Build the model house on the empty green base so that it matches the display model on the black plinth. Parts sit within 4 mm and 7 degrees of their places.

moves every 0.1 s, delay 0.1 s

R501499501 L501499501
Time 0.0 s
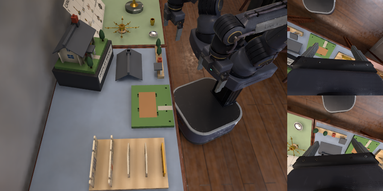C556 R535673462500600500542500409110e568591529 L564662379500600500542501409110e639593401

B501503498
B504509494
B509519488
B514529482
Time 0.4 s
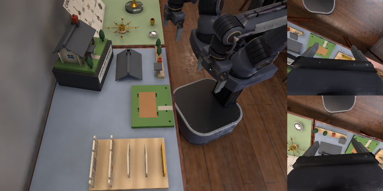C556 R535673461500600500541500409110e568591528 L563662378500600500541500409110e638593399

B518537476
B522545471
B525552466
B527555464
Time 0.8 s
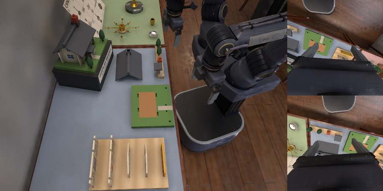C556 R533673449500600500534500406110e571591515 L554662364500600500534500406110e632593382

B530559461
B532563459
R500500499 B532564458
B530561460
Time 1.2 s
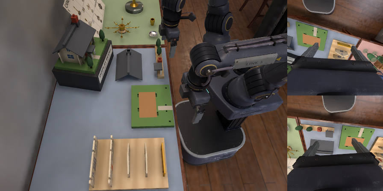C556 R528673432500600500523500403110e573591494 L540662345500600500523501403110e619593355

B529558462
B527555464
B525550467
B520542473
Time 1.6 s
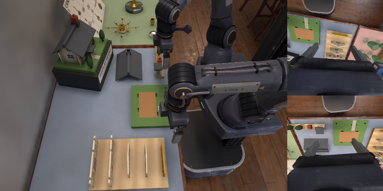C556 R522673416500600500512500401110e574591472 L523662328500600501512501401110e603593329

B516534478
B511524484
B508515490
B503506496
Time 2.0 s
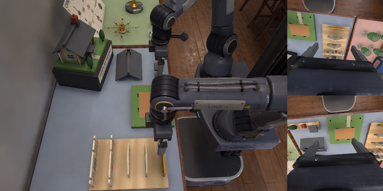C556 R518673408500600500506500400110e573591460 L514662320500600501506501400110e593593314

hold
hold
hold
hold
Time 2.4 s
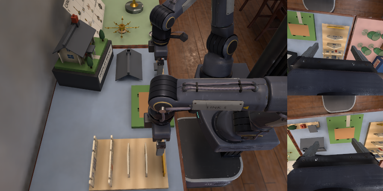C556 R518673408500600500505500400110e573591458 L514662320500600501505501400110e591593313

hold
hold
R502504513500500500460 L496504500500505500460
R503510527500500500460 L491510500500511500460
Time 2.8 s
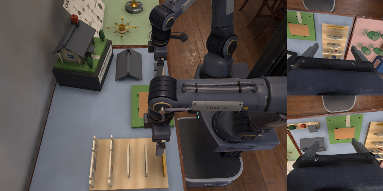C556 R517674408500600500506500400110e572591458 L514662320500600501505501400110e591593313

R503515541500500500460 L486515500500516500460
R504517547 L484516500500518500460
R504518549500501500460 L482518500500519500460
R504518549500501500460 L482518500500519500460
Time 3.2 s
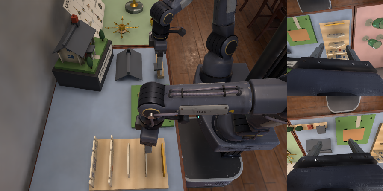C556 R518680425500600500506500400081e578591464 L507669320500600501482501402070e584593313

R504519549500500500470 L482518499500519501460
R505519550 L483517499500519501468
R505518549 L483517499500519500500
R504517548 L483517500500519500500
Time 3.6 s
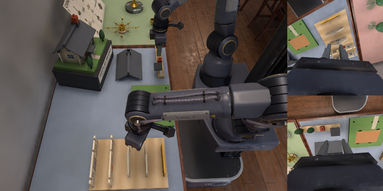C556 R520688446500600499505499400044e584592469 L499677319500600501455501411024e575596312

R504518549 L483518500500519501500
R504518549 L483518499499519501500
R504518549 L483518499499519500500
R503518548501501501500 L482517499500519500500
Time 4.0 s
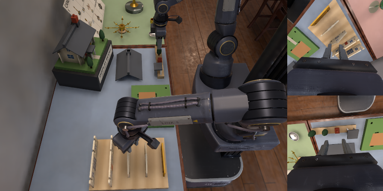C556 R521696466500600499505499400044e585592470 L492685319500600500432500427024e566599312

R504519549 L482518499500519500500
R504517547 L483518499500519501500
R504514539500500500500 L483517499500518501500
R503510529 L483517499500518500500
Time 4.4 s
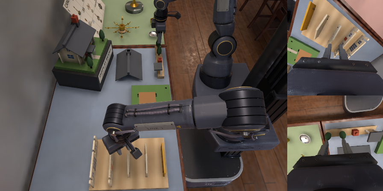C556 R522704486500600500505500400044e580593471 L484693319500600500414500449024e557605311

R502505515 L483517499500519500500
L483518499500519500500
L483518499500519501500
L483518499500519501500
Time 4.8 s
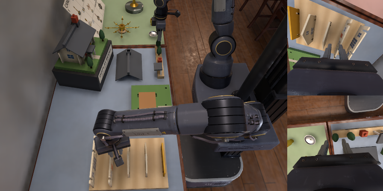C556 R523706492500600499505499400044e577594472 L476700318501600500403501474024e549611309

L486514499500515500500
L489510499500511500500
L495505499500506501500
L499502500
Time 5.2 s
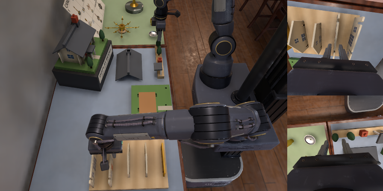C556 R523706492500600500505500400044e577594472 L470706318500600500400500494024e542617309

hold
L501499500500500500500
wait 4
L501498500
hold
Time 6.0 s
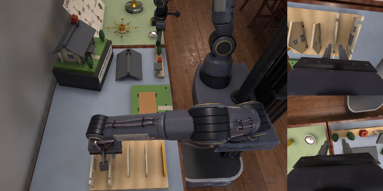C556 R523706492500600500505500400044e577594472 L470706318500600500400500495024e542618309

hold
hold
R501499499 L502510500
L502521500
L501525499501500500500
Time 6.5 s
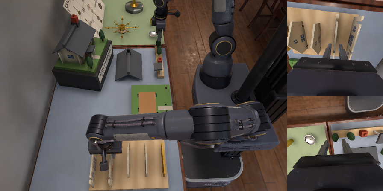C556 R523706492500600500504500400044e577594472 L470707318500600500400500495024e542618309

L501522499501500501500
L501513500
hold
L501499500
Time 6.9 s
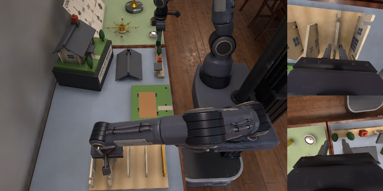C556 R523706492500600500505500400044e577594472 L470716318499600501400499495024e540621308

L501499500500500500476
hold
hold
hold
hold
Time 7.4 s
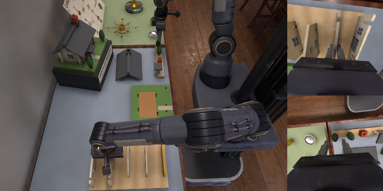C556 R523706492500600500505500400044e577594472 L470716318499600501400499495006e540621308

hold
L501496499
L501484499
L501469500
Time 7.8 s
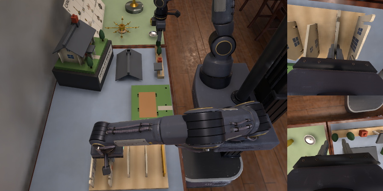C556 R523706492500600500505500400044e577594472 L470715318499600500400499495005e540621308

L501455501
L502447501
L506447507
L512451516
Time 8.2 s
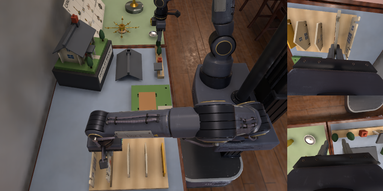C556 R523706492500600500505500400044e577594472 L471697318499600500400499495005e545615309

L520464529
L527479539
L530495544
L530505544
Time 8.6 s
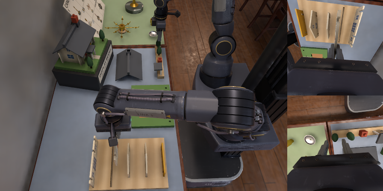C556 R523706492500600500505500400044e577594472 L480684332499600500400499495005e553607313

L529512543
L530515545
L530516544
L530517544
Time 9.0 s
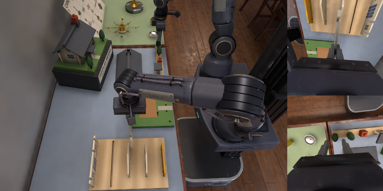C556 R523706492500600500505500400044e577594472 L492689351499600500400499495005e557602317

L530517543
L529517542500501500500
L529516542
L530517543
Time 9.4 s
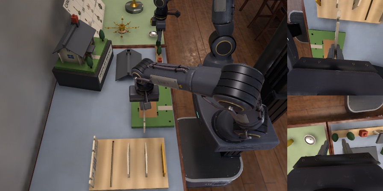C556 R523706492500600500505500400044e577594472 L504697369499600500400499496005e557601323

L530517543
L529517542
L523516533
L516515522
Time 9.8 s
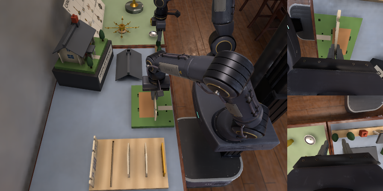C556 R523706492500600500505500400044e577594472 L516704387499600500400499496005e553601333

L508509511
L503503503
hold
hold
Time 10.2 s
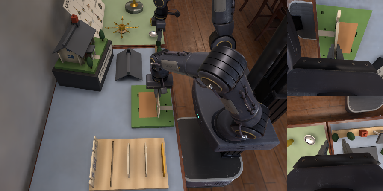C556 R523706492500600500505500400044e577594472 L519708391500600500400500496005e551602338

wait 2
L501504500
L501510500500499499500
L501510500
L501506499
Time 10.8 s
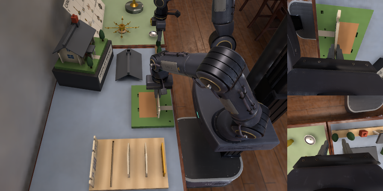C556 R523706492500600500505500400044e577594472 L519710391500600500400500495005e550603339

L501505499
L501506499
L501506499
L501505499
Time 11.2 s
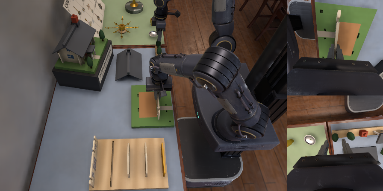C556 R523706492500600500505500400044e577594472 L519713392501600500400501495005e548604340

L501504499
L501504499
hold
hold
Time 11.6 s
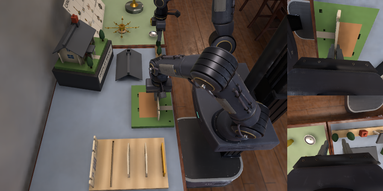C556 R523706492500600499505500400044e577594472 L519715391501600500400501495005e547604340

hold
L501500500500500500514
L501500500500500500512
hold
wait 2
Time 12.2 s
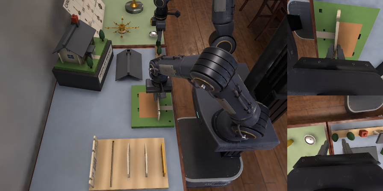C556 R523706492500600500505500400044e577594472 L519715392501600500400501495018e547605340

hold
L501490498
L500475498
L495461493
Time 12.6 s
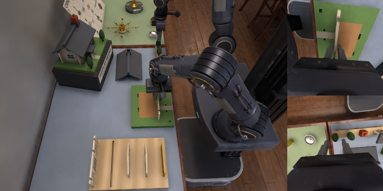C556 R523706492500600499505499400044e577594472 L519714391501600500400501495017e547604340

L487455484
L479461474500500500507
L470473465
L465486459
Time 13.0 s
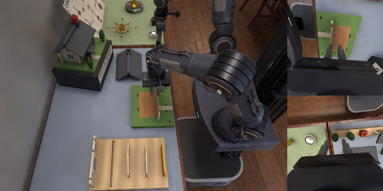C556 R523706492500600499505499400044e577594472 L513698385500600501400500495017e555600332

L463496456
L463503456
L463507457
L463509457
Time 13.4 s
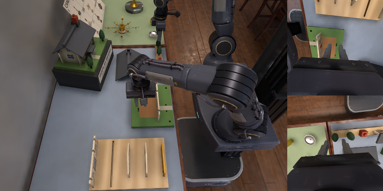C556 R523706492500600499505500400044e577594472 L498695368501600501400501495024e553602324

L463509456499500501500
L463509456
L463509457
L463509457
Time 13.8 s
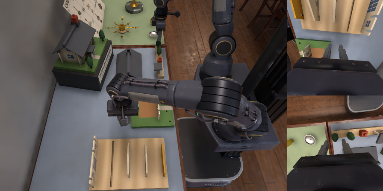C556 R523706492500600500505500400044e577594472 L481699349500600500400500495024e547609319

L463509457
L463509456
L463509457
L467508462
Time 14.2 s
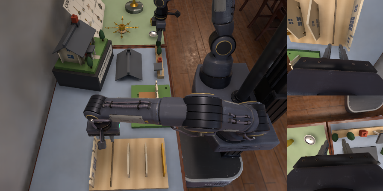C556 R523706492500600500505500400044e577594472 L465703331500600500400500495024e538619315

L473507469
L483504480
L493501491
hold
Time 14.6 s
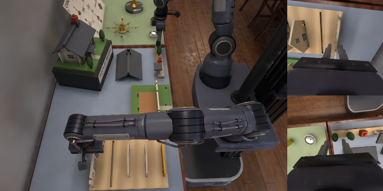C556 R523706492500600500505500400044e577594472 L454706318500600500400500495024e530630314

hold
hold
L500510500
L500520500500501501500
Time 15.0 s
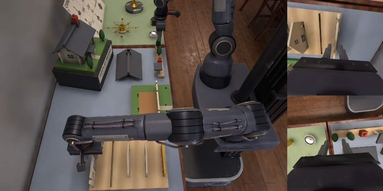C556 R523706492500600500505500400044e577594472 L453706317500600500400500495024e530630314

L500525500
L500521500501500501500
L500513500
hold
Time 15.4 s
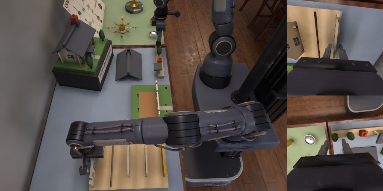C556 R523706492500600500505500400044e577594472 L453716317499600500400499495024e528634313

hold
L501499500500500500476
hold
hold
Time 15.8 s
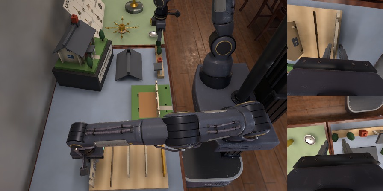C556 R523706492500600500505500400044e577594472 L453716317499600500400499495022e528634313

hold
hold
hold
L501496500
L501484500
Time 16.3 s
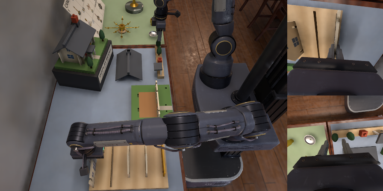C556 R523706492500600500505500400044e577594472 L453716317499600500400499495005e528634313

L502470502
L509464514
L517467528
L524481539e515475506
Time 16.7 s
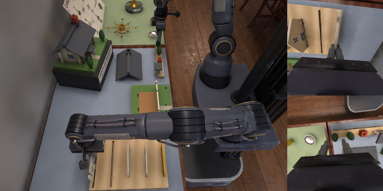C556 R523706492500600500505500400044e577594472 L455705321498600501400498495005e531629314

L527494544
L529502547
L530504547
L529504547
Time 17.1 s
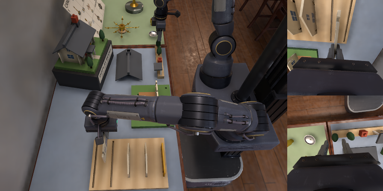C556 R523706492500600500505500400044e577594472 L466703340499600500400499495005e537619317

L529504548
L529504547
L529504546
L530504547
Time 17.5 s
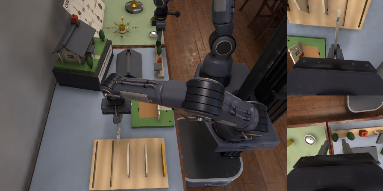C556 R523706492500600500505500400044e577594472 L478705360499600500400499495005e540613324

L529504546
L528504546
L528504546
L524503538
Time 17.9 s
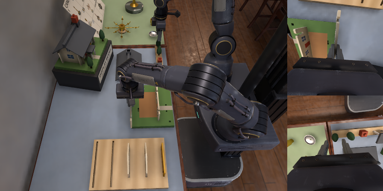C556 R523706492500600500505500400044e577594472 L490707380499600500400499495005e541610332

L518502528
L510501515
hold
hold
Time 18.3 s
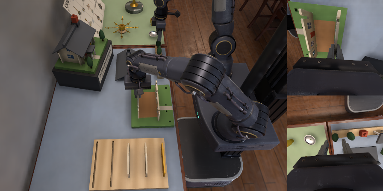C556 R523706492500600499505499400044e577594472 L496708390499600500400499495005e541609339

L501499499
L501500499
L501505500499500500500
L501509500499500499500
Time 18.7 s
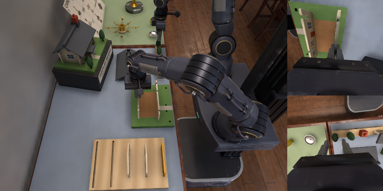C556 R523706492500600499505500400044e577594472 L496708390499600500400499495005e541609339

L500508500
L500506499
L501505499
L501506499
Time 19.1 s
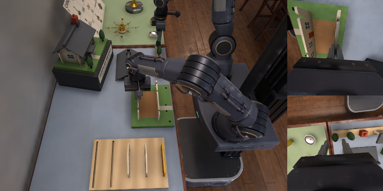C556 R523706492500600500505500400044e577594472 L496712390500600500400500495005e539611341

L501506499
L501506499
L501505499
L501504499
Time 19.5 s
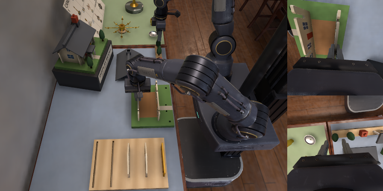C556 R523706492500600499505499400044e577594472 L496715390500600500400500495005e538612341

hold
hold
hold
L501500499500500500514
L501500499500500500512
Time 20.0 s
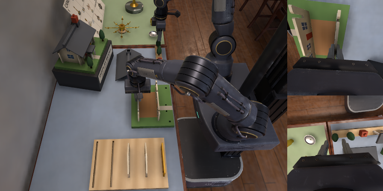C556 R523706492500600500505500400044e577594472 L496715390500600500400500495005e538612341

hold
hold
hold
hold
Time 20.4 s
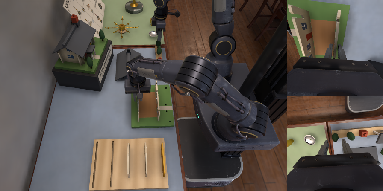C556 R523706492500600499505499400044e577594472 L496716390500600500400500495017e538613341

L501492499
L501478500
L502464497
L504454492
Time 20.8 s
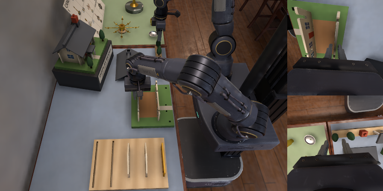C556 R523706492500600499505499400044e577594472 L496710390500600500400500495017e539611340

L508459480500500500507
L514474465
L519491454
L520503450
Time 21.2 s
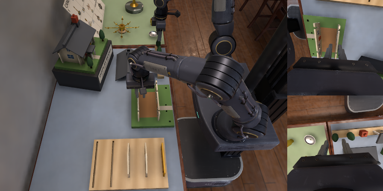C556 R523706492500600499505499400044e577594472 L500696380500600500400500495024e549604332

L520510450
L520512451
L520512450
L520512451
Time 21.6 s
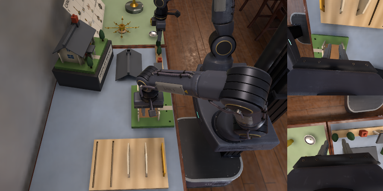C556 R523706492500600499505499400044e577594472 L508700359500600500400500495024e560599320

L520513451
L520513451
L520512450499500501500
L520512451
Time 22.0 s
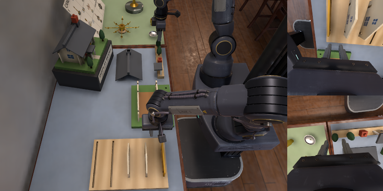C556 R523706492500600499505499400044e577594472 L516706339500600500400500495024e570598313

L518511456
L514509466
L510506477
L505502490
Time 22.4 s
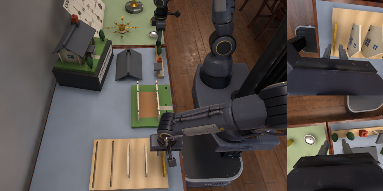C556 R523706492500600500505500400044e577594472 L523710322499600500400499495024e577597308

hold
hold
hold
L500509500
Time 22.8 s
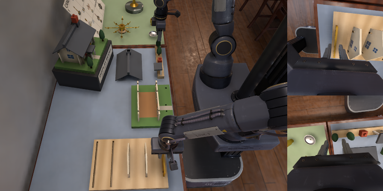C556 R523706492500600500505500400044e577594472 L523710320499600499400499495024e578597308

L500518500501500499500
L500521500
L500518499
L501511500
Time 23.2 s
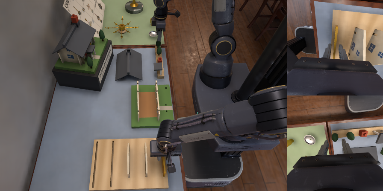C556 R523706492500600500505500400044e577594472 L523717320500600500400500495024e573599307

hold
hold
L501499500501500500476
hold
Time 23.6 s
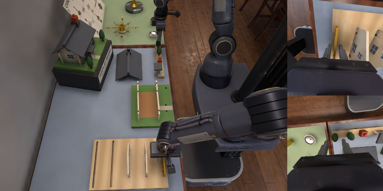C556 R523706492500600500505500400044e577594472 L523719320500600500400500495024e570600307

hold
hold
hold
hold
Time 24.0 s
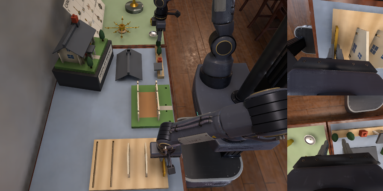C556 R523706492500600500505500400044e577594472 L523719320500600501400500495006e570600306

L501498500
L501488500
L500476502500499500500
L498468511500494500500
L497468520500488500500
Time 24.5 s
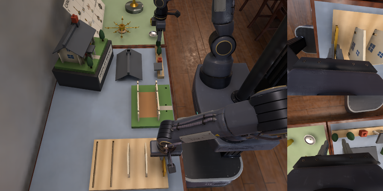C556 R523706492500600500505500400044e577594472 L523714321500600501400500495005e574598307

L495474528499483500500
L494484532500481500500
L494489534500481500500
L494490533500481500500
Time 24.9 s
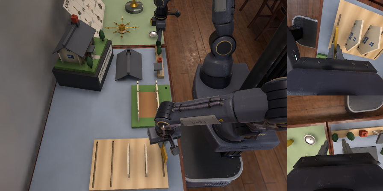C556 R523706492500600500505500400044e577594472 L520704332500600500404500473005e578596311

L494489534500480500500
L494489534500480500500
L494490534500480500500
L494489533500480500500
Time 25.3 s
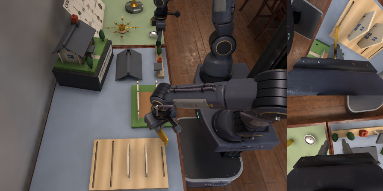C556 R523706492500600500505500400044e577594472 L518700346500600500415500447005e573595315

L494489533501480500500
L494490533501481501500
L494490533500481500500
L494489534500480500500
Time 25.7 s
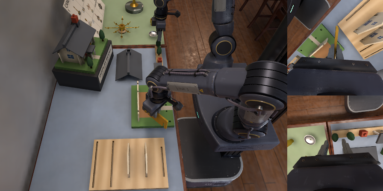C556 R523706492500600500505500400044e577594472 L515695360500600500434500425005e568595321

L494489534500480500500
L494489533500480501500
L494489533500480501500
L494489534501480500500
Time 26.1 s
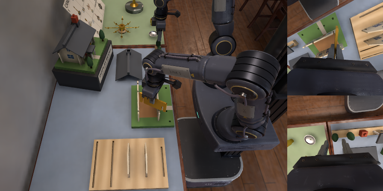C556 R523706492500600500505500400044e577594472 L512691375500600500459500409005e564596329

L494490534501480500500
L494491533500481500500
L494495532500481500500
L494502530500482501500
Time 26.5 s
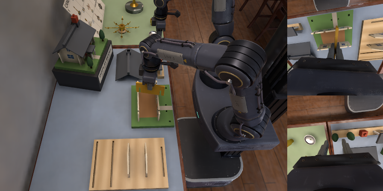C556 R523706492500600500505500400044e577594472 L509687389500600500486500401005e559597338

L497515520501488501500
L500523509
L501518500500499500500
hold
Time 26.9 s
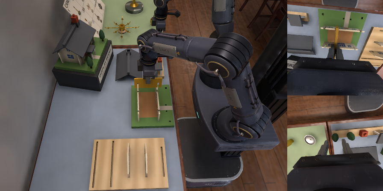C556 R523706492500600500505500400044e577594472 L507692398500600500504500400005e555599347

hold
hold
hold
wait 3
L500504499501500500500
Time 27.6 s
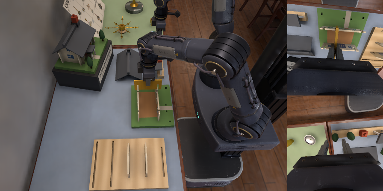C556 R523706492500600499505499400044e577594472 L507694398500600500505500400005e554600347

L500509499501499501500
L501509499
L501506500
L501507499
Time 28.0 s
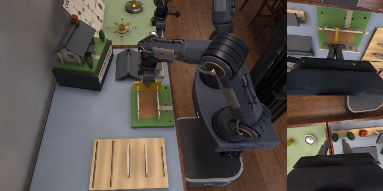C556 R523706492500600499505499400044e577594472 L507697398499600501505501400005e554600347

L501510499
L501514499
L501516499
L501517499
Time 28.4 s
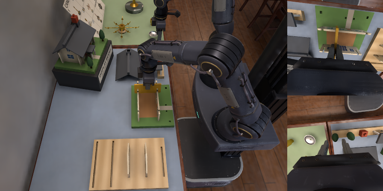C556 R523706492500600499505499400044e577594472 L507702398499600501505501400005e552601349

L501516499
L500515499
L500514499
L501515499
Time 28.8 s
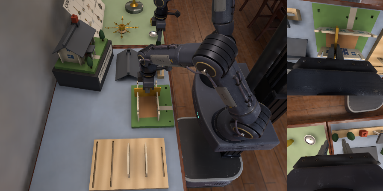C556 R523706492500600499505499400044e577594472 L506709398500600501505501400005e549603351

L501514499
L501512499
L501508500
L501504500
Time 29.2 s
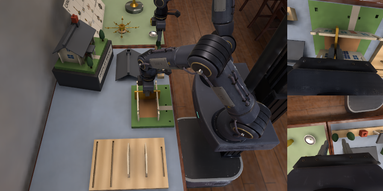C556 R523706492500600499505499400044e577594472 L506715398500600501505501400005e547606353

hold
hold
L501499499
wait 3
L501499500500500500514
L501499500500500500512
hold
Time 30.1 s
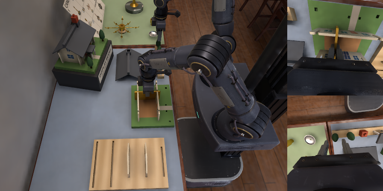C556 R523706492500600499505499400044e577594472 L507715398499600501505501400005e546606353

hold
L501494499
L500481498
L500469495500503500500
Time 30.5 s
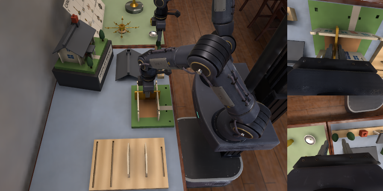C556 R523706492500600499505499400044e577594472 L507715398500600501506501400017e547606353

L501463486500508500500
L501467476500513500507
L501481469500517500500
L500492467500519499500
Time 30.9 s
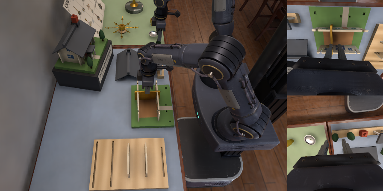C556 R523706492500600499505499400044e577594472 L506701393499600501495501400017e553600345

L500497466500519499500
L500498467500519500500
L501499466500519500500
L500499466499519500500
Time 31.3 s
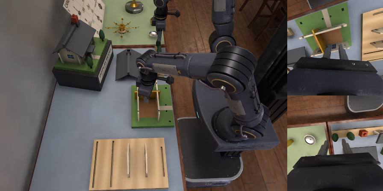C556 R523706492500600499505499400044e577594472 L506699379500600501467501405024e556599334

L500499466499519500500
L501498467500519500500
L501498466500519500500
L500498466500519500500
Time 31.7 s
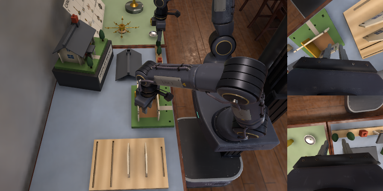C556 R523706492500600499505499400044e577594472 L506699365500600501442500418024e559598325

L500499467500519500500
L500498467500519500500
L500498466499519500500
L500498466499519500500
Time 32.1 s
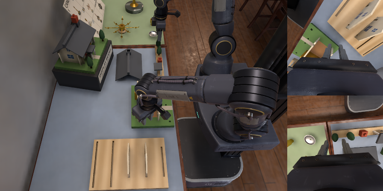C556 R523706492500600499505499400044e577594472 L506698351500600501422501437024e564598318

L501499467500519500500
L501498467500519500500
L500498467500519500500
L500498467500519500500
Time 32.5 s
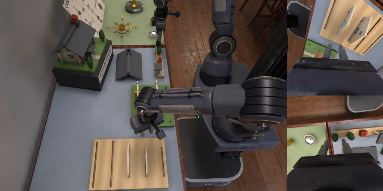C556 R523706492500600500505500400044e577594472 L506698337500600501408500461024e568598312

L500498466500519500500
L501500470499517500500
L500504477499514500500
L500506485500509501500
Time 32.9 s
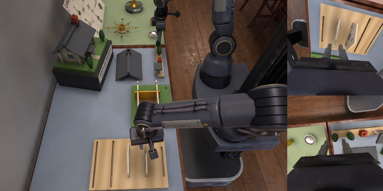C556 R523706492500600500505500400044e577594472 L505697323500600500401500488024e571599308

hold
L502500498500501500500
L501499500
hold
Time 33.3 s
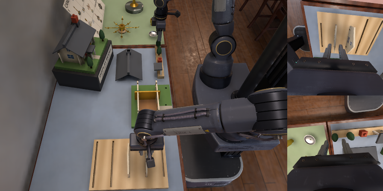C556 R523706492500600500505500400044e577594472 L505699319500600500400500496024e571600307

hold
hold
L501500501
hold
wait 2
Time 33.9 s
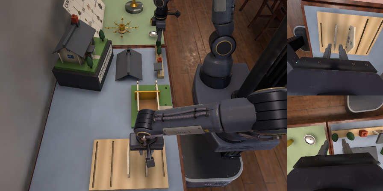C556 R523706492500600500505500400044e577594472 L505699320500600500400500496024e571600307

L501510501
L501521501500499500500
L501526500
L501523500
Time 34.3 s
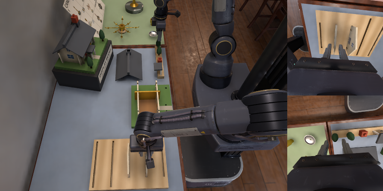C556 R523706492500600500505500400044e577594472 L505705320500600500400500495024e569601306

L501514500
hold
hold
L501499500500499501476
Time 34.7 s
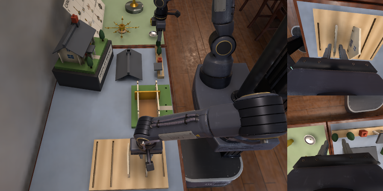C556 R523706492500600500505500400044e577594472 L505710320500600500400500495024e565603306

hold
L501499500500500500500
hold
L501500500
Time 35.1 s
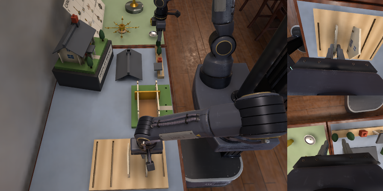C556 R523706492500600500505500400044e577594472 L505710320500600500400500494006e565602306

hold
L501497500
L501485500
L501469502500499500500
L501456509500495500500
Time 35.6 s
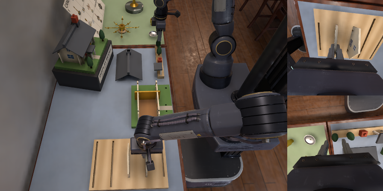C556 R523706492500600500505500400044e577594472 L505708320500600500400500495005e567602306

L501452517500491500500
L501459527500487500500
L501471534500483500500
L501482537500481500500
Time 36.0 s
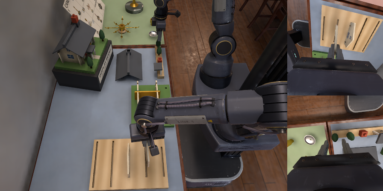C556 R523706492500600500505500400044e577594472 L505689327499600500402499483005e574597309

L501489539500481500500
L501495538500482500500
L501498539500481500500
L501500539500480500500
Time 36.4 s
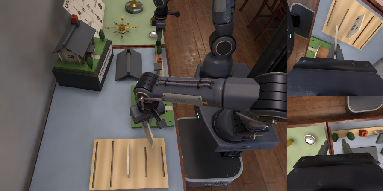C556 R523706492500600500505500400044e577594472 L505684343500600500410500457005e572596314

L501500537500481500500
L502499538501481501500
L502499538501481501500
L501500538500481500500
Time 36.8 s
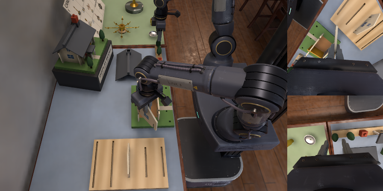C556 R523706492500600500505500400044e577594472 L506684359500600500426500433005e567596320

L501500537500481500500
L501500538501480501500
L502499538501481501500
L501499538501481500500
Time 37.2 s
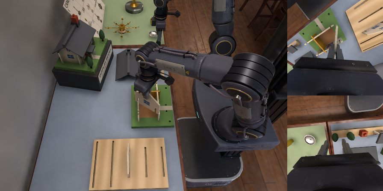C556 R523706492500600500505500400044e577594472 L506684376500600500447499415005e561597328

L501500538500481500500
L501500537500481500500
L502500538500481501500
L501499537501481501500
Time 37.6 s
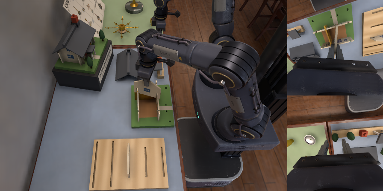C556 R523706492500600500505500400044e577594472 L506684392500600500473500404005e556598339

L501499536501481501500
L501500530501484500500
L502500523500488500500
L501499512
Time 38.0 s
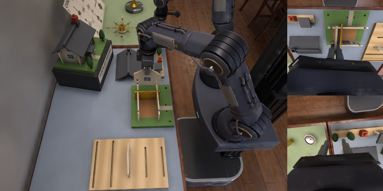C556 R523706492500600500505500400044e577594472 L506685407500600500500500400005e554600351

hold
L501499499501500500500
hold
L501500499e497501497
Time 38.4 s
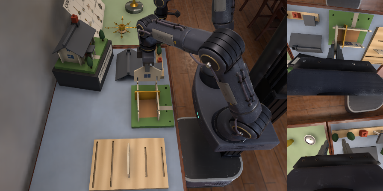C556 R523706492500600500505500400044e577594472 L506685411500600500505500400005e553601353

L501504498
L501508497
L501508498501500500500
L501506498
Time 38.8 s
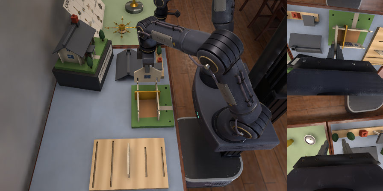C556 R523706492500600499505500400044e577594472 L506686410500600500505500400005e552601353

L501507499
L501510499
L501514499
L501516499
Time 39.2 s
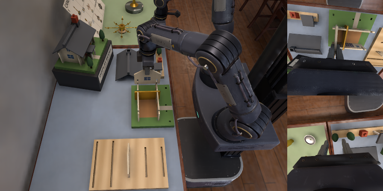C556 R523706492500600499505499400044e577594472 L506690410500600501505501400005e551602353

L501516499
L501515499
L501516499
L501516499
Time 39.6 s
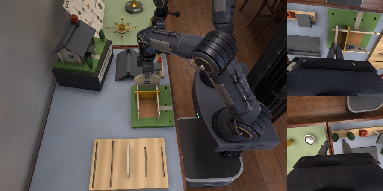C556 R523706492500600499505499400044e577594472 L506697410500600501505501400005e549604354

L501515499
L501514499
L501511499
L501508499
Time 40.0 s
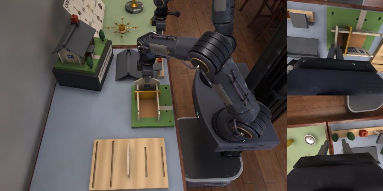C556 R523706492500600499505499400044e577594472 L506704410500600501505501400005e547606356

L501504500
hold
hold
L501499499
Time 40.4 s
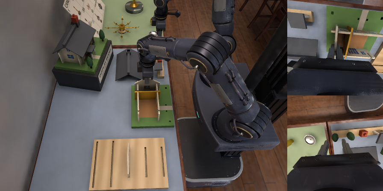C556 R523706492500600499505499400044e577594472 L506706410500600501505501400005e546606356

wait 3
L501499499500500500514
L501499499500500500512
hold
hold
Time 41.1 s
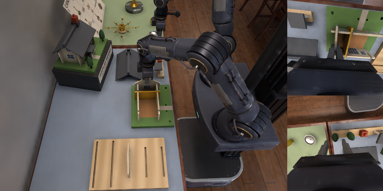C556 R523706492500600499505499400044e577594472 L506706410500600501505501400005e547606356

hold
hold
L501494500
L501480500
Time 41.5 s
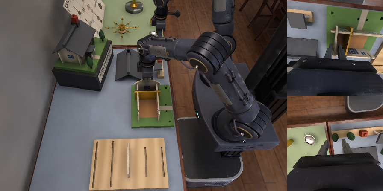C556 R523706492500600499505499400044e577594472 L506706410500600501505501400017e547606356

L501464498
L500452494500502500500
L499452487500506500507
L497465474500513500500
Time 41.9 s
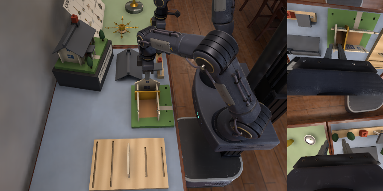C556 R523706492500600499505499400044e577594472 L506693409500600501504501400017e551602353

L494482463499517500500
L493496459499520500500
L493504459500520500500
L493507459500520500500
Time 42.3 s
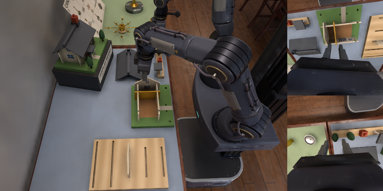C556 R523706492500600499505499400044e577594472 L503683396500600500481500402024e555599342

L493507459499520500500
L493507459499520500500
L493507460500519500500
L493508459500520500500
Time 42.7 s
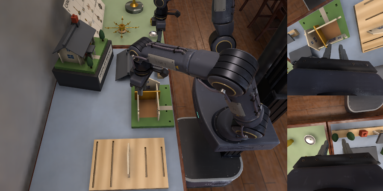C556 R523706492500600499505499400044e577594472 L500686379500600500454500411024e556599332

L494508459500520500500
L494507460499520500500
L493507460499520500500
L493507459500520500500
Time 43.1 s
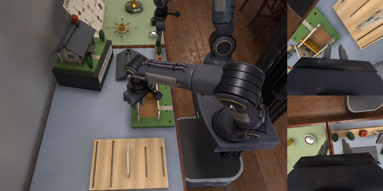C556 R523706492500600499505499400044e577594472 L497690362500600500430500429024e557600323

L493508459500520500500
L494507460500519500500
L493507460500519500500
L493507460499520500500
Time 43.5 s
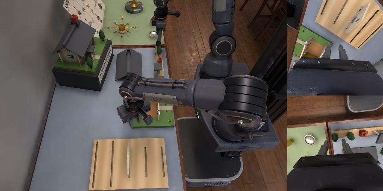C556 R523706492500600499505499400044e577594472 L494693345500600500412500452024e558602315

L493508460499520500500
L493507460500520500500
L494507463500518501500
L495506469500515501500
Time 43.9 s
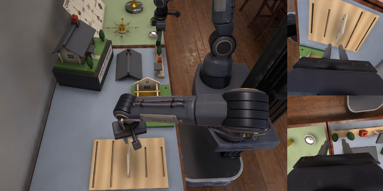C556 R523706492500600500505500400044e577594472 L490697328500600500402500479024e558605309

L497504479500511500500
L499501489
L500499497
hold
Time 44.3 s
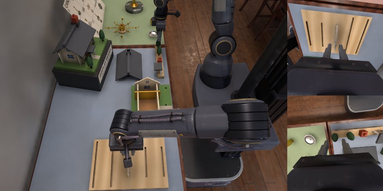C556 R523706492500600500505500400044e577594472 L488699319500600500400500495024e558607305

hold
L500511500
L500523501
L500528501
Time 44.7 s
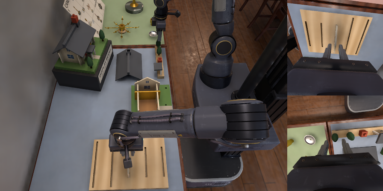C556 R523706492500600500505500400044e577594472 L488702319500600500400500495024e558607305

L500524500
L500514500
L501505500499500500500
hold
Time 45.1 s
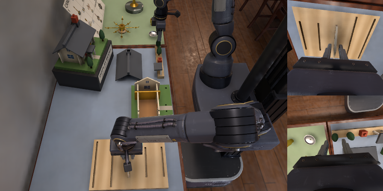C556 R523706492500600500505500400044e577594472 L488710319500600500400500495024e553610304

L501499500500500500476
hold
hold
hold
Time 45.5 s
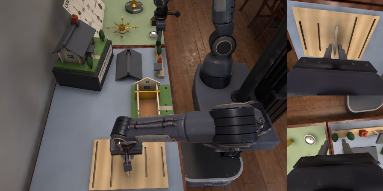C556 R523706492500600500505500400044e577594472 L488710319500600499400500495013e553610304

hold
hold
L501497500
L501484500
L501470501500499500500
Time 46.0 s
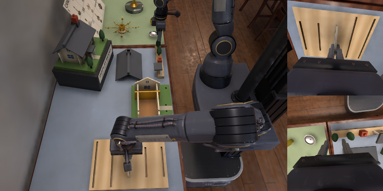C556 R523706492500600500505500400044e577594472 L488709319500600499400500495005e553610304

L504461507500494500500
L506462514500489500500
L508472519500484500500
L509486521500482500500
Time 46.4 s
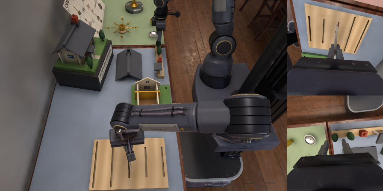C556 R523706492500600500505500400044e577594472 L489694323500600499401499484005e559605307

L509493522500481500500
L509495522500481500500e503496505
L510495522500481500500
L510495521500481500500
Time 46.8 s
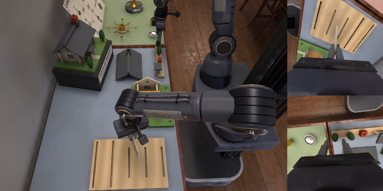C556 R523706492500600500505500400044e577594472 L493691332500600499410500457005e561602310

L510494522500481500500
L509495522501481500500
L509495522501481501500
L509495521500482501500
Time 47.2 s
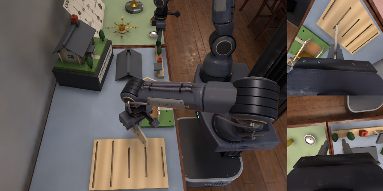C556 R523706492500600500505500400044e577594472 L496689342500600500425500434005e563600314

L510494522500482500500
L510494522500481500500
L510495522500481500500
L510495522500481500500
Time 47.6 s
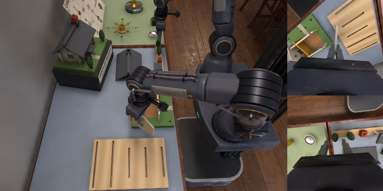C556 R523706492500600500505500400044e577594472 L500687351500600500446499416005e564598317

L509495521500481500500
L509495521501481500500
L509495521501481500500
L509494522500481501500
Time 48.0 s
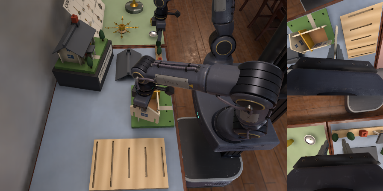C556 R523706492500600500505500400044e577594472 L504686360500600500471500404005e565597321

L510494522500481501500
L509496520500482500500
L507500515500486500500
L505504511500490500500
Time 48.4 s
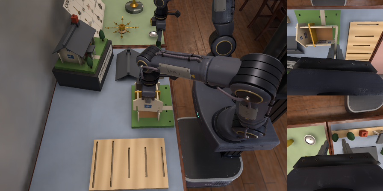C556 R523706492500600500505500400044e577594472 L507684369500600500498500400005e565595325

L504503505501495500500
L502501502
hold
hold
L501504499
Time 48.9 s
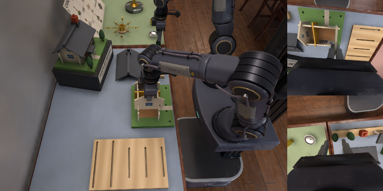C556 R523706492500600500505500400044e577594472 L508685372500600500505500400005e565595327

L500508498500500499500
L500508498
L500506499
L501507500
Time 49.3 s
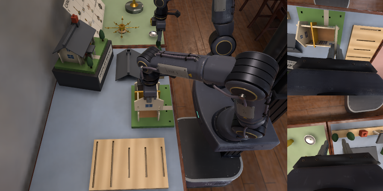C556 R523706492500600500505500400044e577594472 L508688371501600500505500400005e563596327

L501510499
L501513499
L501516499
L501517499
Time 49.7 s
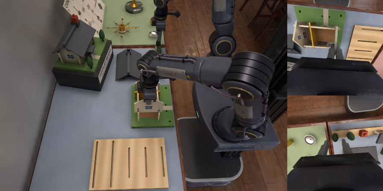C556 R523706492500600500505500400044e577594472 L508692371501600500505500400005e561597328

L501516499
L501515500
L501515500
L501514499
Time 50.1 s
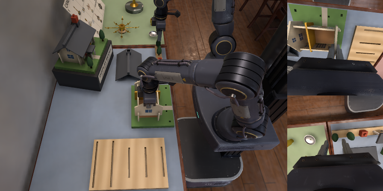C556 R523706492500600500505500400044e577594472 L508699371501600500505500400005e558598329

L501514499
L501512499
L501508499
L501504499
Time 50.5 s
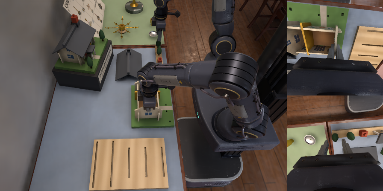C556 R523706492500600500505500400044e577594472 L508705371501600500505500400005e555600331

hold
hold
L501499499
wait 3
L501500500500500500514
R500499499 L501497500500500500512
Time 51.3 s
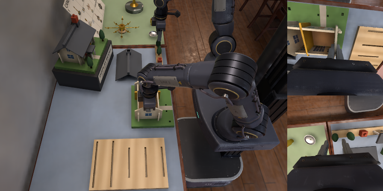C556 R523706492500600500505500400044e577594472 L508706371501600500505500400005e555600331

L501487500
L500473499
L502460497
L504454493500500500513
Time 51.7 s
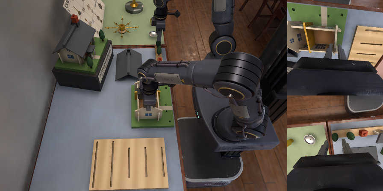C556 R522706492500600500505500400044e577594472 L508699371501600500505500400017e558598330

L509464479
L514479464
L518497455
L519509452
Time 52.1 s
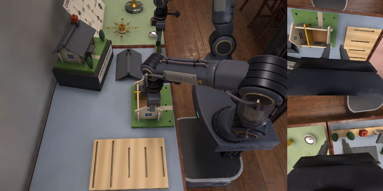C556 R523706492500600499505499400044e577594472 L512686361501600500505500400030e569594323

L519515452499500500500
L518517454
L519517454
L518517455
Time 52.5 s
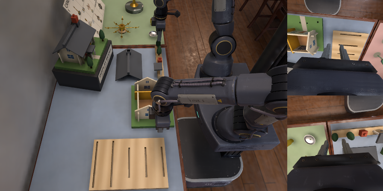C556 R523706492500600499505499400044e577594472 L519693341500600500505500400030e580593316

L515513463
L512510472
L507505485
hold
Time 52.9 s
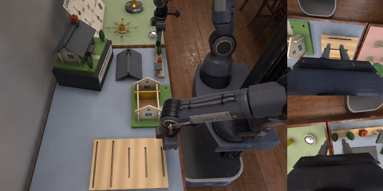C556 R523706492500600500505500400044e577594472 L525698326500600500505500400030e586593313

hold
L501499500500500501500
hold
hold
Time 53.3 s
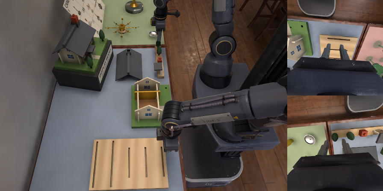C556 R522706492500600500505500400044e577594472 L525698326500600500505500400030e587593313

R501509500
R501518500
R501524500
R501524500501500500500
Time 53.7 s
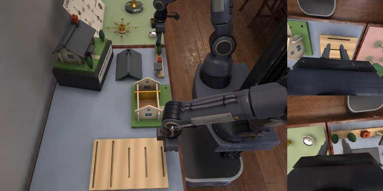C556 R523711492500600500505500400044e574595473 L525698326500600500505500400030e587593313

R502523501
R502519500
R501511500
hold
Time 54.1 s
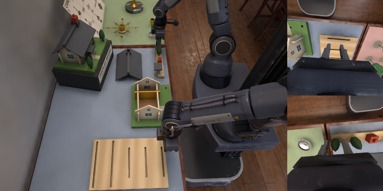C556 R523720492500600500505500400044e566598474 L525698326500600500505500400030e587593313

hold
R501499499500500500460
R501499499500500500460
R501499500500500500460
hold
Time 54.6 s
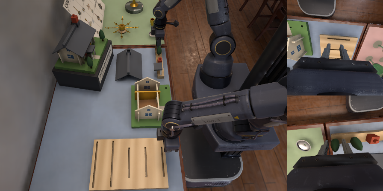C556 R523721492500600500505500400044e565598474 L525698326500600500505500400030e587593313

R501499500500500500463
hold
R501497500
R500484500
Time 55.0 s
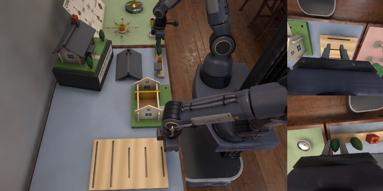C556 R523721492500600500505500400026e565598474 L525698326500600500505500400030e587593313

R500468499
R501454495
R502449488
R503455474
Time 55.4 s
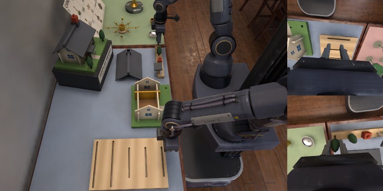C556 R523709491500600500505500400026e575595472 L525698326500600500505500400030e587593313

R504467460
R504480450
R505491446
R506501445
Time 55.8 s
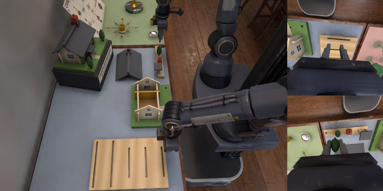C556 R524694476500600501504501400026e589592471 L525698326500600500505500400030e587593313

R506506443
R505509444
R505510444
R505511444
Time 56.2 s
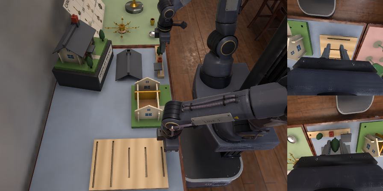C556 R526696453500600501505501400026e587592470 L525698326500600500505500400030e587593313

R505510444
R506510444
R506511444
R505511444
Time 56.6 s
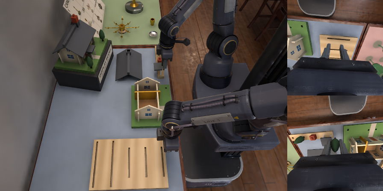C556 R528700429500600501505501400026e576592465 L525698326500600500505500400030e587593313

R504510444
R505510444
R505510444
R505510445
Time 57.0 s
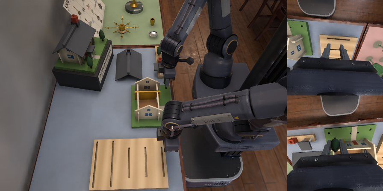C556 R530705405500600501505501400026e563593451 L525698326500600500505500400030e587593313

R505510444
R505510445
R505510448
R504508454
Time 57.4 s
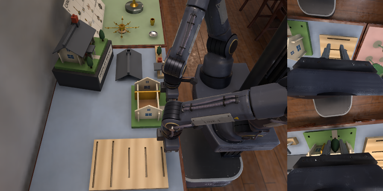C556 R531710382500600501504501400026e555597433 L525698326500600500505500400030e587593313

R503506466
R502503483
R501500495
hold
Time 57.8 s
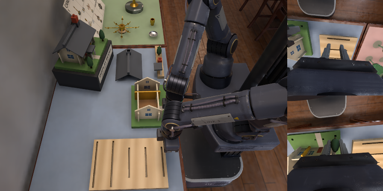C556 R533713367500600501505501400026e552601421 L525698326500600500505500400030e587593313

hold
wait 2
R500500502
R500500503
hold
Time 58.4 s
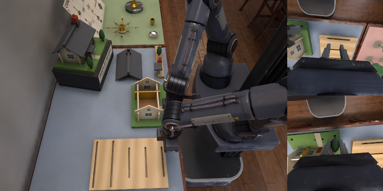C556 R533712367500600500505500400026e552601421 L525698326500600500505500400030e587593313

R501499501
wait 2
R502504501
R504509501500500501500
R503509500
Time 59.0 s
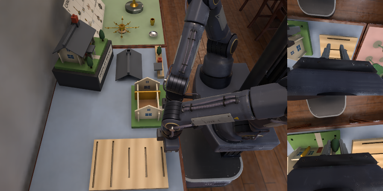C556 R533713367500600500505500400026e552601421 L525698326500600500505500400030e587593313

R502506500
R501505501
R501506501
R500506501
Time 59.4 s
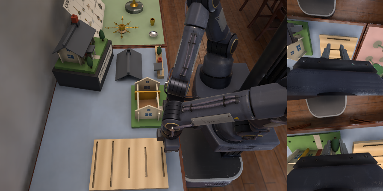C556 R533717367500600500505501400026e551602418 L525698326500600500505500400030e587593313

R500506501
R501505501
R501504501
hold
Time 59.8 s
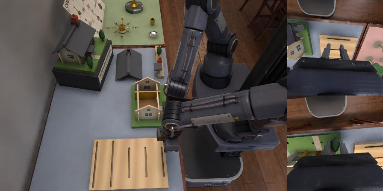C556 R533719367500600500505500400026e550603417 L525698326500600500505500400030e587593313

hold
R501501501500500500514
R501501501500500500512
hold
hold
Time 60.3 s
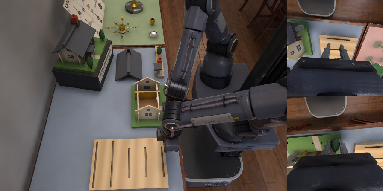C556 R533720367500600501505501400033e550603417 L525698326500600500505500400030e587593313

R500497501
R500483501
R501467501
R501454503
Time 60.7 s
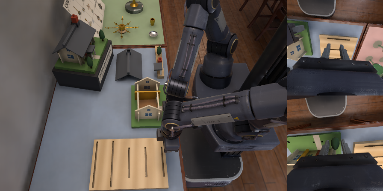C556 R533716367500600501504501400038e551602418 L525698326500600500505500400030e587593313

R500450507500500500527
R498458524
R495472541500500499500
R494491551
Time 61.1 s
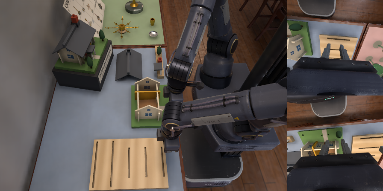C556 R532698374499600500505500400038e558595431 L525698326500600500505500400030e587593313

R494504554500500498500
R493511556
R493512556500500499500
R493512556500500499500
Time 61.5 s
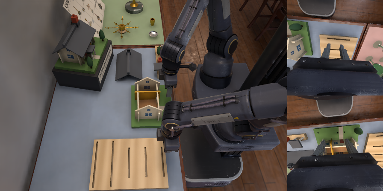C556 R529699397502600500505500400065e562593446 L525698326500600500505500400030e587593313

R493512554
R493513554500500499500
R494513555
R493512554501500499500
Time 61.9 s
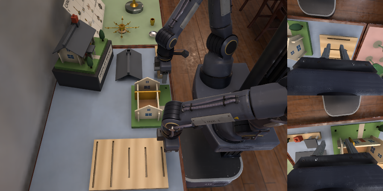C556 R526705420503600499505499400065e566593458 L525698326500600500505500400030e587593313

R494512553
R494510545500500499500
R496507534
R498504518
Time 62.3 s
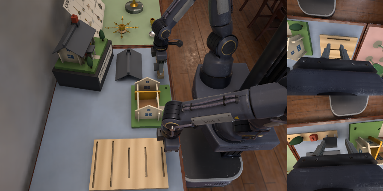C556 R523710440505600499505498400065e568594464 L525698326500600500505500400030e587593313

R500501506
hold
hold
hold
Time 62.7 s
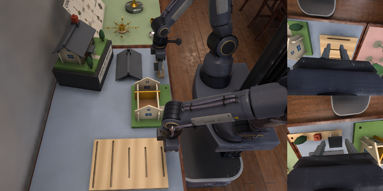C556 R523710443505600499505499400065e568594465 L525698326500600500505500400030e587593313

hold
R501500499
hold
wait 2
R501506500501500500500
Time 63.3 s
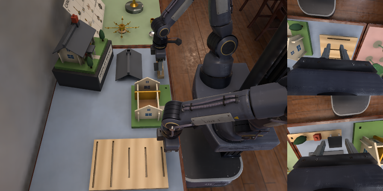C556 R523710443505600499505499400065e568594465 L525698326500600500505500400030e587593313

R501514500
R500516500
R500514500
R501508500500501500500
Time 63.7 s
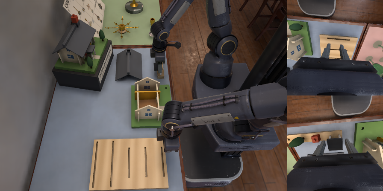C556 R522716443505600500505500400065e563595464 L525698326500600500505500400030e587593313

hold
hold
R501500500500500500460
R501500500500500500460
R500500500500500500460
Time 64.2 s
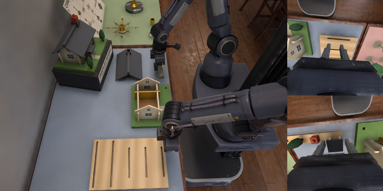C556 R523717443505600500504500400065e561596463 L525698326500600500505500400030e587593313

hold
R501499500500500500460
R501499500500500500460
R501497500500500500490
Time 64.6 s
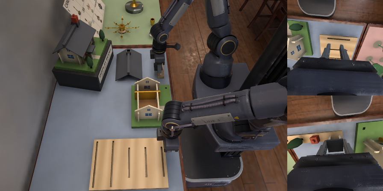C556 R522717443506600500504500400049e561596463 L525698326500600500505500400030e587593313

R501484500500500500490
R501470497500500500490
R503463484
R504466469500500501500
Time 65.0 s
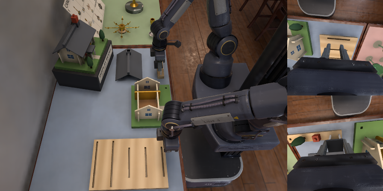C556 R522711442505600500504500400049e567594465 L525698326500600500505500400030e587593313

R504479456
R505492447500500501500
R506500444500500501500
R506501445500500502500
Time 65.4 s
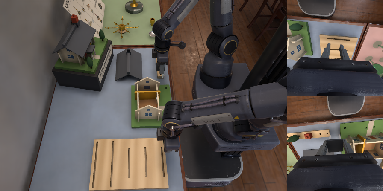C556 R524702425504600501504501400049e569593461 L525698326500600500505500400030e587593313

R506501445499499502500
R506501446499499502500
R505502445499500502500
R505504448
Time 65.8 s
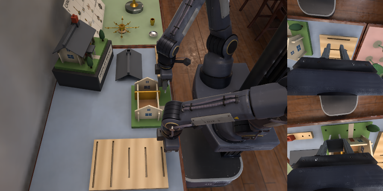C556 R526702402502600501505501400049e561593449 L525698326500600500505500400030e587593313

R504512464
R503519481499500501500
R501515495
R501506500
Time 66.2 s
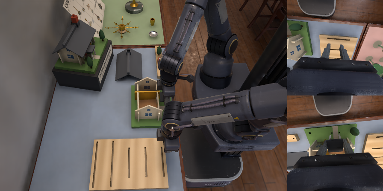C556 R528707385500600501504501400049e555596436 L525698326500600500505500400030e587593313

hold
hold
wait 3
R500499501
hold
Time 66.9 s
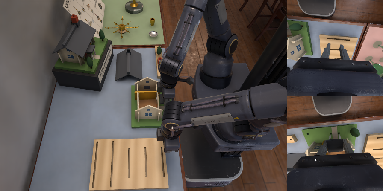C556 R528709385500600500504500400049e555596435 L525698326500600500505500400030e587593313

hold
hold
R502505501
R503509501
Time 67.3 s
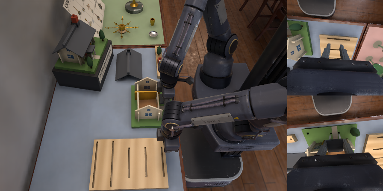C556 R527709385500600500504500400049e555596435 L525698326500600500505500400030e587593313

R502509501
R501506501
R501505501
R500506501
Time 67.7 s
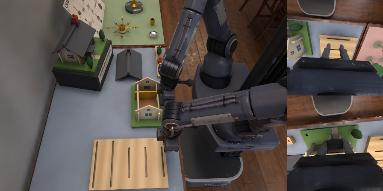C556 R528713385500600500504500400049e553597433 L525698326500600500505500400030e587593313

R500506501
R501507501
R501506501
R501505501500500500500
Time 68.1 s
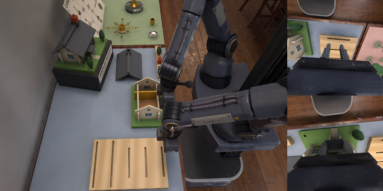C556 R528716385500600500504500400049e552598432 L525698326500600500505500400030e587593313

hold
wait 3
R501500501500500500514
R501500501500500500512
hold
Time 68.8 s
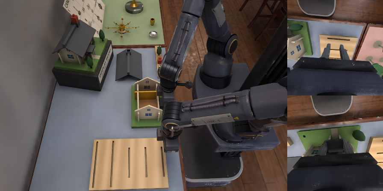C556 R528717385500600500504500400049e551599431 L525698326500600500505500400030e587593313

hold
hold
hold
R501494500
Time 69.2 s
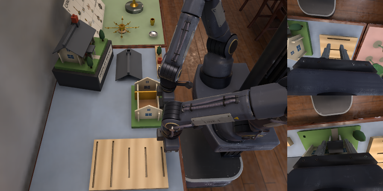C556 R528717385500600500504500400061e551599431 L525698326500600500505500400030e587593313

R501484500
R500473506
R499467517
R499472531500500500483
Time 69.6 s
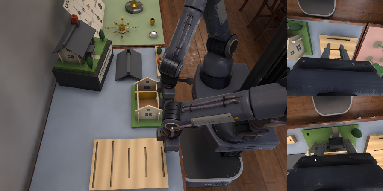C556 R528709387500600500504500400061e554597435 L525698326500600500505500400030e587593313

R499485544
R499495552
R498499554
R498500555
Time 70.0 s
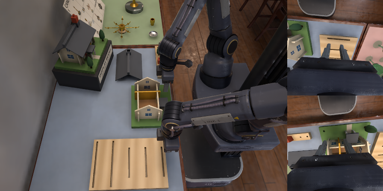C556 R527703405500600499504499400048e563593450 L525698326500600500505500400030e587593313

R498501556
R499501555
R498501555
R498501553
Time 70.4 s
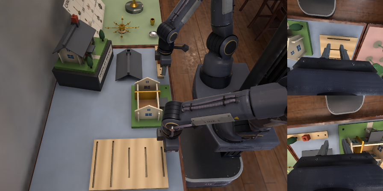C556 R526704429500600499504499400044e572592462 L525698326500600500505500400030e587593313

R498500554
R498500553
R498500555
R498501555
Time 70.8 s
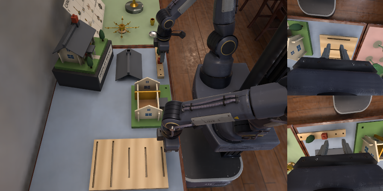C556 R525704452500600499504499400044e579592468 L525698326500600500505500400030e587593313

R498501554
R498502547
R499506534
R500506520
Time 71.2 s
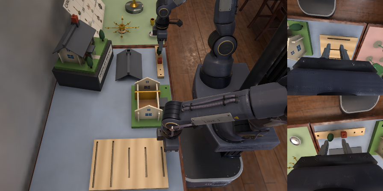C556 R524705473500600499504499400044e581593471 L525698326500600500505500400030e587593313

R501503508
hold
hold
hold
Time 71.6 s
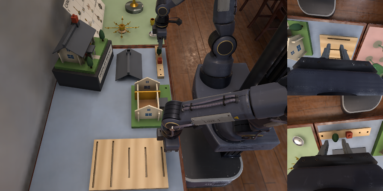C556 R524707476500600500504500400044e579593471 L525698326500600500505500400030e587593313

hold
hold
hold
R501499499
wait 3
R501509500
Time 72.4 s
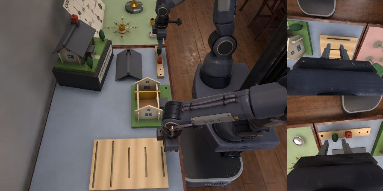C556 R523706476500600500504500400044e579593471 L525698326500600500505500400030e587593313

R501518500500499500500
R501523500
R501524500
R501522500500500501500
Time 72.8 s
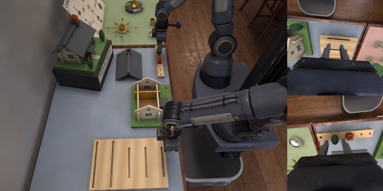C556 R523713476500600500505500400044e574595471 L525698326500600500505500400030e587593313

R501518500
R501511500
hold
hold
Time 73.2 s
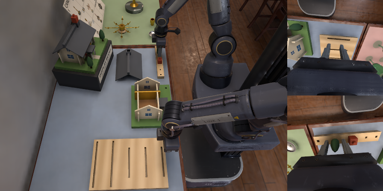C556 R523721476500600500505500400044e567597472 L525698326500600500505500400030e587593313

R501499499500500500460
R501499499500500500460
R501499500500500500460
R500499500500500500460
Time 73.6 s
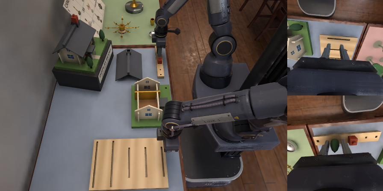C556 R523721476500600500505500400033e567597472 L525698326500600500505500400030e587593313

hold
hold
R501497500
R501484499
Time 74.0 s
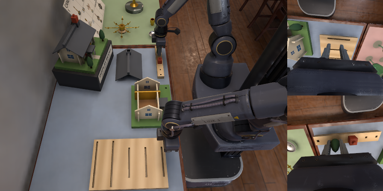C556 R523721476500600500505500400027e567597472 L525698326500600500505500400030e587593313

R501469497
R503459486
R505458473
R506471460
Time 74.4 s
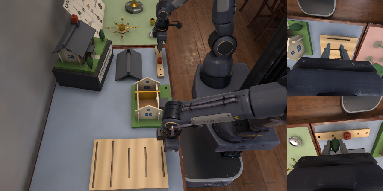C556 R524707472499600500505500400026e577594471 L525698326500600500505500400030e587593313

R507485450
R508499445
R508507444
R508512446
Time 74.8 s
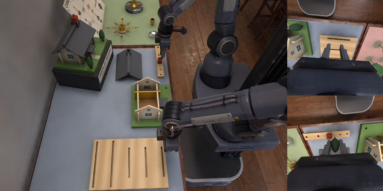C556 R527702451500600501505501400026e583592470 L525698326500600500505500400030e587593313

R508514445
R508515445
R508515448
R507513455
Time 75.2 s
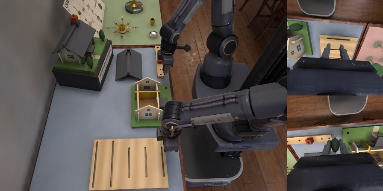C556 R529708428500600501505501400026e572592463 L525698326500600500505500400030e587593313

R505510465
R503505481
hold
hold
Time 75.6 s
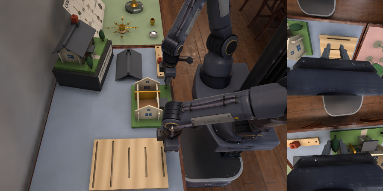C556 R531712416500600500505500400026e563593455 L525698326500600500505500400030e587593313

hold
hold
hold
R501500501
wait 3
R500505500
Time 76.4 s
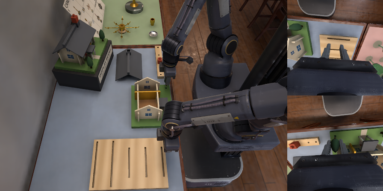C556 R531712416500600500505500400026e563593455 L525698326500600500505500400030e587593313

R500511500
R501510501
R501506501
R501505500
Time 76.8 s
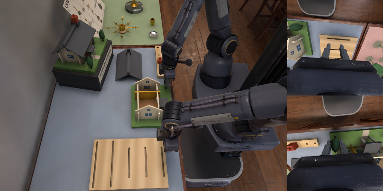C556 R531716416500600500505500400026e561594453 L525698326500600500505500400030e587593313

R500506500
R500506500
R501506501
R501506501
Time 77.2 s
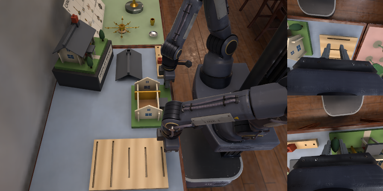C556 R531718416500600500505500400026e558595451 L525698326500600500505500400030e587593313

R501505500
hold
hold
R501500501499500500515
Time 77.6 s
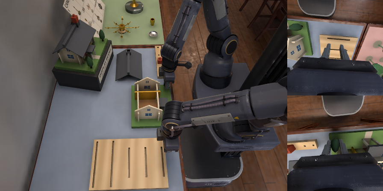C556 R531720416500600500505500400026e557595450 L525698326500600500505500400030e587593313

R501500501499500500512
hold
hold
hold
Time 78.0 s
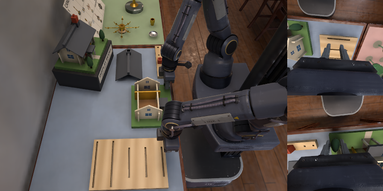C556 R531720416500600499505499400039e557596451 L525698326500600500505500400030e587593313

R501500500
R501497500
R501483500
R500467500
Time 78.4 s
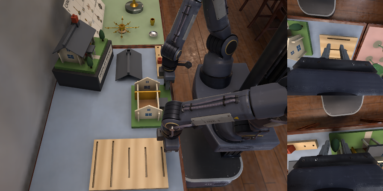C556 R531719416500600499505499400038e557595451 L525698326500600500505500400030e587593313

R499453501500499500500 L501499501
R498449504500497500491
R491456509500490500500
R484470515500484500500
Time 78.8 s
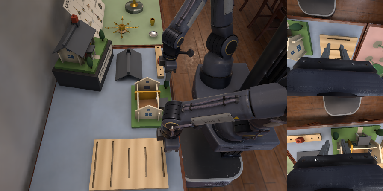C556 R530700417499600499509499400038e571592460 L525698326500600500505500400030e587593313

R479487517500481500500
R478499518501480500500
R478505518501480500500
R479507518500481501500
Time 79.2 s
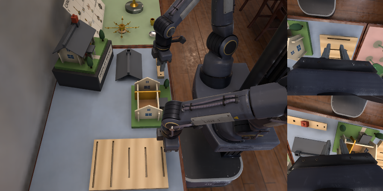C556 R521695424500600499536499407029e573592463 L525698326500600500505500400030e587593313

R479507519500480501500
R479507518500480501500
R479507518500480501500
R478507518500480501500
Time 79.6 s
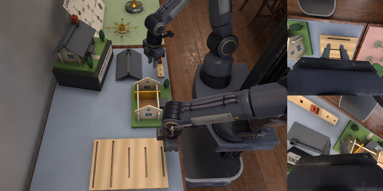C556 R511699432500600499561499421029e568594464 L525698326500600500505500400030e587593313

R479507518501480500500
R479507518501480500500
R479506518500481501500
R479506518500480501500
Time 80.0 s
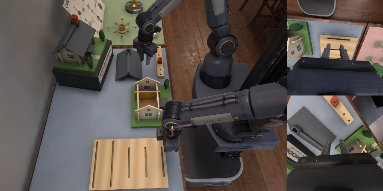C556 R502702439500600499581499442029e561597465 L525698326500600500505500400030e587593313

R479507518500480501500
R479507517500480500500
R479507518500480500500
R479507517500481501500
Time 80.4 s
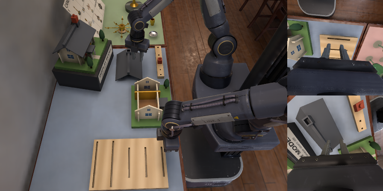C556 R493705447500600499595499469029e554601468 L525698326500600500505500400030e587593313

R479507517500481501500
R479506517500481501500
R483505515500483501500
R488504511501488501500
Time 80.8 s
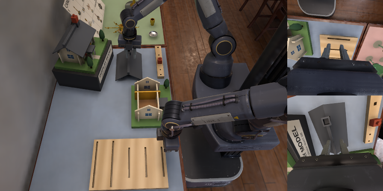C556 R483708454500600499600500496029e548606471 L525698326500600500505500400030e587593313

R494502506501493500500
hold
R500499500
hold
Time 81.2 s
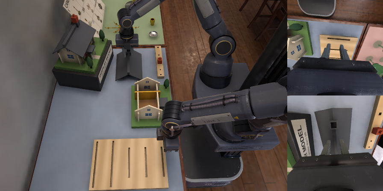C556 R481709456500600499600500505029e545609473 L525698326500600500505500400030e587593313

R501501500
R501507499
R501514499500501501500
R501517499
R501515499
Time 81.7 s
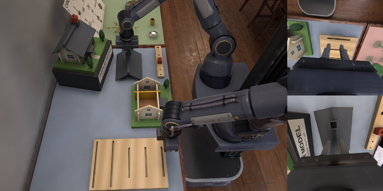C556 R481712456500600499600500505029e544610472 L525698326500600500505500400030e587593313

R501509499
R501503500
hold
R501499500500500500470
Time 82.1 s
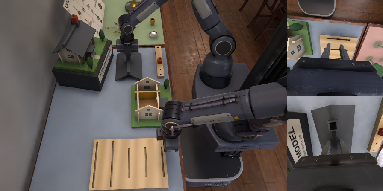C556 R481716456499600500600501504029e542611472 L525698326500600500505500400030e587593313

hold
hold
hold
hold
hold
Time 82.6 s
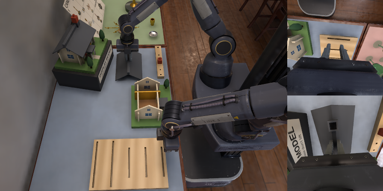C556 R481716456499600499600501504012e542611472 L525698326500600500505500400030e587593313

R501497500
R501485500
R501470500
R501457500
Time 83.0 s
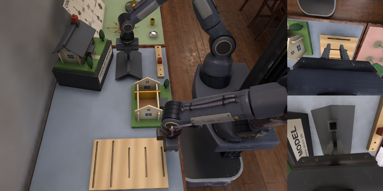C556 R481713456499600500600501504011e543610472 L525698326500600500505500400030e587593313

R501450499
R502446496
R505450491
R510457479
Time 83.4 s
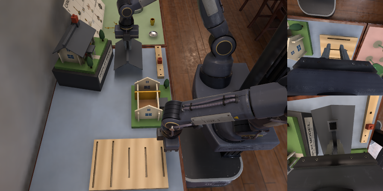C556 R481692455499600500600501504011e552604472 L525698326500600500505500400030e587593313

R514466467
R517479458
R519490453
R520498451
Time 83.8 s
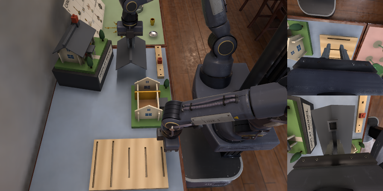C556 R487680440499600500600501504011e558599468 L525698326500600500505500400030e587593313

R520503452
R519507452
R520509452
R520509452
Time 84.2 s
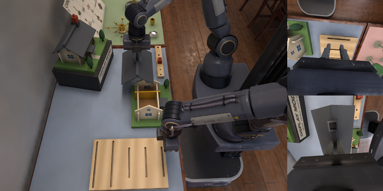C556 R495682419499600500600501504011e557598463 L525698326500600500505500400030e587593313

R520509451
R520509452500500500500
R519509453
R515510464
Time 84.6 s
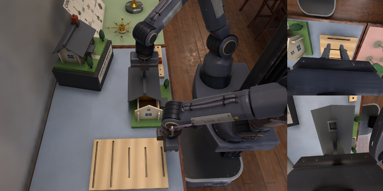C556 R503686399499600500600501504011e553598454 L525698326500600500505500400030e587593313

R510511476
R505507489
hold
hold
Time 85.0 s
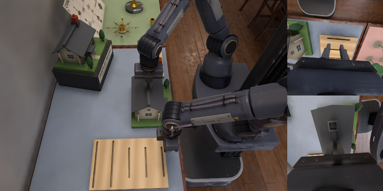C556 R507690390499600500600501504011e549599448 L525698326500600500505500400030e587593313

hold
R501499501
R501500501
R502505501
R503511501
R502512501
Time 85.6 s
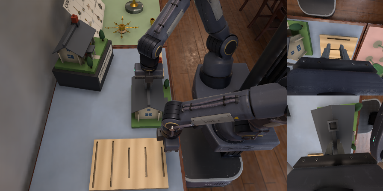C556 R507691390499600500600501504011e549599448 L525698326500600500505500400030e587593313

R501510501
R501507501
R501505500
hold
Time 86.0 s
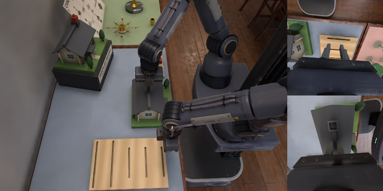C556 R507696390499600500600501504011e548600447 L525698326500600500505500400030e587593313

R501500501500500500500
R501500501
hold
R501501500500500500514
R501501501500500500512
hold
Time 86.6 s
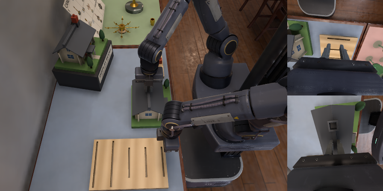C556 R507696390499600499600501504011e547600447 L525698326500600500505500400030e587593313

hold
R501497500
R501484500
R501472502
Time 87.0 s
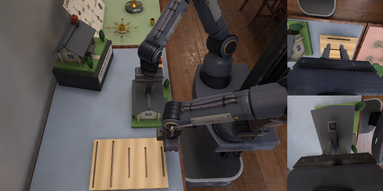C556 R507696390500600500600500504023e547601447 L525698326500600500505500400030e587593313

R504467514
R507471527500500500517
R511488540
R512508546
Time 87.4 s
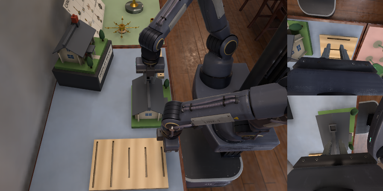C556 R508684395499600499600501504023e555597453 L525698326500600500505500400030e587593313

R512519549
R512521547
R512521547
R513521547
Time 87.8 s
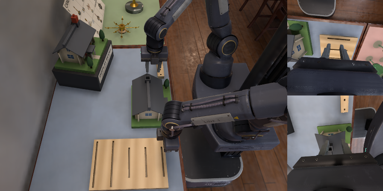C556 R513690415499600499600501504040e564595463 L525698326500600500505500400030e587593313

R512521547
R512521546
R512521547
R512521546
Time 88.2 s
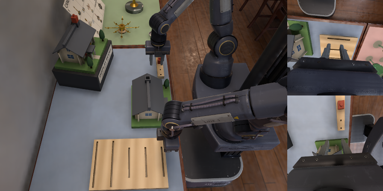C556 R518700435500600499600500504040e572594469 L525698326500600500505500400030e587593313

R512521546
R512521544
R510519535501500499500
R507517524
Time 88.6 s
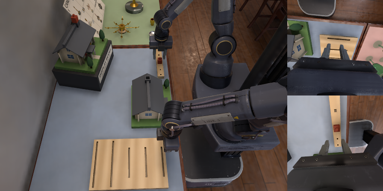C556 R523709454500600499600500504040e575595472 L525698326500600500505500400030e587593313

R503509511
R502503503
hold
hold
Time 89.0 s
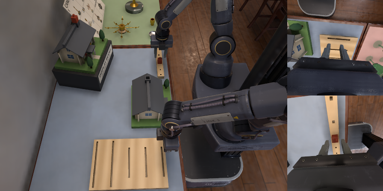C556 R524714461501600500600499504040e573596474 L525698326500600500505500400030e587593313

hold
hold
R500509500500500501500
R500519500
R500523499
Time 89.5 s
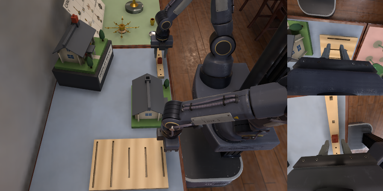C556 R524715461500600500600500504040e572596474 L525698326500600500505500400030e587593313

R500521499
R501513500
R501504500
hold
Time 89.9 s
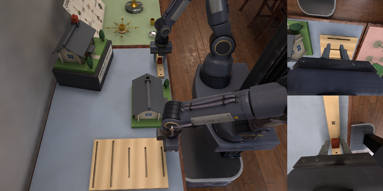C556 R524724461500600500600500504040e564599474 L525698326500600500505500400030e587593313

R501499500500499500460
R501499500
hold
hold
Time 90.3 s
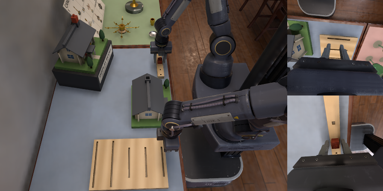C556 R524724461500600500600500505040e564599474 L525698326500600500505500400030e587593313

hold
hold
R500498500
R500488499
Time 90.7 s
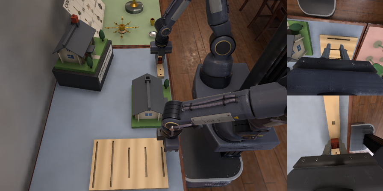C556 R524724461500600500600500505023e564599474 L525698326500600500505500400030e587593313

R500476497
R496466487
R492460474
R490463464
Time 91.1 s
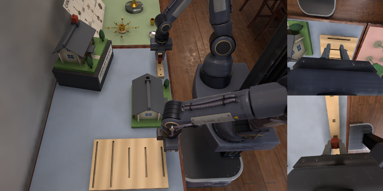C556 R523715458500600500600500505023e571596473 L525698326500600500505500400030e587593313

R488468458
R487470456
R487469456
R488469456
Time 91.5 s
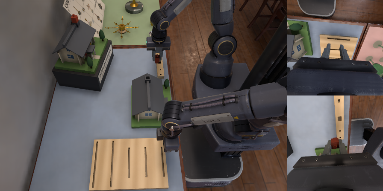C556 R518700442500600500600500505023e573594470 L525698326500600500505500400030e587593313

R488470456
R487469454500500501500
R487469456
R488470457
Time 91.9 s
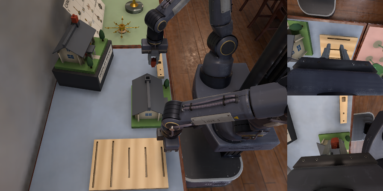C556 R512687423499600500600501505023e568594466 L525698326500600500505500400030e587593313

R488474458499500500500
R491490469
R495507481
R498511493
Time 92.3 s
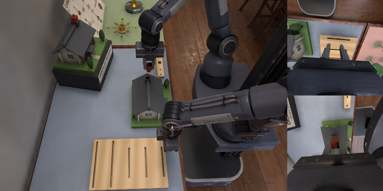C556 R507678406499600500600501505023e560595459 L525698326500600500505500400030e587593313

hold
hold
hold
R502505501499500500500
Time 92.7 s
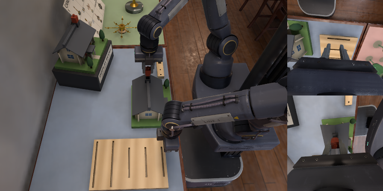C556 R507681404499600500600501505023e558596458 L525698326500600500505500400030e587593313

R502510501498501500500
R501509501
R501506501499500500500
R501505500
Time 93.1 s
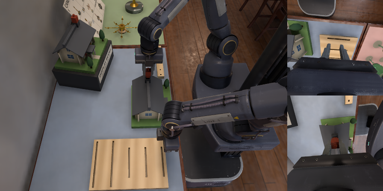C556 R507684404499600498600501504023e558596458 L525698326500600500505500400030e587593313

R501506500
R501508500
R501509501
R501508501
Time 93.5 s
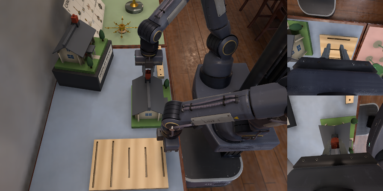C556 R507687404499600498600501504023e557597458 L525698326500600500505500400030e587593313

R501506501
hold
R501501500
hold
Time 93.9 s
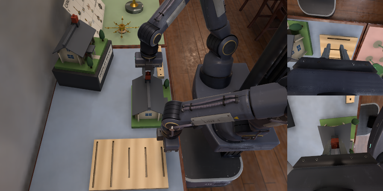C556 R507689404499600498600501504023e556597457 L525698326500600500505500400030e587593313

hold
R501499500500500500514
R501499500500500500512
hold
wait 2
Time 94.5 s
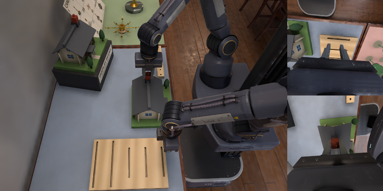C556 R507690404499600498600501504031e555597457 L525698326500600500505500400030e587593313

hold
R501497501
R501486501
R502473502
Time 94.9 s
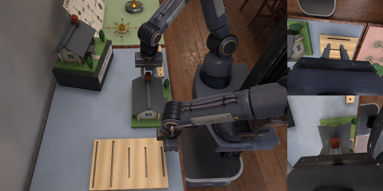C556 R507689404500600498600501504035e556597457 L525698326500600500505500400030e587593313

R506463509
R512460518501500500510
R520470530
R525483537501500499500
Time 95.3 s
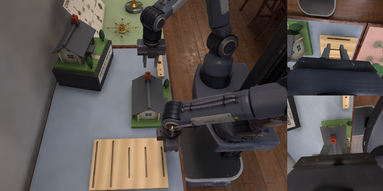C556 R510674409499600498600501504036e564594461 L525698326500600500505500400030e587593313

R523492535501500499500
R517497525
R510499514
R504499505501500500500
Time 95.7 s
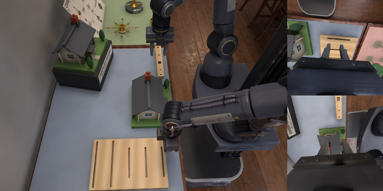C556 R518671422500600499600500504045e578592468 L525698326500600500505500400030e587593313

hold
R501500500
hold
hold
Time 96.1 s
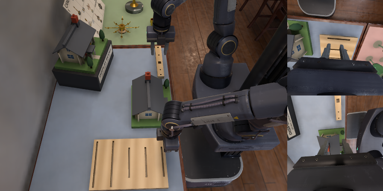C556 R518671422500600500600500504045e579592468 L525698326500600500505500400030e587593313

hold
hold
hold
hold
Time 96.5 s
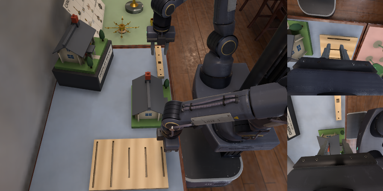C556 R518671422500600500600500504045e579592468 L525698326500600500505500400030e587593313

hold
hold
hold
hold
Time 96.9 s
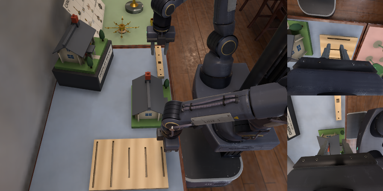C556 R518671422500600500600500504045e579592468 L525698326500600500505500400030e587593313

done
